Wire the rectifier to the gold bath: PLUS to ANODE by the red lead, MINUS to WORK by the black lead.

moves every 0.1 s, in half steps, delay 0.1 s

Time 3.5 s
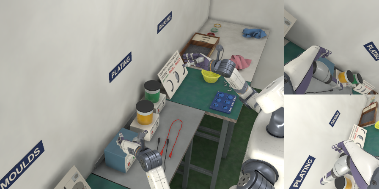C538 R551719606402517510512513598096t515488623i521606624m504606625r487607622l472604602e643773595 L485755510515521597596474490096t515512623i521394624m504394625r487393622l472396602e534794407

hold
B500503500
B500512500
B500525500
B500538500
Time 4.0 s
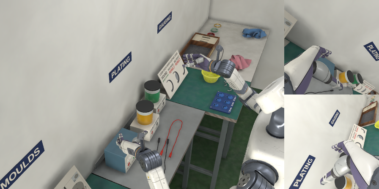C538 R550719604402517510512513598096t515488623i521606624m504606625r487607622l472604602e642773593 L484755509515521596596474490096t515512623i521394624m504394625r487393622l472396602e534794405

B500549500
B500558500
B500563499
B500567499
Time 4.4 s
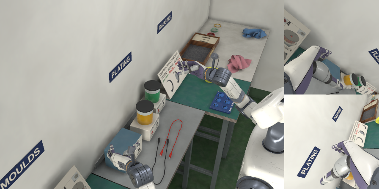C538 R540719584402517510512513598096t515488623i521606624m504606625r487607622l472604602e634773576 L475755488515521597596474490096t515512623i521394624m504394625r487393622l472396602e525794389

B500567500
B500565500
B500560500
B500552500
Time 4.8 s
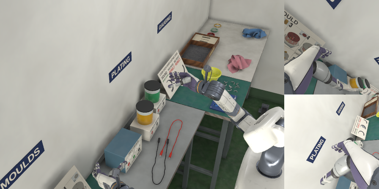C538 R528719559402517510513513598096t515488623i521606624m504606625r487607622l472604602e621773551 L462755463516521597596474490096t515512623i521394624m504394625r487393622l472396602e513794363

B500544500
B500534499
B500521499
B500509500
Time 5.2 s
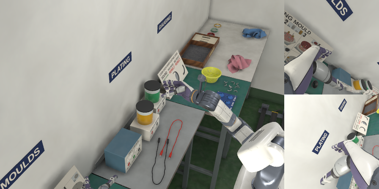C538 R521719543402517511513513598096t515488623i521606624m504606625r487607622l472604602e613773534 L454755447516521597596474490096t515512623i521394624m504394625r487393622l472396602e504794346

hold
hold
hold
hold
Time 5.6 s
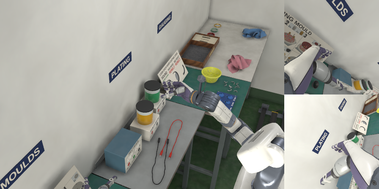C538 R521719543402517510513513598096t515488623i521606624m504606625r487607622l472604602e612773532 L455755448516521596596474490096t515512623i521394624m504394625r487393622l472396602e503794344

hold
E492497
E470490
E445481
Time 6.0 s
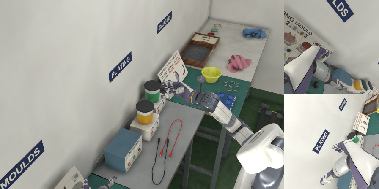C538 R520719542402517510513513598096t515488623i521606624m504606625r487607622l472604602e612773532 L454755447516521597596474490096t515512623i521394624m504394625r487393622l472396602e503794344

E432476
E441479
hold
hold
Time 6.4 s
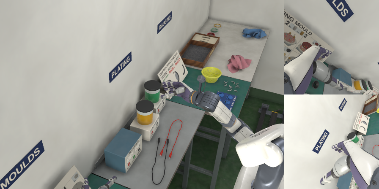C538 R520719542402517510513513598096t515488623i521606624m504606625r487607622l472604602e612773532 L454755447516521597596474490096t515512623i521394624m504394625r487393622l472396602e503794344

hold
hold
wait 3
Rm500499500
Ri498500500m500485500r500492501l500499501
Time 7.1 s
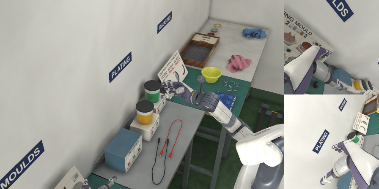C538 R520719543402517510513513598096t515488623i521606624m504606625r487607622l472604602e612773532 L454755447516521597596474490096t515512623i521394624m504394625r487393622l472396602e503794344

Ri496500500m500453485r500462496l502480507
Ri495500500m501445465r502437471l505448498
Rm502459453r502447450l507438471
Ri498500500m502483465r502475452l505460452
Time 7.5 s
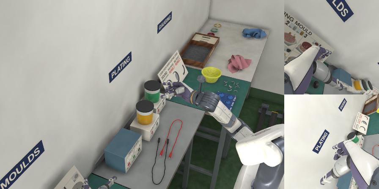C538 R520719543402517510513513598076t515488623i517605624m505553600r488552605l475565607e612773532 L454755447516521597596474490096t515512623i521394624m504394625r487393622l472396602e503794344

Rr501496473l502487464
Rm501499495l500500483
hold
R499506502501498498500t500511501i500489501m500500499r500500499l500501497
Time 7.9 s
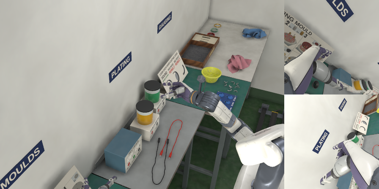C538 R521719543402517510513513598072t515488623i515605624m506544575r490540567l478538562e612773532 L454755447516521597596474490096t515512623i521394624m504394625r487393622l472396602e503794344

R500516504504494497500
R501532507507486495500t500513500i500487500
R503552511509478491500t500510496i500487489
R503570515514472487500t500512490i500486484
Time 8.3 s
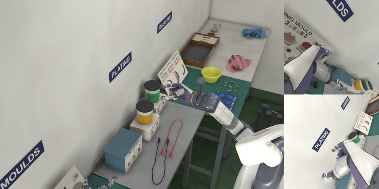C538 R520724543402520504506509599051t515501624i515591625m506544574r490540566l478539560e616775530 L454755447516521597596474490096t515512623i521394624m504394625r487393622l472396602e503794344

R502586517516468486500t501512484i501489485l501500500
R501592519517464484500t501510486i501490492
R503594520518462482500t501512492i501490498e579506469
R503592520518462482500t501510497i501494499e570484482
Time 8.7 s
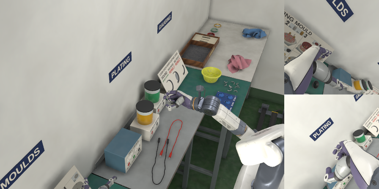C538 R521742546406531484483498598028t517516608i516574608m506544574r490540566l479539560e631782522 L454755447516521597596474490096t515512623i521394624m504394625r487393622l472396602e503794344

R501594519518462482500t500505499i500496500e560472493
R499594520517462484500i500498500e546464503
R499594520519462485500
R499594520520462483500t500502500
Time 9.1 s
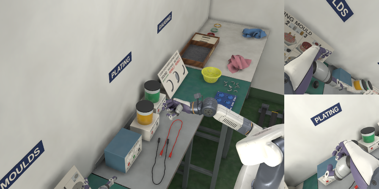C538 R522762549418544465456490589018t517523606i517568608m506544574r490540566l479539560e644777521 L454755447516521597596474490096t515512623i521394624m504394625r487393622l472396602e503794344

R500592518520462483500t500501499i500497499
R500592518518462482500t500505499i501494498m500500498r500500498l500500498
R498592517518462482500t500501500i500498500m499500500r500500499l500500499
R499592515520462483500t501501501i500502501m500500501
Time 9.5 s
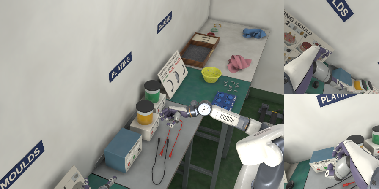C538 R522782553435559451433486573013t517526606i518564607m506544573r490540565l479539559e644772524 L454755447516521597596474490096t515512623i521394624m504394625r487393622l472396602e503794344

R499594515520462483500r500500501l500500501
R499594515520462483500
R497592514518462482500
R497590514518462482500
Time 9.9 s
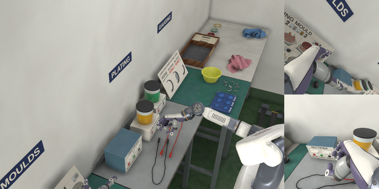C538 R523802556457572446414486550014t518526607i518567608m506544575r490540566l479539560e634777525 L454755447516521597596474490096t515512623i521394624m504394625r487393622l472396602e503794344

R497586514520464483500
R499576511520466483500
R498564508517466484500
R498552508516468486500
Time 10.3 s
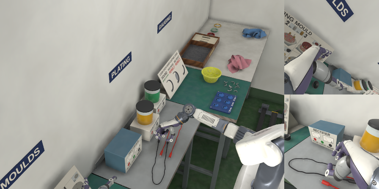C538 R523819558480583447403493524014t518526607i518567608m506544575r490540566l479539560e620780527 L454755447516521597596474490096t515512623i521394624m504394625r487393622l472396602e503794344

R497540505515472488500
R498530504512480490500
R499520502508486493500
R501512503505492496500
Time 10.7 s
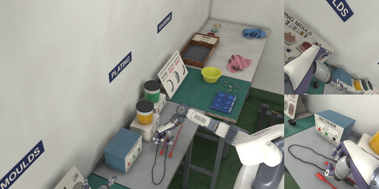C538 R523827559496588453400499506014t518526607i518567608m506544575r490540566l479539560e609779528 L454755447516521597596474490096t515512623i521394624m504394625r487393622l472396602e503794344

hold
hold
hold
R498508499t500502499i500498499m500500499
R496520498t500506498i501495498m500500498r500500498l500500498
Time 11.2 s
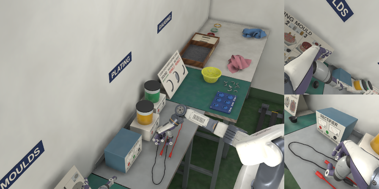C538 R523828560498589454400500504014t518526607i518567608m506544575r490540566l479539560e607779528 L454755447516521597596474490096t515512623i521394624m504394625r487393622l472396602e503794344

R494536495t500503499i500498499m500500499r500501500l501500500
R492546494t500505498i500495498m500500498r500501498l501500498
R493550496t500498501i500501501m500500501r500500501l500500501
R493546496i500502501
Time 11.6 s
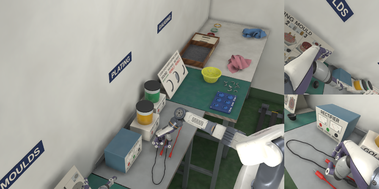C538 R522835559498589454400500504008t518531605i518564606m506544573r490541565l479539559e604781527 L454755447516521597596474490096t515512623i521394624m504394625r487393622l472396602e503794344

R496538498
R498528499
R500518500
R498512499
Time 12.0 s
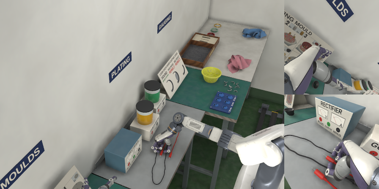C538 R521843559498589454400500504011t518529606i518565607m506544574r490540566l478539560e600783525 L454755447516521597596474490096t515512623i521394624m504394625r487393622l472396602e503794344

Ri499500501
R500510500
Rt499500501
hold
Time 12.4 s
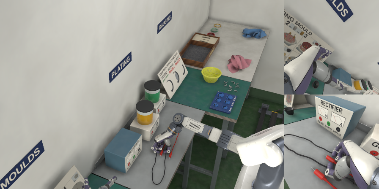C538 R521843559498589454400499504011t518528606i518565607m506544574r490540566l478539560e599783525 L455755447516521597596474490096t515512623i521394624m504394625r487393622l472396602e503794344

hold
Rl501499500
Rt499505501i500496501
R501508498t499505500
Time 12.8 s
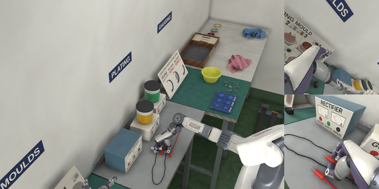C538 R521843559498589454400499504011t518528606i518565607m506544574r490540566l479539560e599783525 L455755447516521597596474490096t515512623i521394624m504394625r487393622l472396602e503794344

R501504498i500495500
Ri501494500
Rt500502500l500501500
Ri500497500
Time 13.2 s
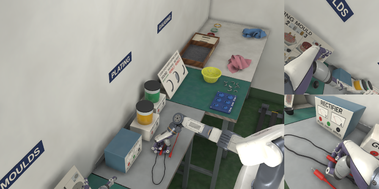C538 R521843559498589454400500504004t518533606i518560608m506544574r490540566l479538560e600783525 L454755447516521597596474490096t515512623i521394624m504394625r487393622l472396602e503794344

Rt500503498i501495497m500500499r500500499l500501499
Rt501508496i502491495m500500497r500500497l500500497
Rt501512494i503488493
R502498501i502489494m500500497r500500497l501500497
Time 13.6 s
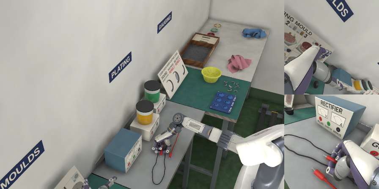C538 R521843558498589454400500504002t518534606i519557607m506544573r490540565l479539558e600783525 L454755447516521597596474490096t515512623i521394624m504394625r487393622l472396602e503794344

R501490498i500489494m500500497r500500497l501501498
R502478501500504500500m500500497l501501498
R501468503500508500500m500500497r500500497l500500498
R503464508500516500500m500500497l500500498
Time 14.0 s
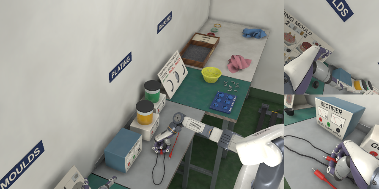C538 R521841558498589454400500505000t517535605i519557607m506544569r490540561l479540555e602783525 L454756447516521597596474490096t515512623i521394624m504394625r487393622l472396602e503794344

R505462512500524500500m500500497r500501497l500500498
R506466514498534499500
R507468517500540500500m500500497r500501498l500501498e561490505
R508472520500544500500e561488505
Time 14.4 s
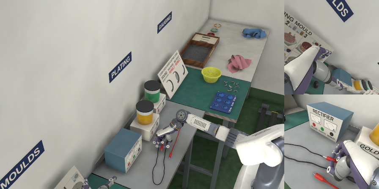C538 R522834561491589455402500521000t517535605i519557608m507544565r490541558l479540553e611782526 L454755447516521597596474490096t515512623i521394624m504394625r487393622l472396602e503794344

R508472520500544500500
R506476519500544500500m500501499r499501499l500501499
R506482519500546500500
R504488518500546500500
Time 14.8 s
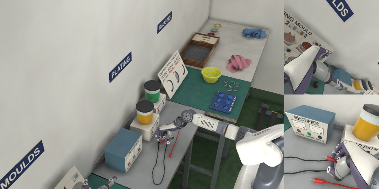C538 R523828565477589461414500551000t517535605i519557608m507544563r490541557l478541551e622779527 L454755447516521597596474490096t515512623i521394624m504394625r487393622l472396602e503794344

R505492516500546500500r500502499
R505496516500546500500
R507500517500546500500
R504502518500546500500
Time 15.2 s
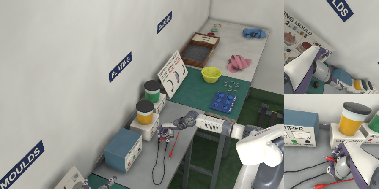C538 R523826569466589470435500576001t517535605i519557608m507545562r490543556l478542551e629777527 L454755447516521597596474490096t515512623i521394624m504394625r487393622l472396602e503794344

R503502515500546500500
R505500516500546500500
R504500518500546500500
R504500518500546500500
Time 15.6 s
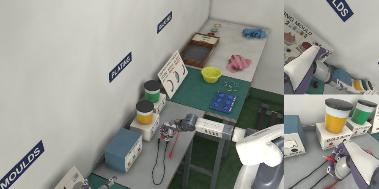C538 R524826573458589483462500593001t517535605i519557608m507545562r490543555l478542551e630781524 L454755447516521597596474490096t515512623i521394624m504394625r487393622l472396602e503794344

R502502517500546500500
R504504518501546498500
R504508518501546498500
R503512520501546498500
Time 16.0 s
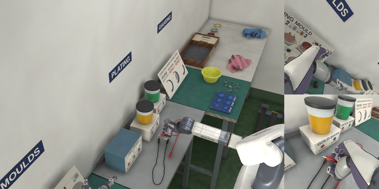C538 R525826577455589497494500600001t517535605i519557608m507545562r490543555l478542551e624789519 L454755447516521597596474490096t515512623i521394624m504394625r487393622l472396602e503794344

R503514520500544500500
R503516520501540498500
R502514517501534498500
R501510512500526500500
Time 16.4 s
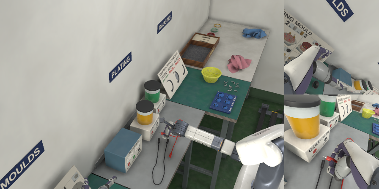C538 R526829582456589511525500597001t517535605i519557608m507545562r490543555l478542551e615795515 L454755447516521597596474490096t515512623i521394624m504394625r487393622l472396602e503794344

R501506507500516500500
R501504503501508498500
hold
R500500500
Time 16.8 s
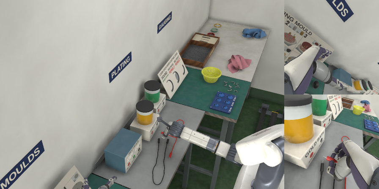C538 R526831584459589517538500593001t517535605i519557608m507545562r490543555l478542551e610796513 L454755447516521597596474490096t515512623i521394624m504394625r487393622l472396602e503794344

hold
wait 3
R501500503
hold
hold
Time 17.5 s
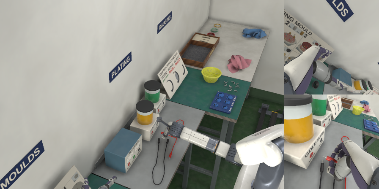C538 R526831584459590517538500592001t517535605i519557608m507545562r490543555l478542551e610796513 L454755447516521597596474490096t515512623i521394624m504394625r487393622l472396602e503794344

hold
R495502502
R487508504499500497500
R476514508497502494500
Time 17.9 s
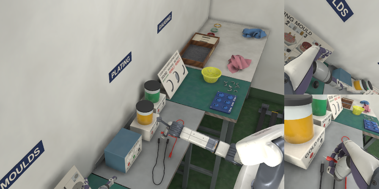C538 R525831584459590517538500593001t517535605i519557608m507545562r490543555l478542551e609796513 L454755447516521597596474490096t515512623i521394624m504394625r487393622l472396602e503794344

R469518511495502493500
R468514510497502494500
R475510509
R481504506
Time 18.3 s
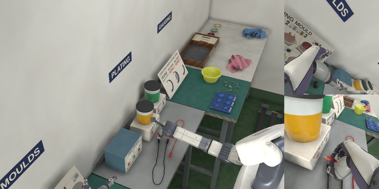C538 R519834586464592515539500592001t517535605i519557608m507545562r490543555l478542551e601795514 L454756447516521597596474490096t515512623i521394624m504394625r487393622l472396602e503794344

R486502506e483490507
R486500506
R487500507501502498500
R489500503
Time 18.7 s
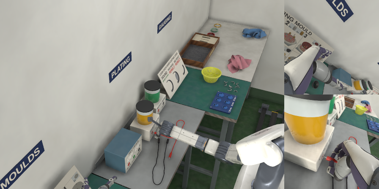C538 R516834588464592515539500592001t517535605i519557608m507545562r490543555l478542551e596793515 L454755447516521597596474490096t515512623i521394624m504394625r487393622l472396602e503794344

R494498503500502500500
hold
R497500501
hold
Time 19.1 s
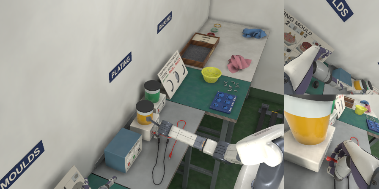C538 R515834588464592516540500592001t516535605i519556607m507545562r490543555l478542551e594793515 L454755447516521597596474490096t515512623i521394624m504394625r487393622l472396602e503794344

hold
R495500502t503513493i503487492r500500501
R492500503t504520488i504481487m500500501l500500501
R489500503500504500500t505522486i505479485
R487500502500508500500t505523486
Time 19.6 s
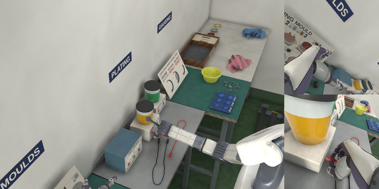C538 R514834588464592516541500591000t516535605i519556608m507545563r490543556l478542551e594793515 L454755447516521597596474490096t515512623i521394624m504394625r487393622l472396602e503794344

R487498502500510500500i505478484r500500499l501500500
R488498505500508500500m500500499
R488500505500506500500
R487502502
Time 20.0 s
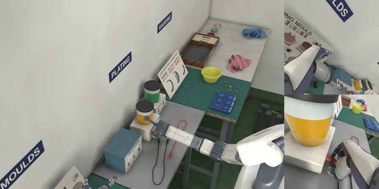C538 R513834589466592518546500589000t515535606i519556608m507545563r490543556l478542551e590792514 L455755447516521597596474490096t515512623i521394624m504394625r487393622l472396602e503794344

R488502501500504500500
R488502498
R488500498500504500500
R487498500
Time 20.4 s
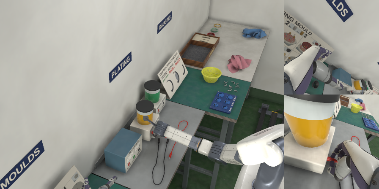C538 R513835589466592519548500587000t515536606i519556608m507545562r490543556l478542551e588792514 L455755447516521597596474490096t515512623i521394624m504394625r487393622l472396602e503794344

R484498501499504502500
R484500501499504502500
hold
R486500502
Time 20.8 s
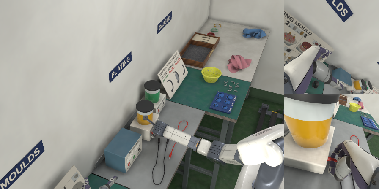C538 R513835589466592520551500586000t514536606i519556608m507545562r490543556l478542551e586791513 L455755447516521597596474490096t515512623i521394624m504394625r487393622l472396602e503794344

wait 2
R490500502500494500500
R497500501500488500500
R502500501500486500500
R504500500500488500500
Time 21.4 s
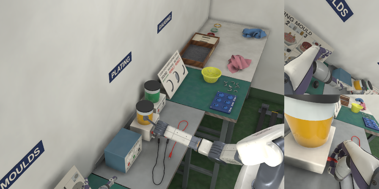C538 R513835589465592518547500588000t515536606i519556608m507545562r490543556l478542551e588792513 L454755447516521597596474490096t515512623i521394624m504394625r487393622l472396602e503794344

R505498498500492500500
Rt506521486i505480485
Rt505518489i504483488l500500499
Rt505520488i504481487
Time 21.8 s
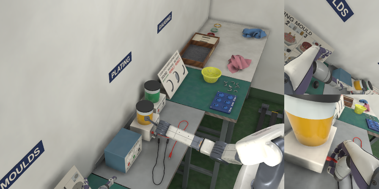C538 R513835589464592516543500590000t517535606i519556608m507545562r490543556l478542551e591792514 L454756447516521597596474490096t515512623i521394624m504394625r487393622l472396602e503794344

Rt503517490i503485490
Rt501506497i501494497l500500501
Rt500499500i500501500
Rt500497500i499503500
Rt500495500i499505500
Rt499490501i498511499m500499505r500498504l500500502
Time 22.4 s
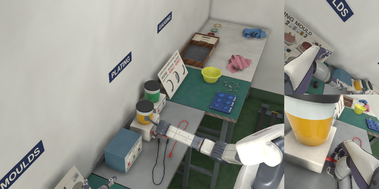C538 R513834589465592517543500590003t517533606i519558609m507545562r490543556l478542551e591792514 L454755447516521597596474490096t515512623i521394624m504394625r487393622l472396602e503794344

Rt500491501m500499506l501498505
Rt500497500i499505500m500500506r500498507l501497504
Rm500500506r500500504l501498505
R501494498t500502499i500499500m500500506r500500504l500500503
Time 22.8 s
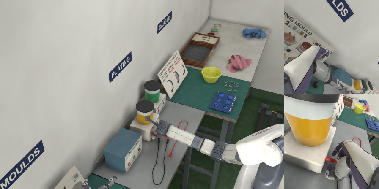C538 R514834589465592517543500590017t517524607i517568608m507544568r490541560l478540555e591792514 L454755447516521597596474490096t515512623i521394624m504394625r487393622l472396602e503794344

R504488497l500500503
R512476495r500500502
R520468492r500500502
R529462488500496500500r500499501
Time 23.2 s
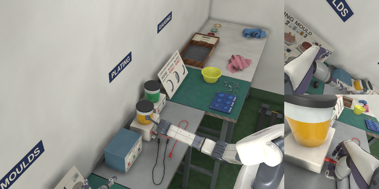C538 R515832588465592517543500590015t517526606i517568608m507544574r490541564l478539559e593792514 L454755447516521597596474490096t515512623i521394624m504394625r487393622l472396602e503794344

R532464483500488500500r500499501
R533472479500478500500
R528482476499470502500e572496513
R521494477499464502500
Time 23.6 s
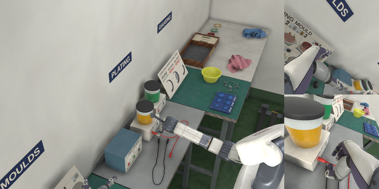C538 R521825585463592514536500593015t517526606i517567608m507544574r490540566l478539559e603793516 L454755447516521597596474490096t515512623i521394624m504394625r487393622l472396602e503794344

R516500479497458501500
R511504479497454501500
R511502479498452504500
R511504479498454504500
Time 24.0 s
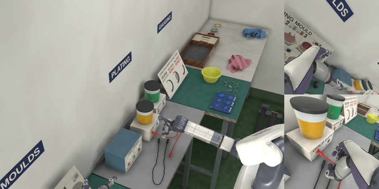C538 R524824580460592502508501600015t517526606i517567608m507544574r490540566l478539559e617791518 L454755447516521597596474490096t515512623i521394624m504394625r487393622l472396602e503794344

R511502479498454504500
R511504479499454502500
R511504479499454502500
R510504480498454504500e537460519
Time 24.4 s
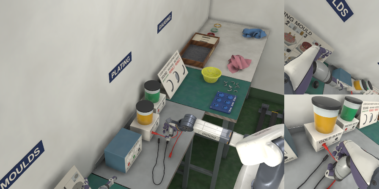C538 R527825575460591488474502597015t517526606i517567608m507544574r490540566l478539559e628786521 L454755447516521597596474490096t515512623i521394624m504394625r487393622l472396602e503794344

R511504479498454504500e532458521
R511504479498456504500
R509504478499454502500
R508504480499454502500
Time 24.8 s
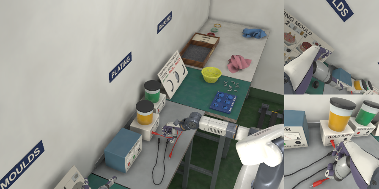C538 R529826570465590475445502583015t517526606i517567608m507544574r490540566l478539559e634778525 L454755447516521597596474490096t515512623i521394624m504394625r487393622l472396602e503794344

R509504478498454504500
R508506475498454504500
R509510473499456502500
R512518468499456502500
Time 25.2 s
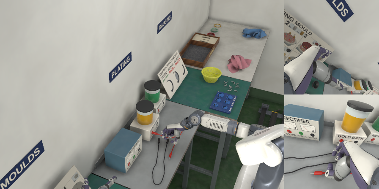C538 R531827565473589464421501561015t517526606i517567608m507544574r490540566l478539559e634776526 L454755447516521597596474490096t515512623i521394624m504394625r487393622l472396602e503794344

R514524464499458502500
R513526466499464502500
R512526468499470502500
R510522476499478502500
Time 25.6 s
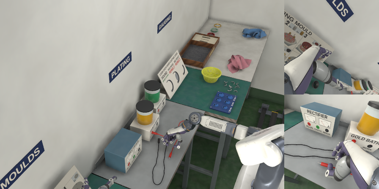C538 R534831558484589457407500536015t517526606i517567608m507544574r490540566l478539559e632779525 L454755447516521597596474490096t515512623i521394624m504394625r487393622l472396602e503794344

R508514484500486500500
R504506493500494500500
hold
hold
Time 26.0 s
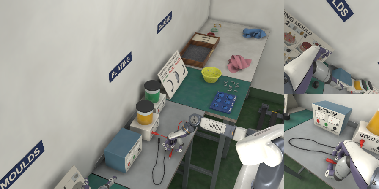C538 R536834554488589455403499525015t517526606i517567608m507544574r490540566l478539559e631780524 L454755447516521597596474490096t515512623i521394624m504394625r487393622l472396602e503794344

hold
R496508503
R492518503
R487528502
R487532502501500498500
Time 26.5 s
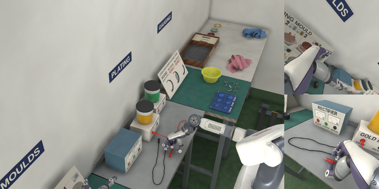C538 R536836554488589455403499525015t517526606i517567608m507544574r490540566l478539559e629782524 L454755447516521597596474490096t515512623i521394624m504394625r487393622l472396602e503794344

R490532502
R495524502
R498518499
R500512500500500500500
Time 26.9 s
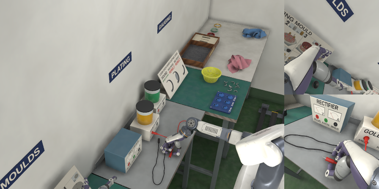C538 R533842555489589455403500525015t517526606i517567608m507544574r490540566l478539559e625784522 L454755447516521597596474490096t515512623i521394624m504394625r487393622l472396602e503794344

hold
hold
hold
Rt501505500i501495500
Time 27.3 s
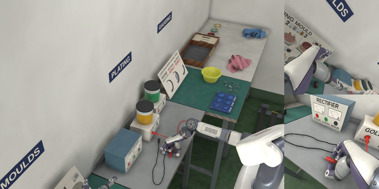C538 R533843555488589455403500525015t517526606i517567608m507544574r490540566l478539559e625785522 L454755447516521597596474490096t515512623i521394624m504394625r487393622l472396602e503794344

hold
Rt500504500
Rt500502500i500495500
Ri500495500
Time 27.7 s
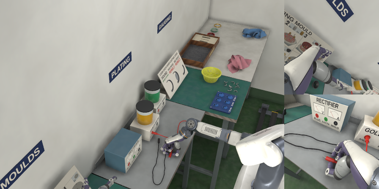C538 R533843555488589456403500525008t518530606i518563608m507544574r490540566l478539559e625785522 L454755447516521597596474490096t515512623i521394624m504394625r487393622l472396602e503794344

Rt500502500i500495500
Rt500503500i501495500
Rt500504500i501495500
Rt500499500i500497500
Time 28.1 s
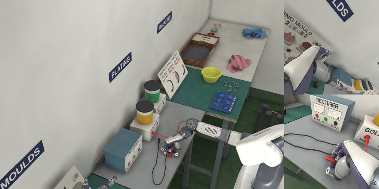C538 R533843555488589456403500525003t518533606i519558608m507544574r490540566l478539559e625785522 L454755447516521597596474490096t515512623i521394624m504394625r487393622l472396602e503794344

Rt500504498i500496498m500500499r500500499
Rt501509496i502492495m500500497r500500497l501500497
Rt501513494i502489493
Ri502489494m500500497r500500497
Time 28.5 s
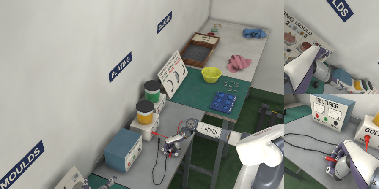C538 R533843555488589456403500525001t518534606i519557607m507544572r490540564l479539558e625785522 L454755447516521597596474490096t515512623i521394624m504394625r487393622l472396602e503794344

R503498499m500500497r500500497l501500498
R501490498m500500497r500500497l501501498
R499476497500504500500t501509496i501490495m500500497r500500497l500500498
R496464495500508500500t501506498i501493497m500500497r500500497l500500498
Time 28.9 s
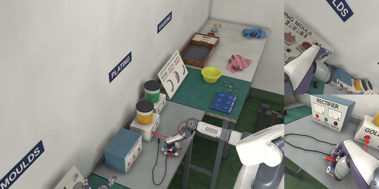C538 R533842554489589455403500525000t517535606i519557608m507544568r490540561l479540555e625785522 L454755447516521596596474490096t515512623i521394624m504394625r487393622l472396602e503794344

R489454492500516500500t501505498i501494498m500500497l500500498
R481450485500524500500m500500497r500501498l500501498
R475448478500534500500i501494497m500500497
R471450474500542500500m500501498r499501499l500501499
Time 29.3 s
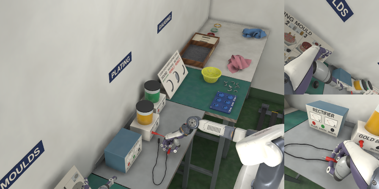C538 R530832552483589458408500538001t517534606i518557608m507544564r491540558l479540552e631781524 L454755447516521597596474490096t515512623i521394624m504394625r487393622l472396602e503794344

R468452470500544500500r499501499l500501499
R467454469498546499500t501507497i502493496
R466462471498546499500t501508496i502491495r500501499l500501499
R467472472500546500500t501509495i502490494r500502499
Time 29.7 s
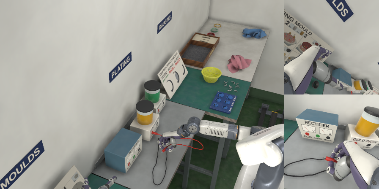C538 R524823546471589465424501565001t517534606i519557608m507545563r490541557l478541551e636777525 L454755447516521597596474490096t515512623i521394624m504394625r487393622l472396602e503794344

R469484473500548500500t501511495i501490494
R469492473500548500500t502512494i502489493
R467498472500548500500
R466500473500546500500
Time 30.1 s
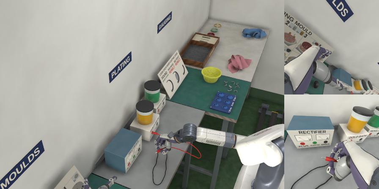C538 R517819541461589476449501586001t517534606i524556608m507545563r490543556l478542551e631786520 L454755447516521596596474490096t515512623i521394624m504394625r487393622l472396602e503794344

R468500474500546500500t503510495i495492495
R469502473501546498500t504509495i494493496
R467502472503546499500t505510494i496492495
R467502472503546499500t504511494i499490494
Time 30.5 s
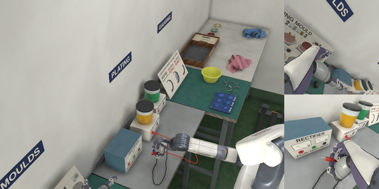C538 R510819536456589490480501598001t517535606i520556608m507545563r490543556l478542551e619798510 L454755447516521596596474490096t515512623i521394624m504394625r487393622l472396602e503794344

R466508471501546498500t503512494i500489494
R464516470501546498500t502510495i500491495
R461528466501546498500t502509496i502492496
R459534465500546500500t501505498i501496498m500500499
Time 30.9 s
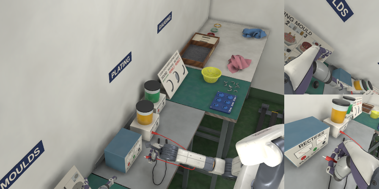C538 R503822530455589506513500599001t518534606i519556608m507545563r490543556l478542551e602806500 L454755447516521597596474490096t515512623i521394624m504394625r487393622l472396602e503794344

R462536469500542500500e424508451
R466534473501534498500i500495497e435500460
R476526481501524498500e452498471
R484516487500516500500
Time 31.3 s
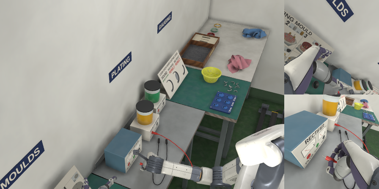C538 R496829524459590518540500592002t518534606i518557608m507545562r490543556l478542551e587808489 L454755447516521597596474490096t515512623i521394624m504394625r487393622l472396602e503794344

R494508495500508500500
hold
hold
hold
R495504502499500497500
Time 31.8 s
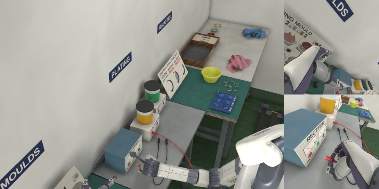C538 R494830523460590520545500589002t518534606i518557608m507545562r490543556l478542551e583808486 L454755447516521597596474490096t515512623i521394624m504394625r487393622l472396602e503794344

R486508506497498496500
R475512509497498494500
R470516514496496491500
R468514513496496491500
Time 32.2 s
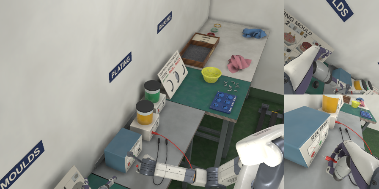C538 R491832525463591518544500590002t518534606i518557608m507545562r490543556l478542551e580807486 L454755447516521597596474490096t515512623i521394624m504394625r487393622l472396602e503794344

R473510513
R479504509
R485502508
R486500506500500500500
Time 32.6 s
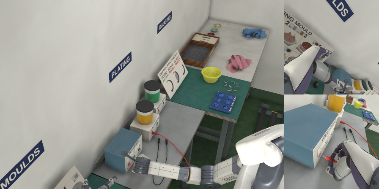C538 R486834527466593516542500591002t518534606i518557608m507545562r490543556l478542551e574804487 L454755447516521597596474490096t515512623i521394624m504394625r487393622l472396602e503794344

R487500507500502500500
R490500506
R494500503500502500500
R496498503500502500500
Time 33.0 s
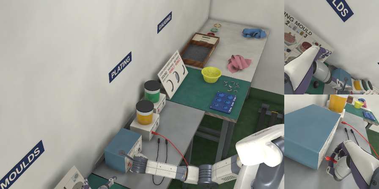C538 R484834528466593516543500590002t518534606i518557608m507545562r490543556l478542551e571802486 L454755447516521597596474490096t515512623i521394624m504394625r487393622l472396602e503794344

Rt500507497i501494497m500500501
Rt501508496i502492496
Rt502509495i502491495
Rt502512494i502488493
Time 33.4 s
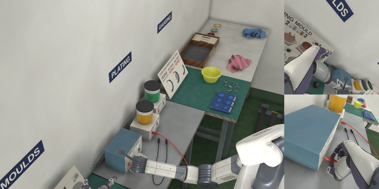C538 R483834528466593517544500590001t517535606i519556608m507545563r490543556l478542551e570802486 L454755447516521597596474490096t515512623i521394624m504394625r487393622l472396602e503794344

R495500502t503519489i503482488m500500501r500500501l500499501
R492502503t503523485i503478483
R487500500500504500500
R487500500500510500500t505523485i504477482m500500499r500500499l501501500
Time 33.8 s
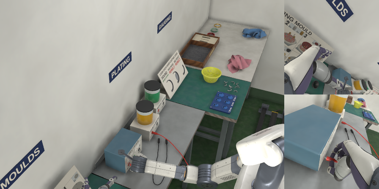C538 R483834529466593517544500590000t516535606i519556608m507545564r490543557l478541552e570801486 L455755447516521597596474490096t515512623i521394624m504394625r487393622l472396602e503794344

R487498502500512500500i505478483
R488496505500510500500
R488498505500508500500
R489502503
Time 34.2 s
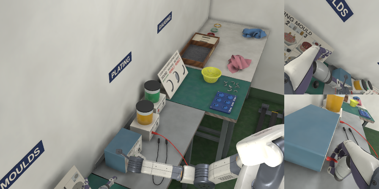C538 R482834529468593519551500586000t515536606i518556608m507545563r490543556l478542551e566800485 L455755447516521597596474490096t515512623i521394624m504394625r487393622l472396602e503794344

R487502502502504501500
R486500502501504503500
R484498501499506502500
R483496502500506500500
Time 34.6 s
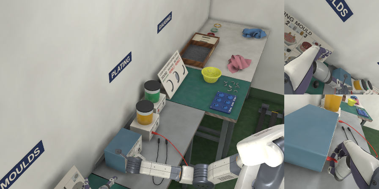C538 R481835529468593520554500584000t515536605i518557608m507545563r490543556l478542551e564799484 L455755447516521597596474490096t515512623i521394624m504394625r487393622l472396602e503794344

R482498504500504500500
R485500503500504500500
hold
Rt508522486
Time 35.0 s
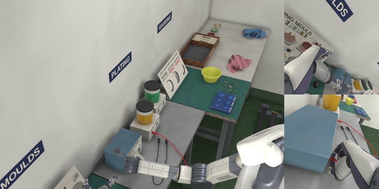C538 R480834529470593521557500582000t514536605i518557608m507545563r490543556l478542551e562797484 L455755447516521597596474490096t515512623i521394624m504394625r487393622l472396602e503794344

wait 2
R492500503500494500500
R497500501500486500500
R504498502500482500500
R506498501500484500500
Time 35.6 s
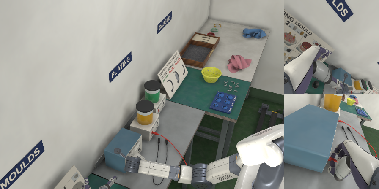C538 R481834529469593520554500584000t515536606i518556608m507545563r490543556l478542551e564798484 L455755447516521597596474490096t515512623i521394624m504394625r487393622l472396602e503794344

R504498500500490500500
hold
Rt505520488i505481486r500501499l500500499
Rt504519489i504482487
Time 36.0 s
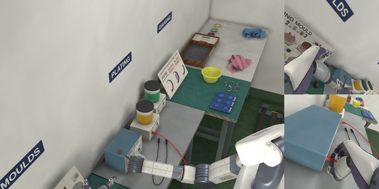C538 R481834529467593517547500588000t517535606i519556608m507545563r490543556l478542551e567800485 L454755447516521597596474490096t515512623i521394624m504394625r487393622l472396602e503794344

Rt503516491i503485490
Rt501506497i501494497r500499500l500500501
Rt500499500i500501500r500499501
Rt500497501i499503500
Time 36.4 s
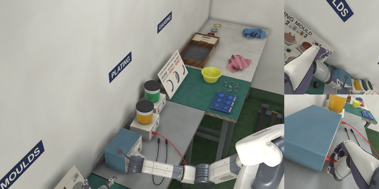C538 R481834529467593517547500588001t517535606i519556608m507545563r490543556l478542551e567800485 L454755447516521597596474490096t515512623i521394624m504394625r487393622l472396602e503794344

Rt500495500i499505499
Rt499490500i498511499m500499505r500498503l500500502
Rm500498507r500498506l501498505
Rt500497500i499505500m500498508r500499506l501496504
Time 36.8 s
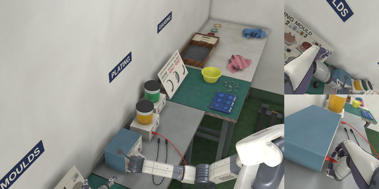C538 R481834529467593518547500588013t517527607i517565608m507544565r490541558l478542553e567800485 L454755447516521597596474490096t515512623i521394624m504394625r487393622l472396602e503794344

Rm500500506r500500503l501498504
R503494499m499501504r500500502l501499503
R505486498t500501500r500500502l500500502e507500508
R513476493m500500502l500500502e511502510
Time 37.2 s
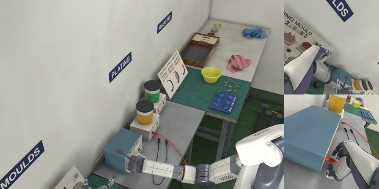C538 R482833529467593518547500588015t517526607i517568608m506543573r490541563l479539558e567800486 L454755447516521597596474490096t515512623i521394624m504394625r487393622l472396602e503794344

R520466492m500500501r500500502
R530462498500506500500
R541464512502514501500
R550476535502524501500
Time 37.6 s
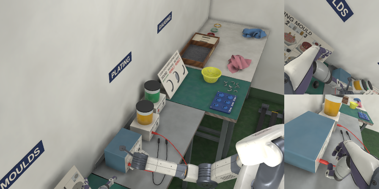C538 R487826528467593519550500587014t517526607i517568608m506543574r490541565l479539559e570801487 L454755447516521597596474490096t515512623i521394624m504394625r487393622l472396602e503794344

R552488556504532502500
R550498578504538502500
R549504593504544502500
R547508601505548503500e485474533
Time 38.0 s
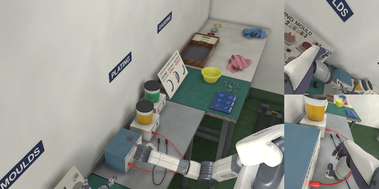C538 R497824542471592528568499573014t517526607i517568608m506543574r490541565l479539559e572801490 L454755447516521597596474490096t515512623i521394624m504394625r487393622l472396602e503794344

R546510598505548503500
R546510598505546503500
R544512593504544505500
R540518584504540502500
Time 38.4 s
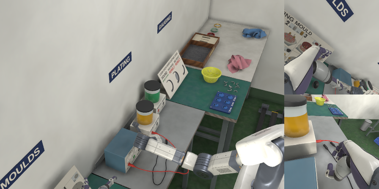C538 R507826563481590539589499546014t517526607i517568608m506543574r490541565l479539559e568795496 L454755447516521597596474490096t515512623i521394624m504394625r487393622l472396602e503794344

R535524575504534502500
R528528560504526502500
R521528542502520501500
R513522527502514501500
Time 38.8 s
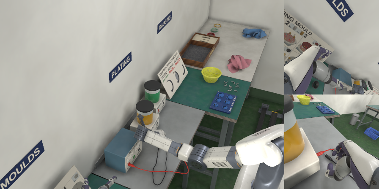C538 R514832577489589544597500525014t517526607i517568608m506543574r490541565l479539559e563787502 L454755447516521597596474490096t515512623i521394624m504394625r487393622l472396602e503794344

R510514516502508501500
hold
R501502503
hold
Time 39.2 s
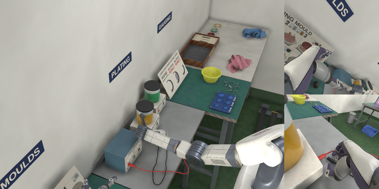C538 R516834580491589546598500520014t517526607i517568608m506543574r490541565l479539559e560782504 L454755447516521597596474490096t515512623i521394624m504394625r487393622l472396602e503794344

hold
R502508501
R508516502
R512526504
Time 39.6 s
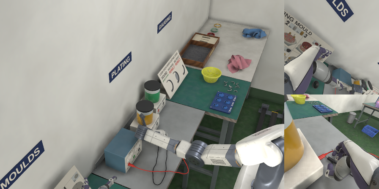C538 R516835581491589546598500520014t517526607i517568608m506543574r490541565l479539559e560782504 L454755447516521597596474490096t515512623i521394624m504394625r487393622l472396602e503794344

R512532504
R508532502498498499500
R504526500
R503520499
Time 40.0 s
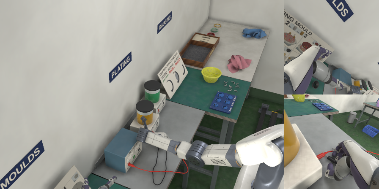C538 R518841581491589545598499521014t517526607i517566607m506543574r490541565l479539559e560783504 L454755447516521597596474490096t515512623i521394624m504394625r487393622l472396602e503794344

R503518499
Ri499503501
Ri499504502
Ri499505502
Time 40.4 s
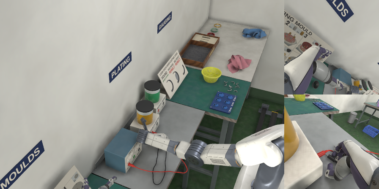C538 R517842582491589545598499521013t517526607i518564606m506543574r490541565l479539559e559781504 L454755447516521597596474490096t515512623i521394624m504394625r487393622l472396602e503794344

Ri498506502
hold
Ri498506502
R504508500499502502500i498506502
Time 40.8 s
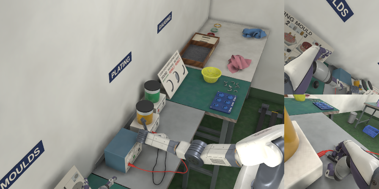C538 R517842581491589545598499521013t517526607i518566607m506543574r490541565l479539559e559781504 L454755447516521597596474490096t515512623i521394624m504394625r487393622l472396602e503794344

Rt501505500i500497502
Ri500496501
Ri500496501
Rt500503499i500496500
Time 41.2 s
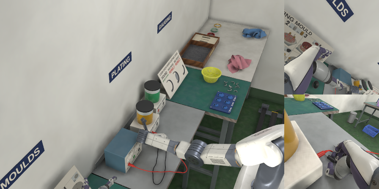C538 R518843582491589545598500521007t518530607i518561607m506543574r490541565l479539559e559781504 L454755447516521597596474490096t515512623i521394624m504394625r487393622l472396602e503794344

Rt500502500i500496501
Rt499502500i500496501
Rt500501499i500498499
Rt500507497i501494497m500500498r500500498l500500498
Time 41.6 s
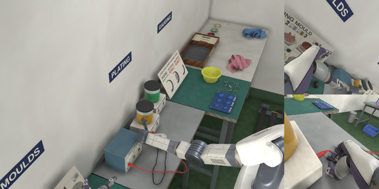C538 R518843582491589545598500520003t518532607i519557608m506543574r490541565l479539559e559781504 L454755447516521597596474490096t515512623i521394624m504394625r487393622l472396602e503794344

Rt501512494i502490494m500500497r500500497l501500497
Rt501512494i502489494m500500497
R502502496m500500497r500500497l501501497
R506498492m500500497r500500497
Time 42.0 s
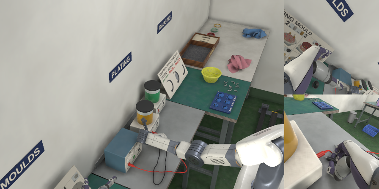C538 R518843582491589545598500520000t517534605i519556607m506543571r490540563l479539556e559782504 L454755447516521597596474490096t515512623i521394624m504394625r487393622l472396602e503794344

R509492487t502511495i502489494m500500497l500500498
R513480480500498500500m500500497r499500497l500500498
R513466471500494500500
R515450463500488500500t502510495i502489494m500500497r500501497l500501498
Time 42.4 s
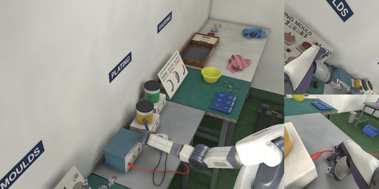C538 R520840578490589545598500521000t517535606i519556608m506543567r490540559l479540554e564787503 L454755447516521596596474490096t515512623i521394624m504394625r487393622l472396602e503794344

R512440455500478500500t502511495i503488494m500500497r500501498l500501498e566550489
R505438451500468500500
R497444449498460499500m500501498r500501499l500501499
R489456452498454499500
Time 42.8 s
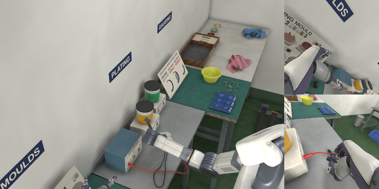C538 R521828569482589542592500538000t517535606i518556608m506543564r490541557l478541551e577798500 L454755447516521597596474490096t515512623i521394624m504394625r487393622l472396602e503794344

R481472454500452500500
R477488457500454500500m500501500r499501499
R474502459498454499500
R469512459498454499500
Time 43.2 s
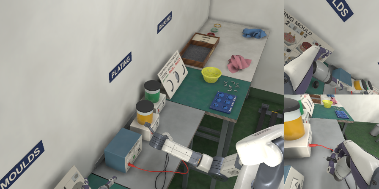C538 R517823559470589534574500567001t517535606i519556608m506545563r490542556l478542551e587803499 L454755447516521597596474490096t515512623i521394624m504394625r487393622l472396602e503794344

R468520463500458500500e531508501
R466526466500462500500
R467526476500470500500
R474522484499480502500
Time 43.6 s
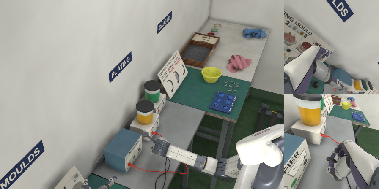C538 R510827551462590523552500585001t517535606i519556608m506545563r489543556l478542551e593805498 L454755447516521597596474490096t515512623i521394624m504394625r487393622l472396602e503794344

R482516491500488500500
hold
hold
R499498502499500502500
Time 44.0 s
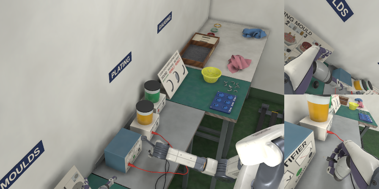C538 R507830549461590520546500589001t517535606i519556608m506545563r489543556l478542551e594805498 L454755447516521597596474490096t515512623i521394624m504394625r487393622l472396602e503794344

hold
hold
R494504503
R487508507
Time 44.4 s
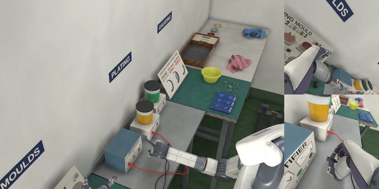C538 R507830549460589520545500589001t517535606i519556608m506545563r489543556l478542551e594805498 L454755447516521597596474490096t515512623i521394624m504394625r487393622l472396602e503794344

R477514510499500497500
R469518516
R468516517499500497500
R472512515
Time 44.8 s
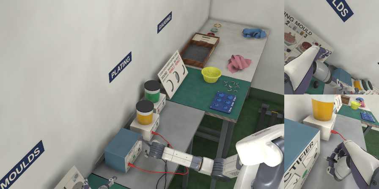C538 R502833552461590520545500589001t517535606i519556608m506545563r489543556l478542551e589804498 L454755447516521597596474490096t515512623i521394624m504394625r487393622l472396602e503794344

R477506510
R483502507
R485498508
R487500507
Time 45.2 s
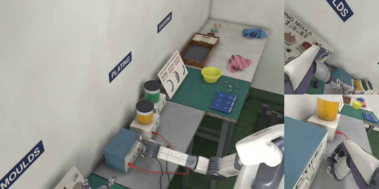C538 R497834554462590519545500589001t517535606i519556608m506545563r489543556l478542551e584802498 L454755447516521597596474490096t515512623i521394624m504394625r487393622l472396602e503794344

R490500506500502500500
R494500503
R496500503500502500500
hold
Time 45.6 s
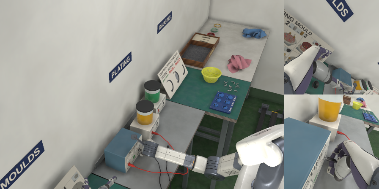C538 R496834555462590520546500589001t516535606i519556608m506545563r489543556l478542551e581801498 L454755447516521597596474490096t515512623i521394624m504394625r487393622l472396602e503794344

hold
R494502503t504514493i503486491
R491502504t505521487i505480485
R489500503500504500500t505523485i505479483
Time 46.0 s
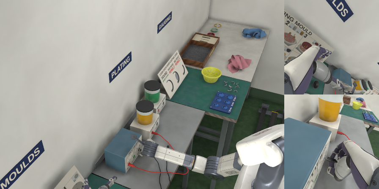C538 R495834555462590520546500589001t516535606i519556608m506545563r489543556l478542551e581801498 L454755447516521597596474490096t515512623i521394624m504394625r487393622l472396602e503794344

R489500503500508500500t505524485i505477483
R488498505500510500500
R487498507500508500500
R487500507500506500500
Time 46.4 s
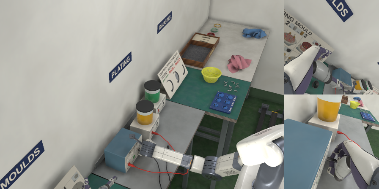C538 R494834555463590522551500586001t515535606i519556609m506545563r489543556l478542551e578800497 L455755447516521597596474490096t515512623i521394624m504394625r487393622l472396602e503794344

R486504506499506502500
R487504502
R488500501500504500500
R487500500
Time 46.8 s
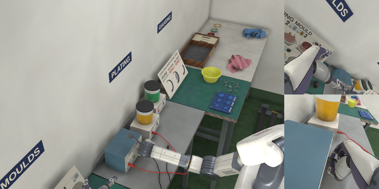C538 R493834556464590523554500584000t515535606i519556608m506545563r489543556l478542551e576799497 L455755447516521597596474490096t515512623i521394624m504394625r487393622l472396602e503794344

R486498502500504500500
R485498503500504500500
R484500505500504500500
hold
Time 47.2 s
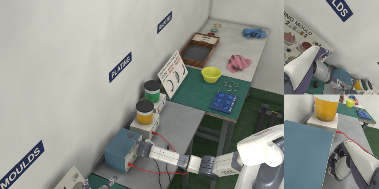C538 R493834556465591524557500582000t514535606i519556608m506545563r489543556l478542551e574799496 L455755447516521597596474490096t515512623i521394624m504394625r487393622l472396602e503794344

hold
hold
R489500503499494502500
R496500503499488502500
R501500503500486500500e527506514
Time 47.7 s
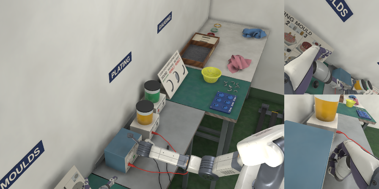C538 R493834556464590524556500583000t514535606i519556608m506545563r489543556l478542551e574799496 L455755447516521597596474490096t515512623i521394624m504394625r487393622l472396602e503794344

R504500500500486500500
R504500500
R503500499500496500500t505522485i505479484m500500499
Rt504518489i504483488r500501499l500501499
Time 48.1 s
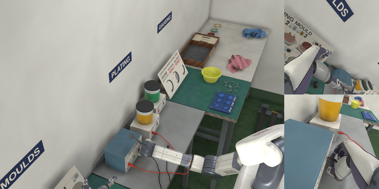C538 R493834556462590521549500587000t516535606i519555608m506545563r489543556l478542551e578800498 L454755447516521597596474490096t515512623i521394624m504394625r487393622l472396602e503794344

Rt503516490i503484489
Rt503514493i503487492
Rt501505498i501495498l500499501
Rt500499500i500501500r500499501
Rt500497500i500503500
R502502501t500495501i500505499
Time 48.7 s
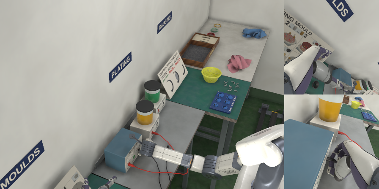C538 R494834555462590521549500587003t516533607i519557609m506545562r490543556l477542551e579800498 L454755447516521597596474490096t515512623i521394624m504394625r487393622l472396602e503794344

Rt500490500i498512499m500499505r500500503l501498502
Rt500490501m500499506r500499504l501499502
Rt501497499i499506500m500500506r500500505l501499505
R500498500t501502499m500500506r500500504
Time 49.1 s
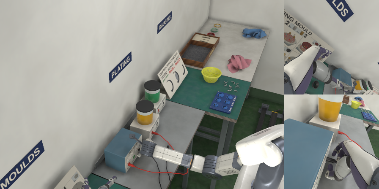C538 R494834556462590521549500587018t516523607i517568608m506544567r490542559l478540553e579800498 L454755447516521596596474490096t515512623i521394624m504394625r487393622l472396602e503794344

R501494498i500499500m500500505r500500504
R504486497m500499505r500500502l500500502
R512476495r500500502
R521466491500502500500l500500502
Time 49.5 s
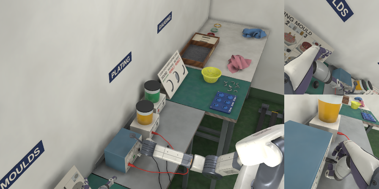C538 R494832555462590521549500587015t517526606i517568608m506543574r490542563l478540557e579800498 L454755447516521597596474490096t515512623i521394624m504394625r487393622l472396602e503794344

R533462488500506500500r500499501
R540464489500512500500r500499501l501500501
R542476497500524500500
R543488504502532501500r500499501l501499501
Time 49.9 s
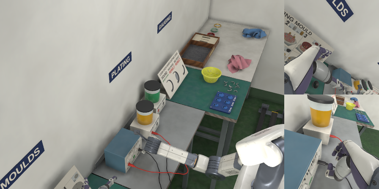C538 R502825553463590523554500584014t517526606i517568608m506543574r490541565l478540559e583802499 L454755447516521597596474490096t515512623i521394624m504394625r487393622l472396602e503794344

R541498512503540499500
R541504517503546499500
R537508519502548501500e474490498
R536510521502548501500
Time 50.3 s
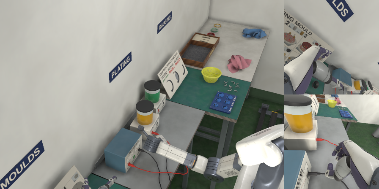C538 R511825557472590534577500564014t517526606i517568608m506543574r490540566l479539560e581802497 L454755447516521597596474490096t515512623i521394624m504394625r487393622l472396602e503794344

R538510522500548500500
R538512522500546500500
R540518523502540501500
R540524523502534501500
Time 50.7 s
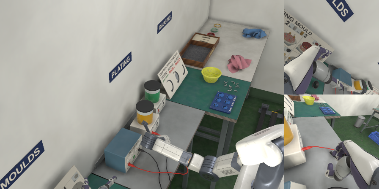C538 R519827562484589542594500535014t517526606i517568608m506543574r490540566l479539560e576800496 L454755447516521597596474490096t515512623i521394624m504394625r487393622l472396602e503794344

R541530521500528500500
R535528518500522500500
R527524514500514500500
R515516510500508500500
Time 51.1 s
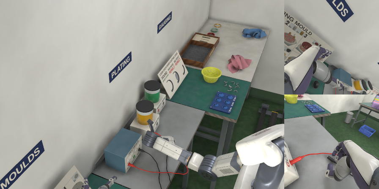C538 R527833566492589545599500517014t517526606i517568608m506543574r490540566l479539560e575799497 L454755447516521597596474490096t515512623i521394624m504394625r487393622l472396602e503794344

R507508504500504500500
hold
R500500500
hold
R500502500t500501500
R504508500t501504499i501496498m500500499l500500499
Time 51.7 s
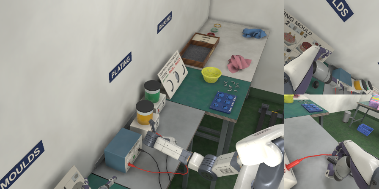C538 R528834567493589545599500515014t517526606i517568608m506543574r490540566l479539560e575799497 L454755447516521597596474490096t515512623i521394624m504394625r487393622l472396602e503794344

R506516501t500501500i500499500m500501500l500501500
R511526501501502498500t501505498i501495498m500500499r500500499l500500499
R512532499t500499500i500500501m500500501r500500501l500500501
R509532500t500503499i500496499m500500499r500500499l500500499
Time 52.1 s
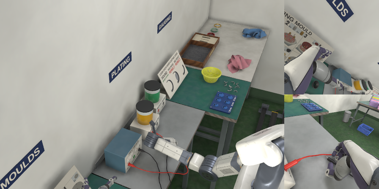C538 R530837567494589545599500514011t517529606i518566607m506544574r490540566l479539559e576799497 L454755447516521597596474490096t515512623i521394624m504394625r487393622l472396602e503794344

R504524502t500499501i500501501m500500501r500500501l500500501
R500516500t500499501
R498510499m500500501
R500506500l501500500
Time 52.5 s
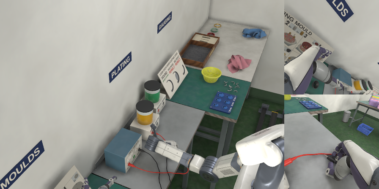C538 R531843567494589546599499514009t518530606i518564607m506543574r490540566l478539560e576800496 L454755447516521597596474490096t515512623i521394624m504394625r487393622l472396602e503794344

hold
Ri499501501
hold
Rt500504501i500496501
hold
Rt500504500i500495500
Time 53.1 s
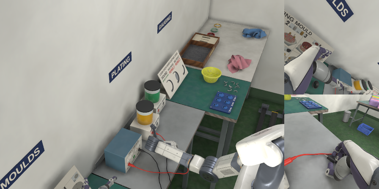C538 R531843567494589546599499514009t518530606i518564608m506543574r490540566l479539560e576800496 L454755447516521597596474490096t515512623i521394624m504394625r487393622l472396602e503794344

Rt500503500i501495500
Ri501495500
Ri500495500
Rt500500499i500498499r500500499
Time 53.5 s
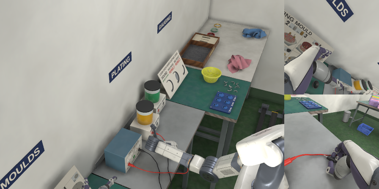C538 R531843567494589546599499514003t518534607i519560608m506543574r490540566l479539560e576800496 L454755447516521597596474490096t515512623i521394624m504394625r487393622l472396602e503794344

Rt500506496i501493496m500500497r500500497l500500498
Rt501511494i502489494l500500497
Rm500500497r500500497l501500497
Rt501510495m500500497r500500497l501501497
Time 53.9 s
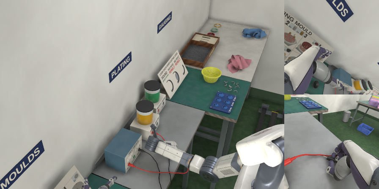C538 R531843567494589546599499514001t518535605i519558607m506543572r490540564l479539558e576800496 L454755447516521597596474490096t515512623i521394624m504394625r487393622l472396602e503794344

R497500496i502490495m500500497r500500497
R497496492i502489495m500500497r500500497l500500498
R497486489m500500497r500500497l500500498
R498474490502498501500t501507497i501492496m500500497l500500498
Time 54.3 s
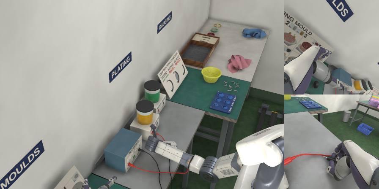C538 R531843566494589546599499514000t517535605i519557607m506543569r490540561l479540555e576800496 L454755447516521597596474490096t515512623i521394624m504394625r487393622l472396602e503794344

R500460496502492501500t501505499i501495498m500500497r500501497l500501498e518502509
R503448504500486500500m500500497l500501498
R504438522498478499500t501505498
R506434537500470500500m500501498r500501499l500501499
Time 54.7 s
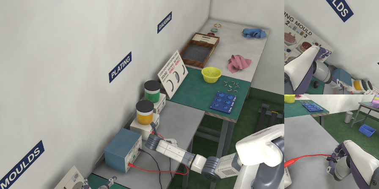C538 R530835565492589546598500519001t517535606i518557608m507544565r490541557l479541552e580801497 L454755447516521597596474490096t515512623i521394624m504394625r487393622l472396602e503794344

R507438547500464500500
R509446552500460500500
R510462555498458499500i501494497m500501500r499501499
R508478554498458499500
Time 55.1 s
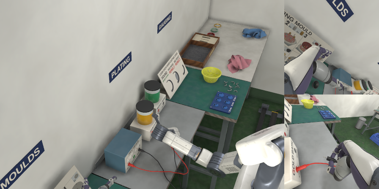C538 R531822574481589542591499542001t517535606i519557608m506544563r490541557l478542551e587800504 L454755447516521597596474490096t515512623i521394624m504394625r487393622l472396602e503794344

R508490554500458500500
R507496556500456500500e556488531
R510504555500456500500t501507497i501493496r500501500e556486531
R510510555500458500500t501508497i501492496e551484527
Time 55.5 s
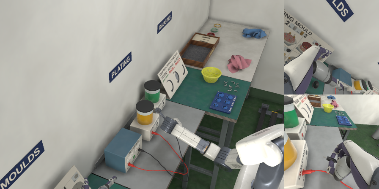C538 R532820585470589533574499568002t517535606i518557608m506545563r490542556l478542551e597798510 L454756447516521597596474490096t515512623i521394624m504394625r487393622l472396602e503794344

R508522554500462500500t501509496i502491495
R506532553499464502500t501510495i502490494
R507538547499470502500t501511495i502489494
R506538539500476500500t502512494i502489493
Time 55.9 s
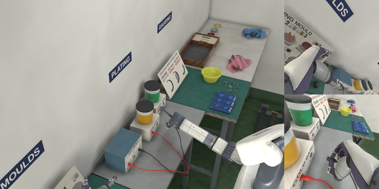C538 R534823596462590523552500586001t517535606i519557608m506545563r490543556l478542551e606794515 L454755447516521597596474490096t515512623i521394624m504394625r487393622l472396602e503794344

R505528530500484500500
R502520517500490500500
R503510508t502510495i502490494
R501504503500498500500t501506498i501494497m500500499r500501499l500500499
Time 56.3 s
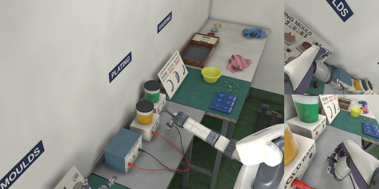C538 R534830602459590518540500592001t517535606i518557608m506545563r490543556l478542551e608793517 L454755447516521596596474490096t515512623i521394624m504394625r487393622l472396602e503794344

Rt501505498i501495497
hold
hold
R493504501
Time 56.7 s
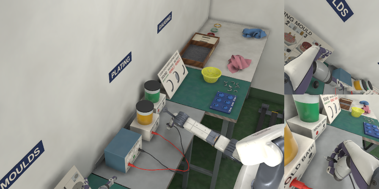C538 R534830602459590517539500592002t517535606i518557608m507545562r490544555l478542550e608793517 L454755447516521597596474490096t515512623i521394624m504394625r487393622l472396602e503794344

R485508503
R473514508
R468518510501500498500
R466516509
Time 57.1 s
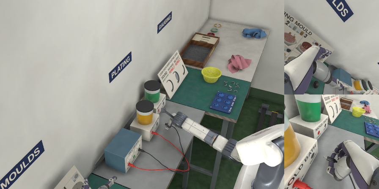C538 R532832603459590517539500592002t517535606i518557608m507545562r490544555l478542550e605792517 L454755447516521597596474490096t515512623i521394624m504394625r487393622l472396602e503794344

R470512509
R477506509
R483502507
R486500506500502500500
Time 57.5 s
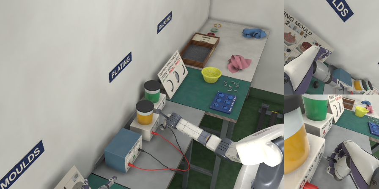C538 R525834605460590517539500592002t517535606i518557608m507545562r490544555l478542550e597791517 L454755447516521597596474490096t515512623i521394624m504394625r487393622l472396602e503794344

R486500506501502503500
R488500505502502505500
R494500503
R496500503501502503500i501494497m500500501
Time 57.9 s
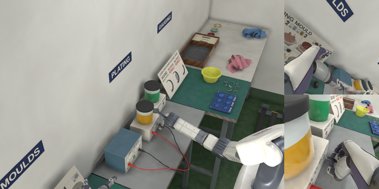C538 R523834607458589518540500592002t517535606i518557608m507545562r490544555l478542550e594790517 L454755447516521597596474490096t515512623i521394624m504394625r487393622l472396602e503794344

R497500501t502507497i502493497
Rt502508496i502492496
Rt502509496i501491495
Rt503513494i502487493r500499501l501500501
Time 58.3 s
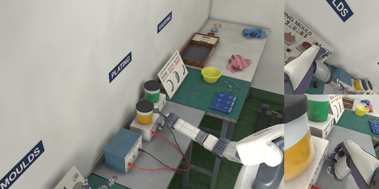C538 R523834607458589519541500591001t517535606i519557608m506545563r490544555l478542550e594790517 L454755447516521597596474490096t515512623i521394624m504394625r487393622l472396602e503794344

R493500501t504520488i504481487
R490500502t504523485i505479484
R487500502500502500500t504524485i505478484
R485498503500506500500
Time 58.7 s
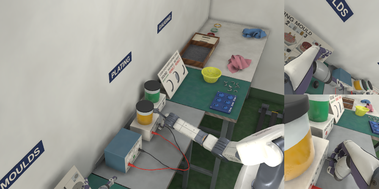C538 R522835607458589519541500591001t516535606i518557608m506545563r490543556l478542551e593790517 L455755447516521597596474490096t515512623i521394624m504394625r487393622l472396602e503794344

R487498502500508500500i505478483
R487496504502508501500t505523485r500501499
R487500504502506501500
R486502502500504500500
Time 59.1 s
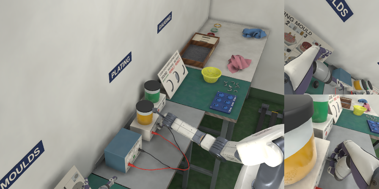C538 R521834607459589521546500589000t515536606i519557608m506545563r490543556l478542551e590789517 L455755447516521597596474490096t515512623i521394624m504394625r487393622l472396602e503794344

R484502501500504500500
R482502500500504500500
R482500500
R481498501500504500500
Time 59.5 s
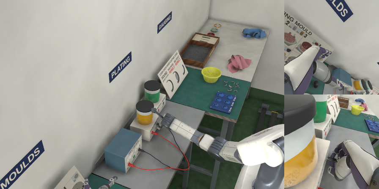C538 R521835607460589523549499587000t515536606i519557608m506545563r490544556l478542551e588789517 L455755447516521597596474490096t515512623i521394624m504394625r487393622l472396602e503794344

R483498502500504500500
R483500502500504500500
hold
hold
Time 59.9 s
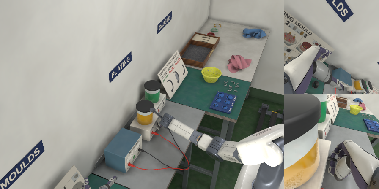C538 R520834607461589524551499586000t514536606i519557608m506545563r490544556l478542551e586788516 L455755447516521597596474490096t515512623i521394624m504394625r487393622l472396602e503794344

hold
R490500502499494502500
R496500503499488502500
R502500501500486500500t508523485
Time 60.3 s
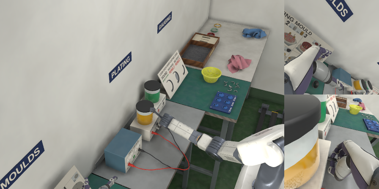C538 R520834607460589524551500586000t514536606i519557608m506545563r490544556l478542551e586788516 L455755447516521597596474490096t515512623i521394624m504394625r487393622l472396602e503794344

R504500500500486500500
hold
R503498499t506522486i505479484
Rt505517490i504483488m500500499l500501499
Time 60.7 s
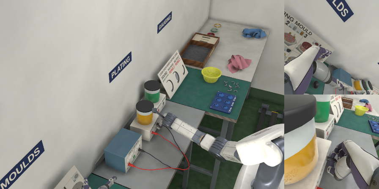C538 R520835607458588520543500590000t517536606i519557608m506545563r490544556l478542551e590789517 L454755447516521597596474490096t515512623i521394624m504394625r487393622l472396602e503794344

Rt504513493i503486491m500501498r499501498
Rt503508496i502491495m500500499r500500499
Rt501503499i501497499l500499500
Rt500499500i500501500m500499501r500500501l500499501
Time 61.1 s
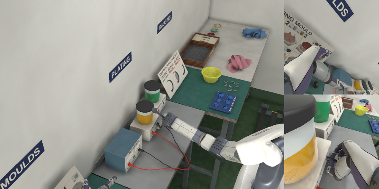C538 R520834607458588520543500590001t518535606i519557608m507546562r490544555l478542550e590789517 L454755447516521597596474490096t515512623i521394624m504394625r487393622l472396602e503794344

Rt499497500i499503500m500500501r500500501
Rt500496500i499505499
Rt499484499i498518498m500499505r500500503l501500501
Rt499487499i498516499m500498507r500498506l501498505
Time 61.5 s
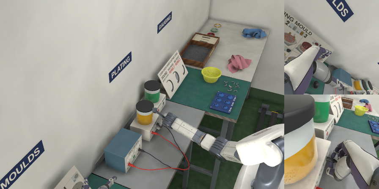C538 R521834607458588520543500590008t517531607i518561608m507545563r490544556l478542551e590789517 L454755447516521597596474490096t515512623i521394624m504394625r487393622l472396602e503794344

Rt499491501i499510500m500498507r500497507l501499504
Rt500498500m500500506r500499504l501498506
Rm500500505r500500502
Rr500500502
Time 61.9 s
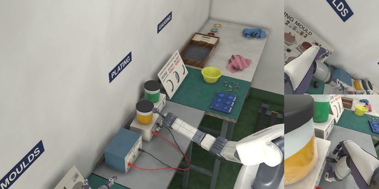C538 R521834607458588520543500590025t517519607i516575608m507543572r490541563l479539557e590789517 L454755447516521597596474490096t515512623i521394624m504394625r487393622l472396602e503794344

R501494498l500500502
R504486497
R513474496r500499501e526502507
R523464491500498500500r500499501e538504509
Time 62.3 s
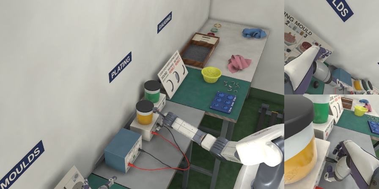C538 R521832607458588520543500590025t517519606i516575608m506543574r490541565l479539559e591789517 L454755447516521597596474490096t515512623i521394624m504394625r487393622l472396602e503794344

R532456485501494498500e553504507
R539450482499488497500
R545450483498480495500
R547452484498470495500
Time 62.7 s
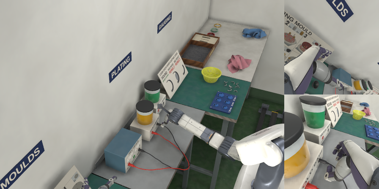C538 R528823604458589518538499592025t517519606i516575608m506543574r490540566l479539560e601790519 L454755447516521597596474490096t515512623i521394624m504394625r487393622l472396602e503794344

R543456486497464494500
R539456486497460492500
R533460488497462492500
R529466488499466493500
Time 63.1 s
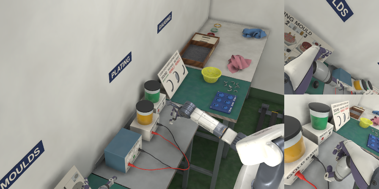C538 R537814600460591506513499599025t517519606i516575608m506543574r490540566l479539560e617787522 L454755447516521597596474490096t515512623i521394624m504394625r487393622l472396602e503794344

R521476491498474495500
R513484493499482497500
R505492498
hold
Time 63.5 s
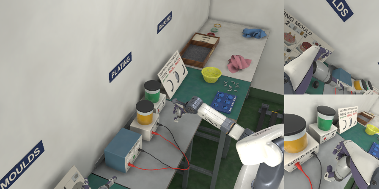C538 R541809598462593499497499600025t517519606i516575608m506543574r490540566l479539560e625782524 L454755447516521597596474490096t515512623i521394624m504394625r487393622l472396602e503794344

hold
hold
hold
hold
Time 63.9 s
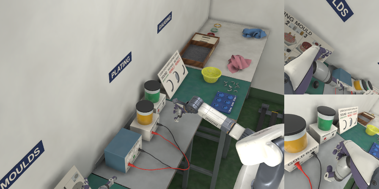C538 R541809599462593499497499600025t517519606i516575608m506543574r490540566l479539560e625782524 L454755447516521597596474490096t515512623i521394624m504394625r487393622l472396602e503794344

hold
hold
hold
hold
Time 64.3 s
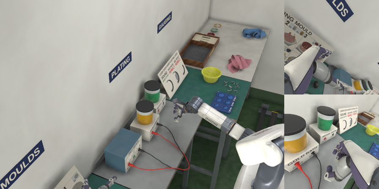C538 R541809599462593499497499600025t517519606i516575608m506543574r490540566l479539560e625782524 L454755447516521597596474490096t515512623i521394624m504394625r487393622l472396602e503794344

done
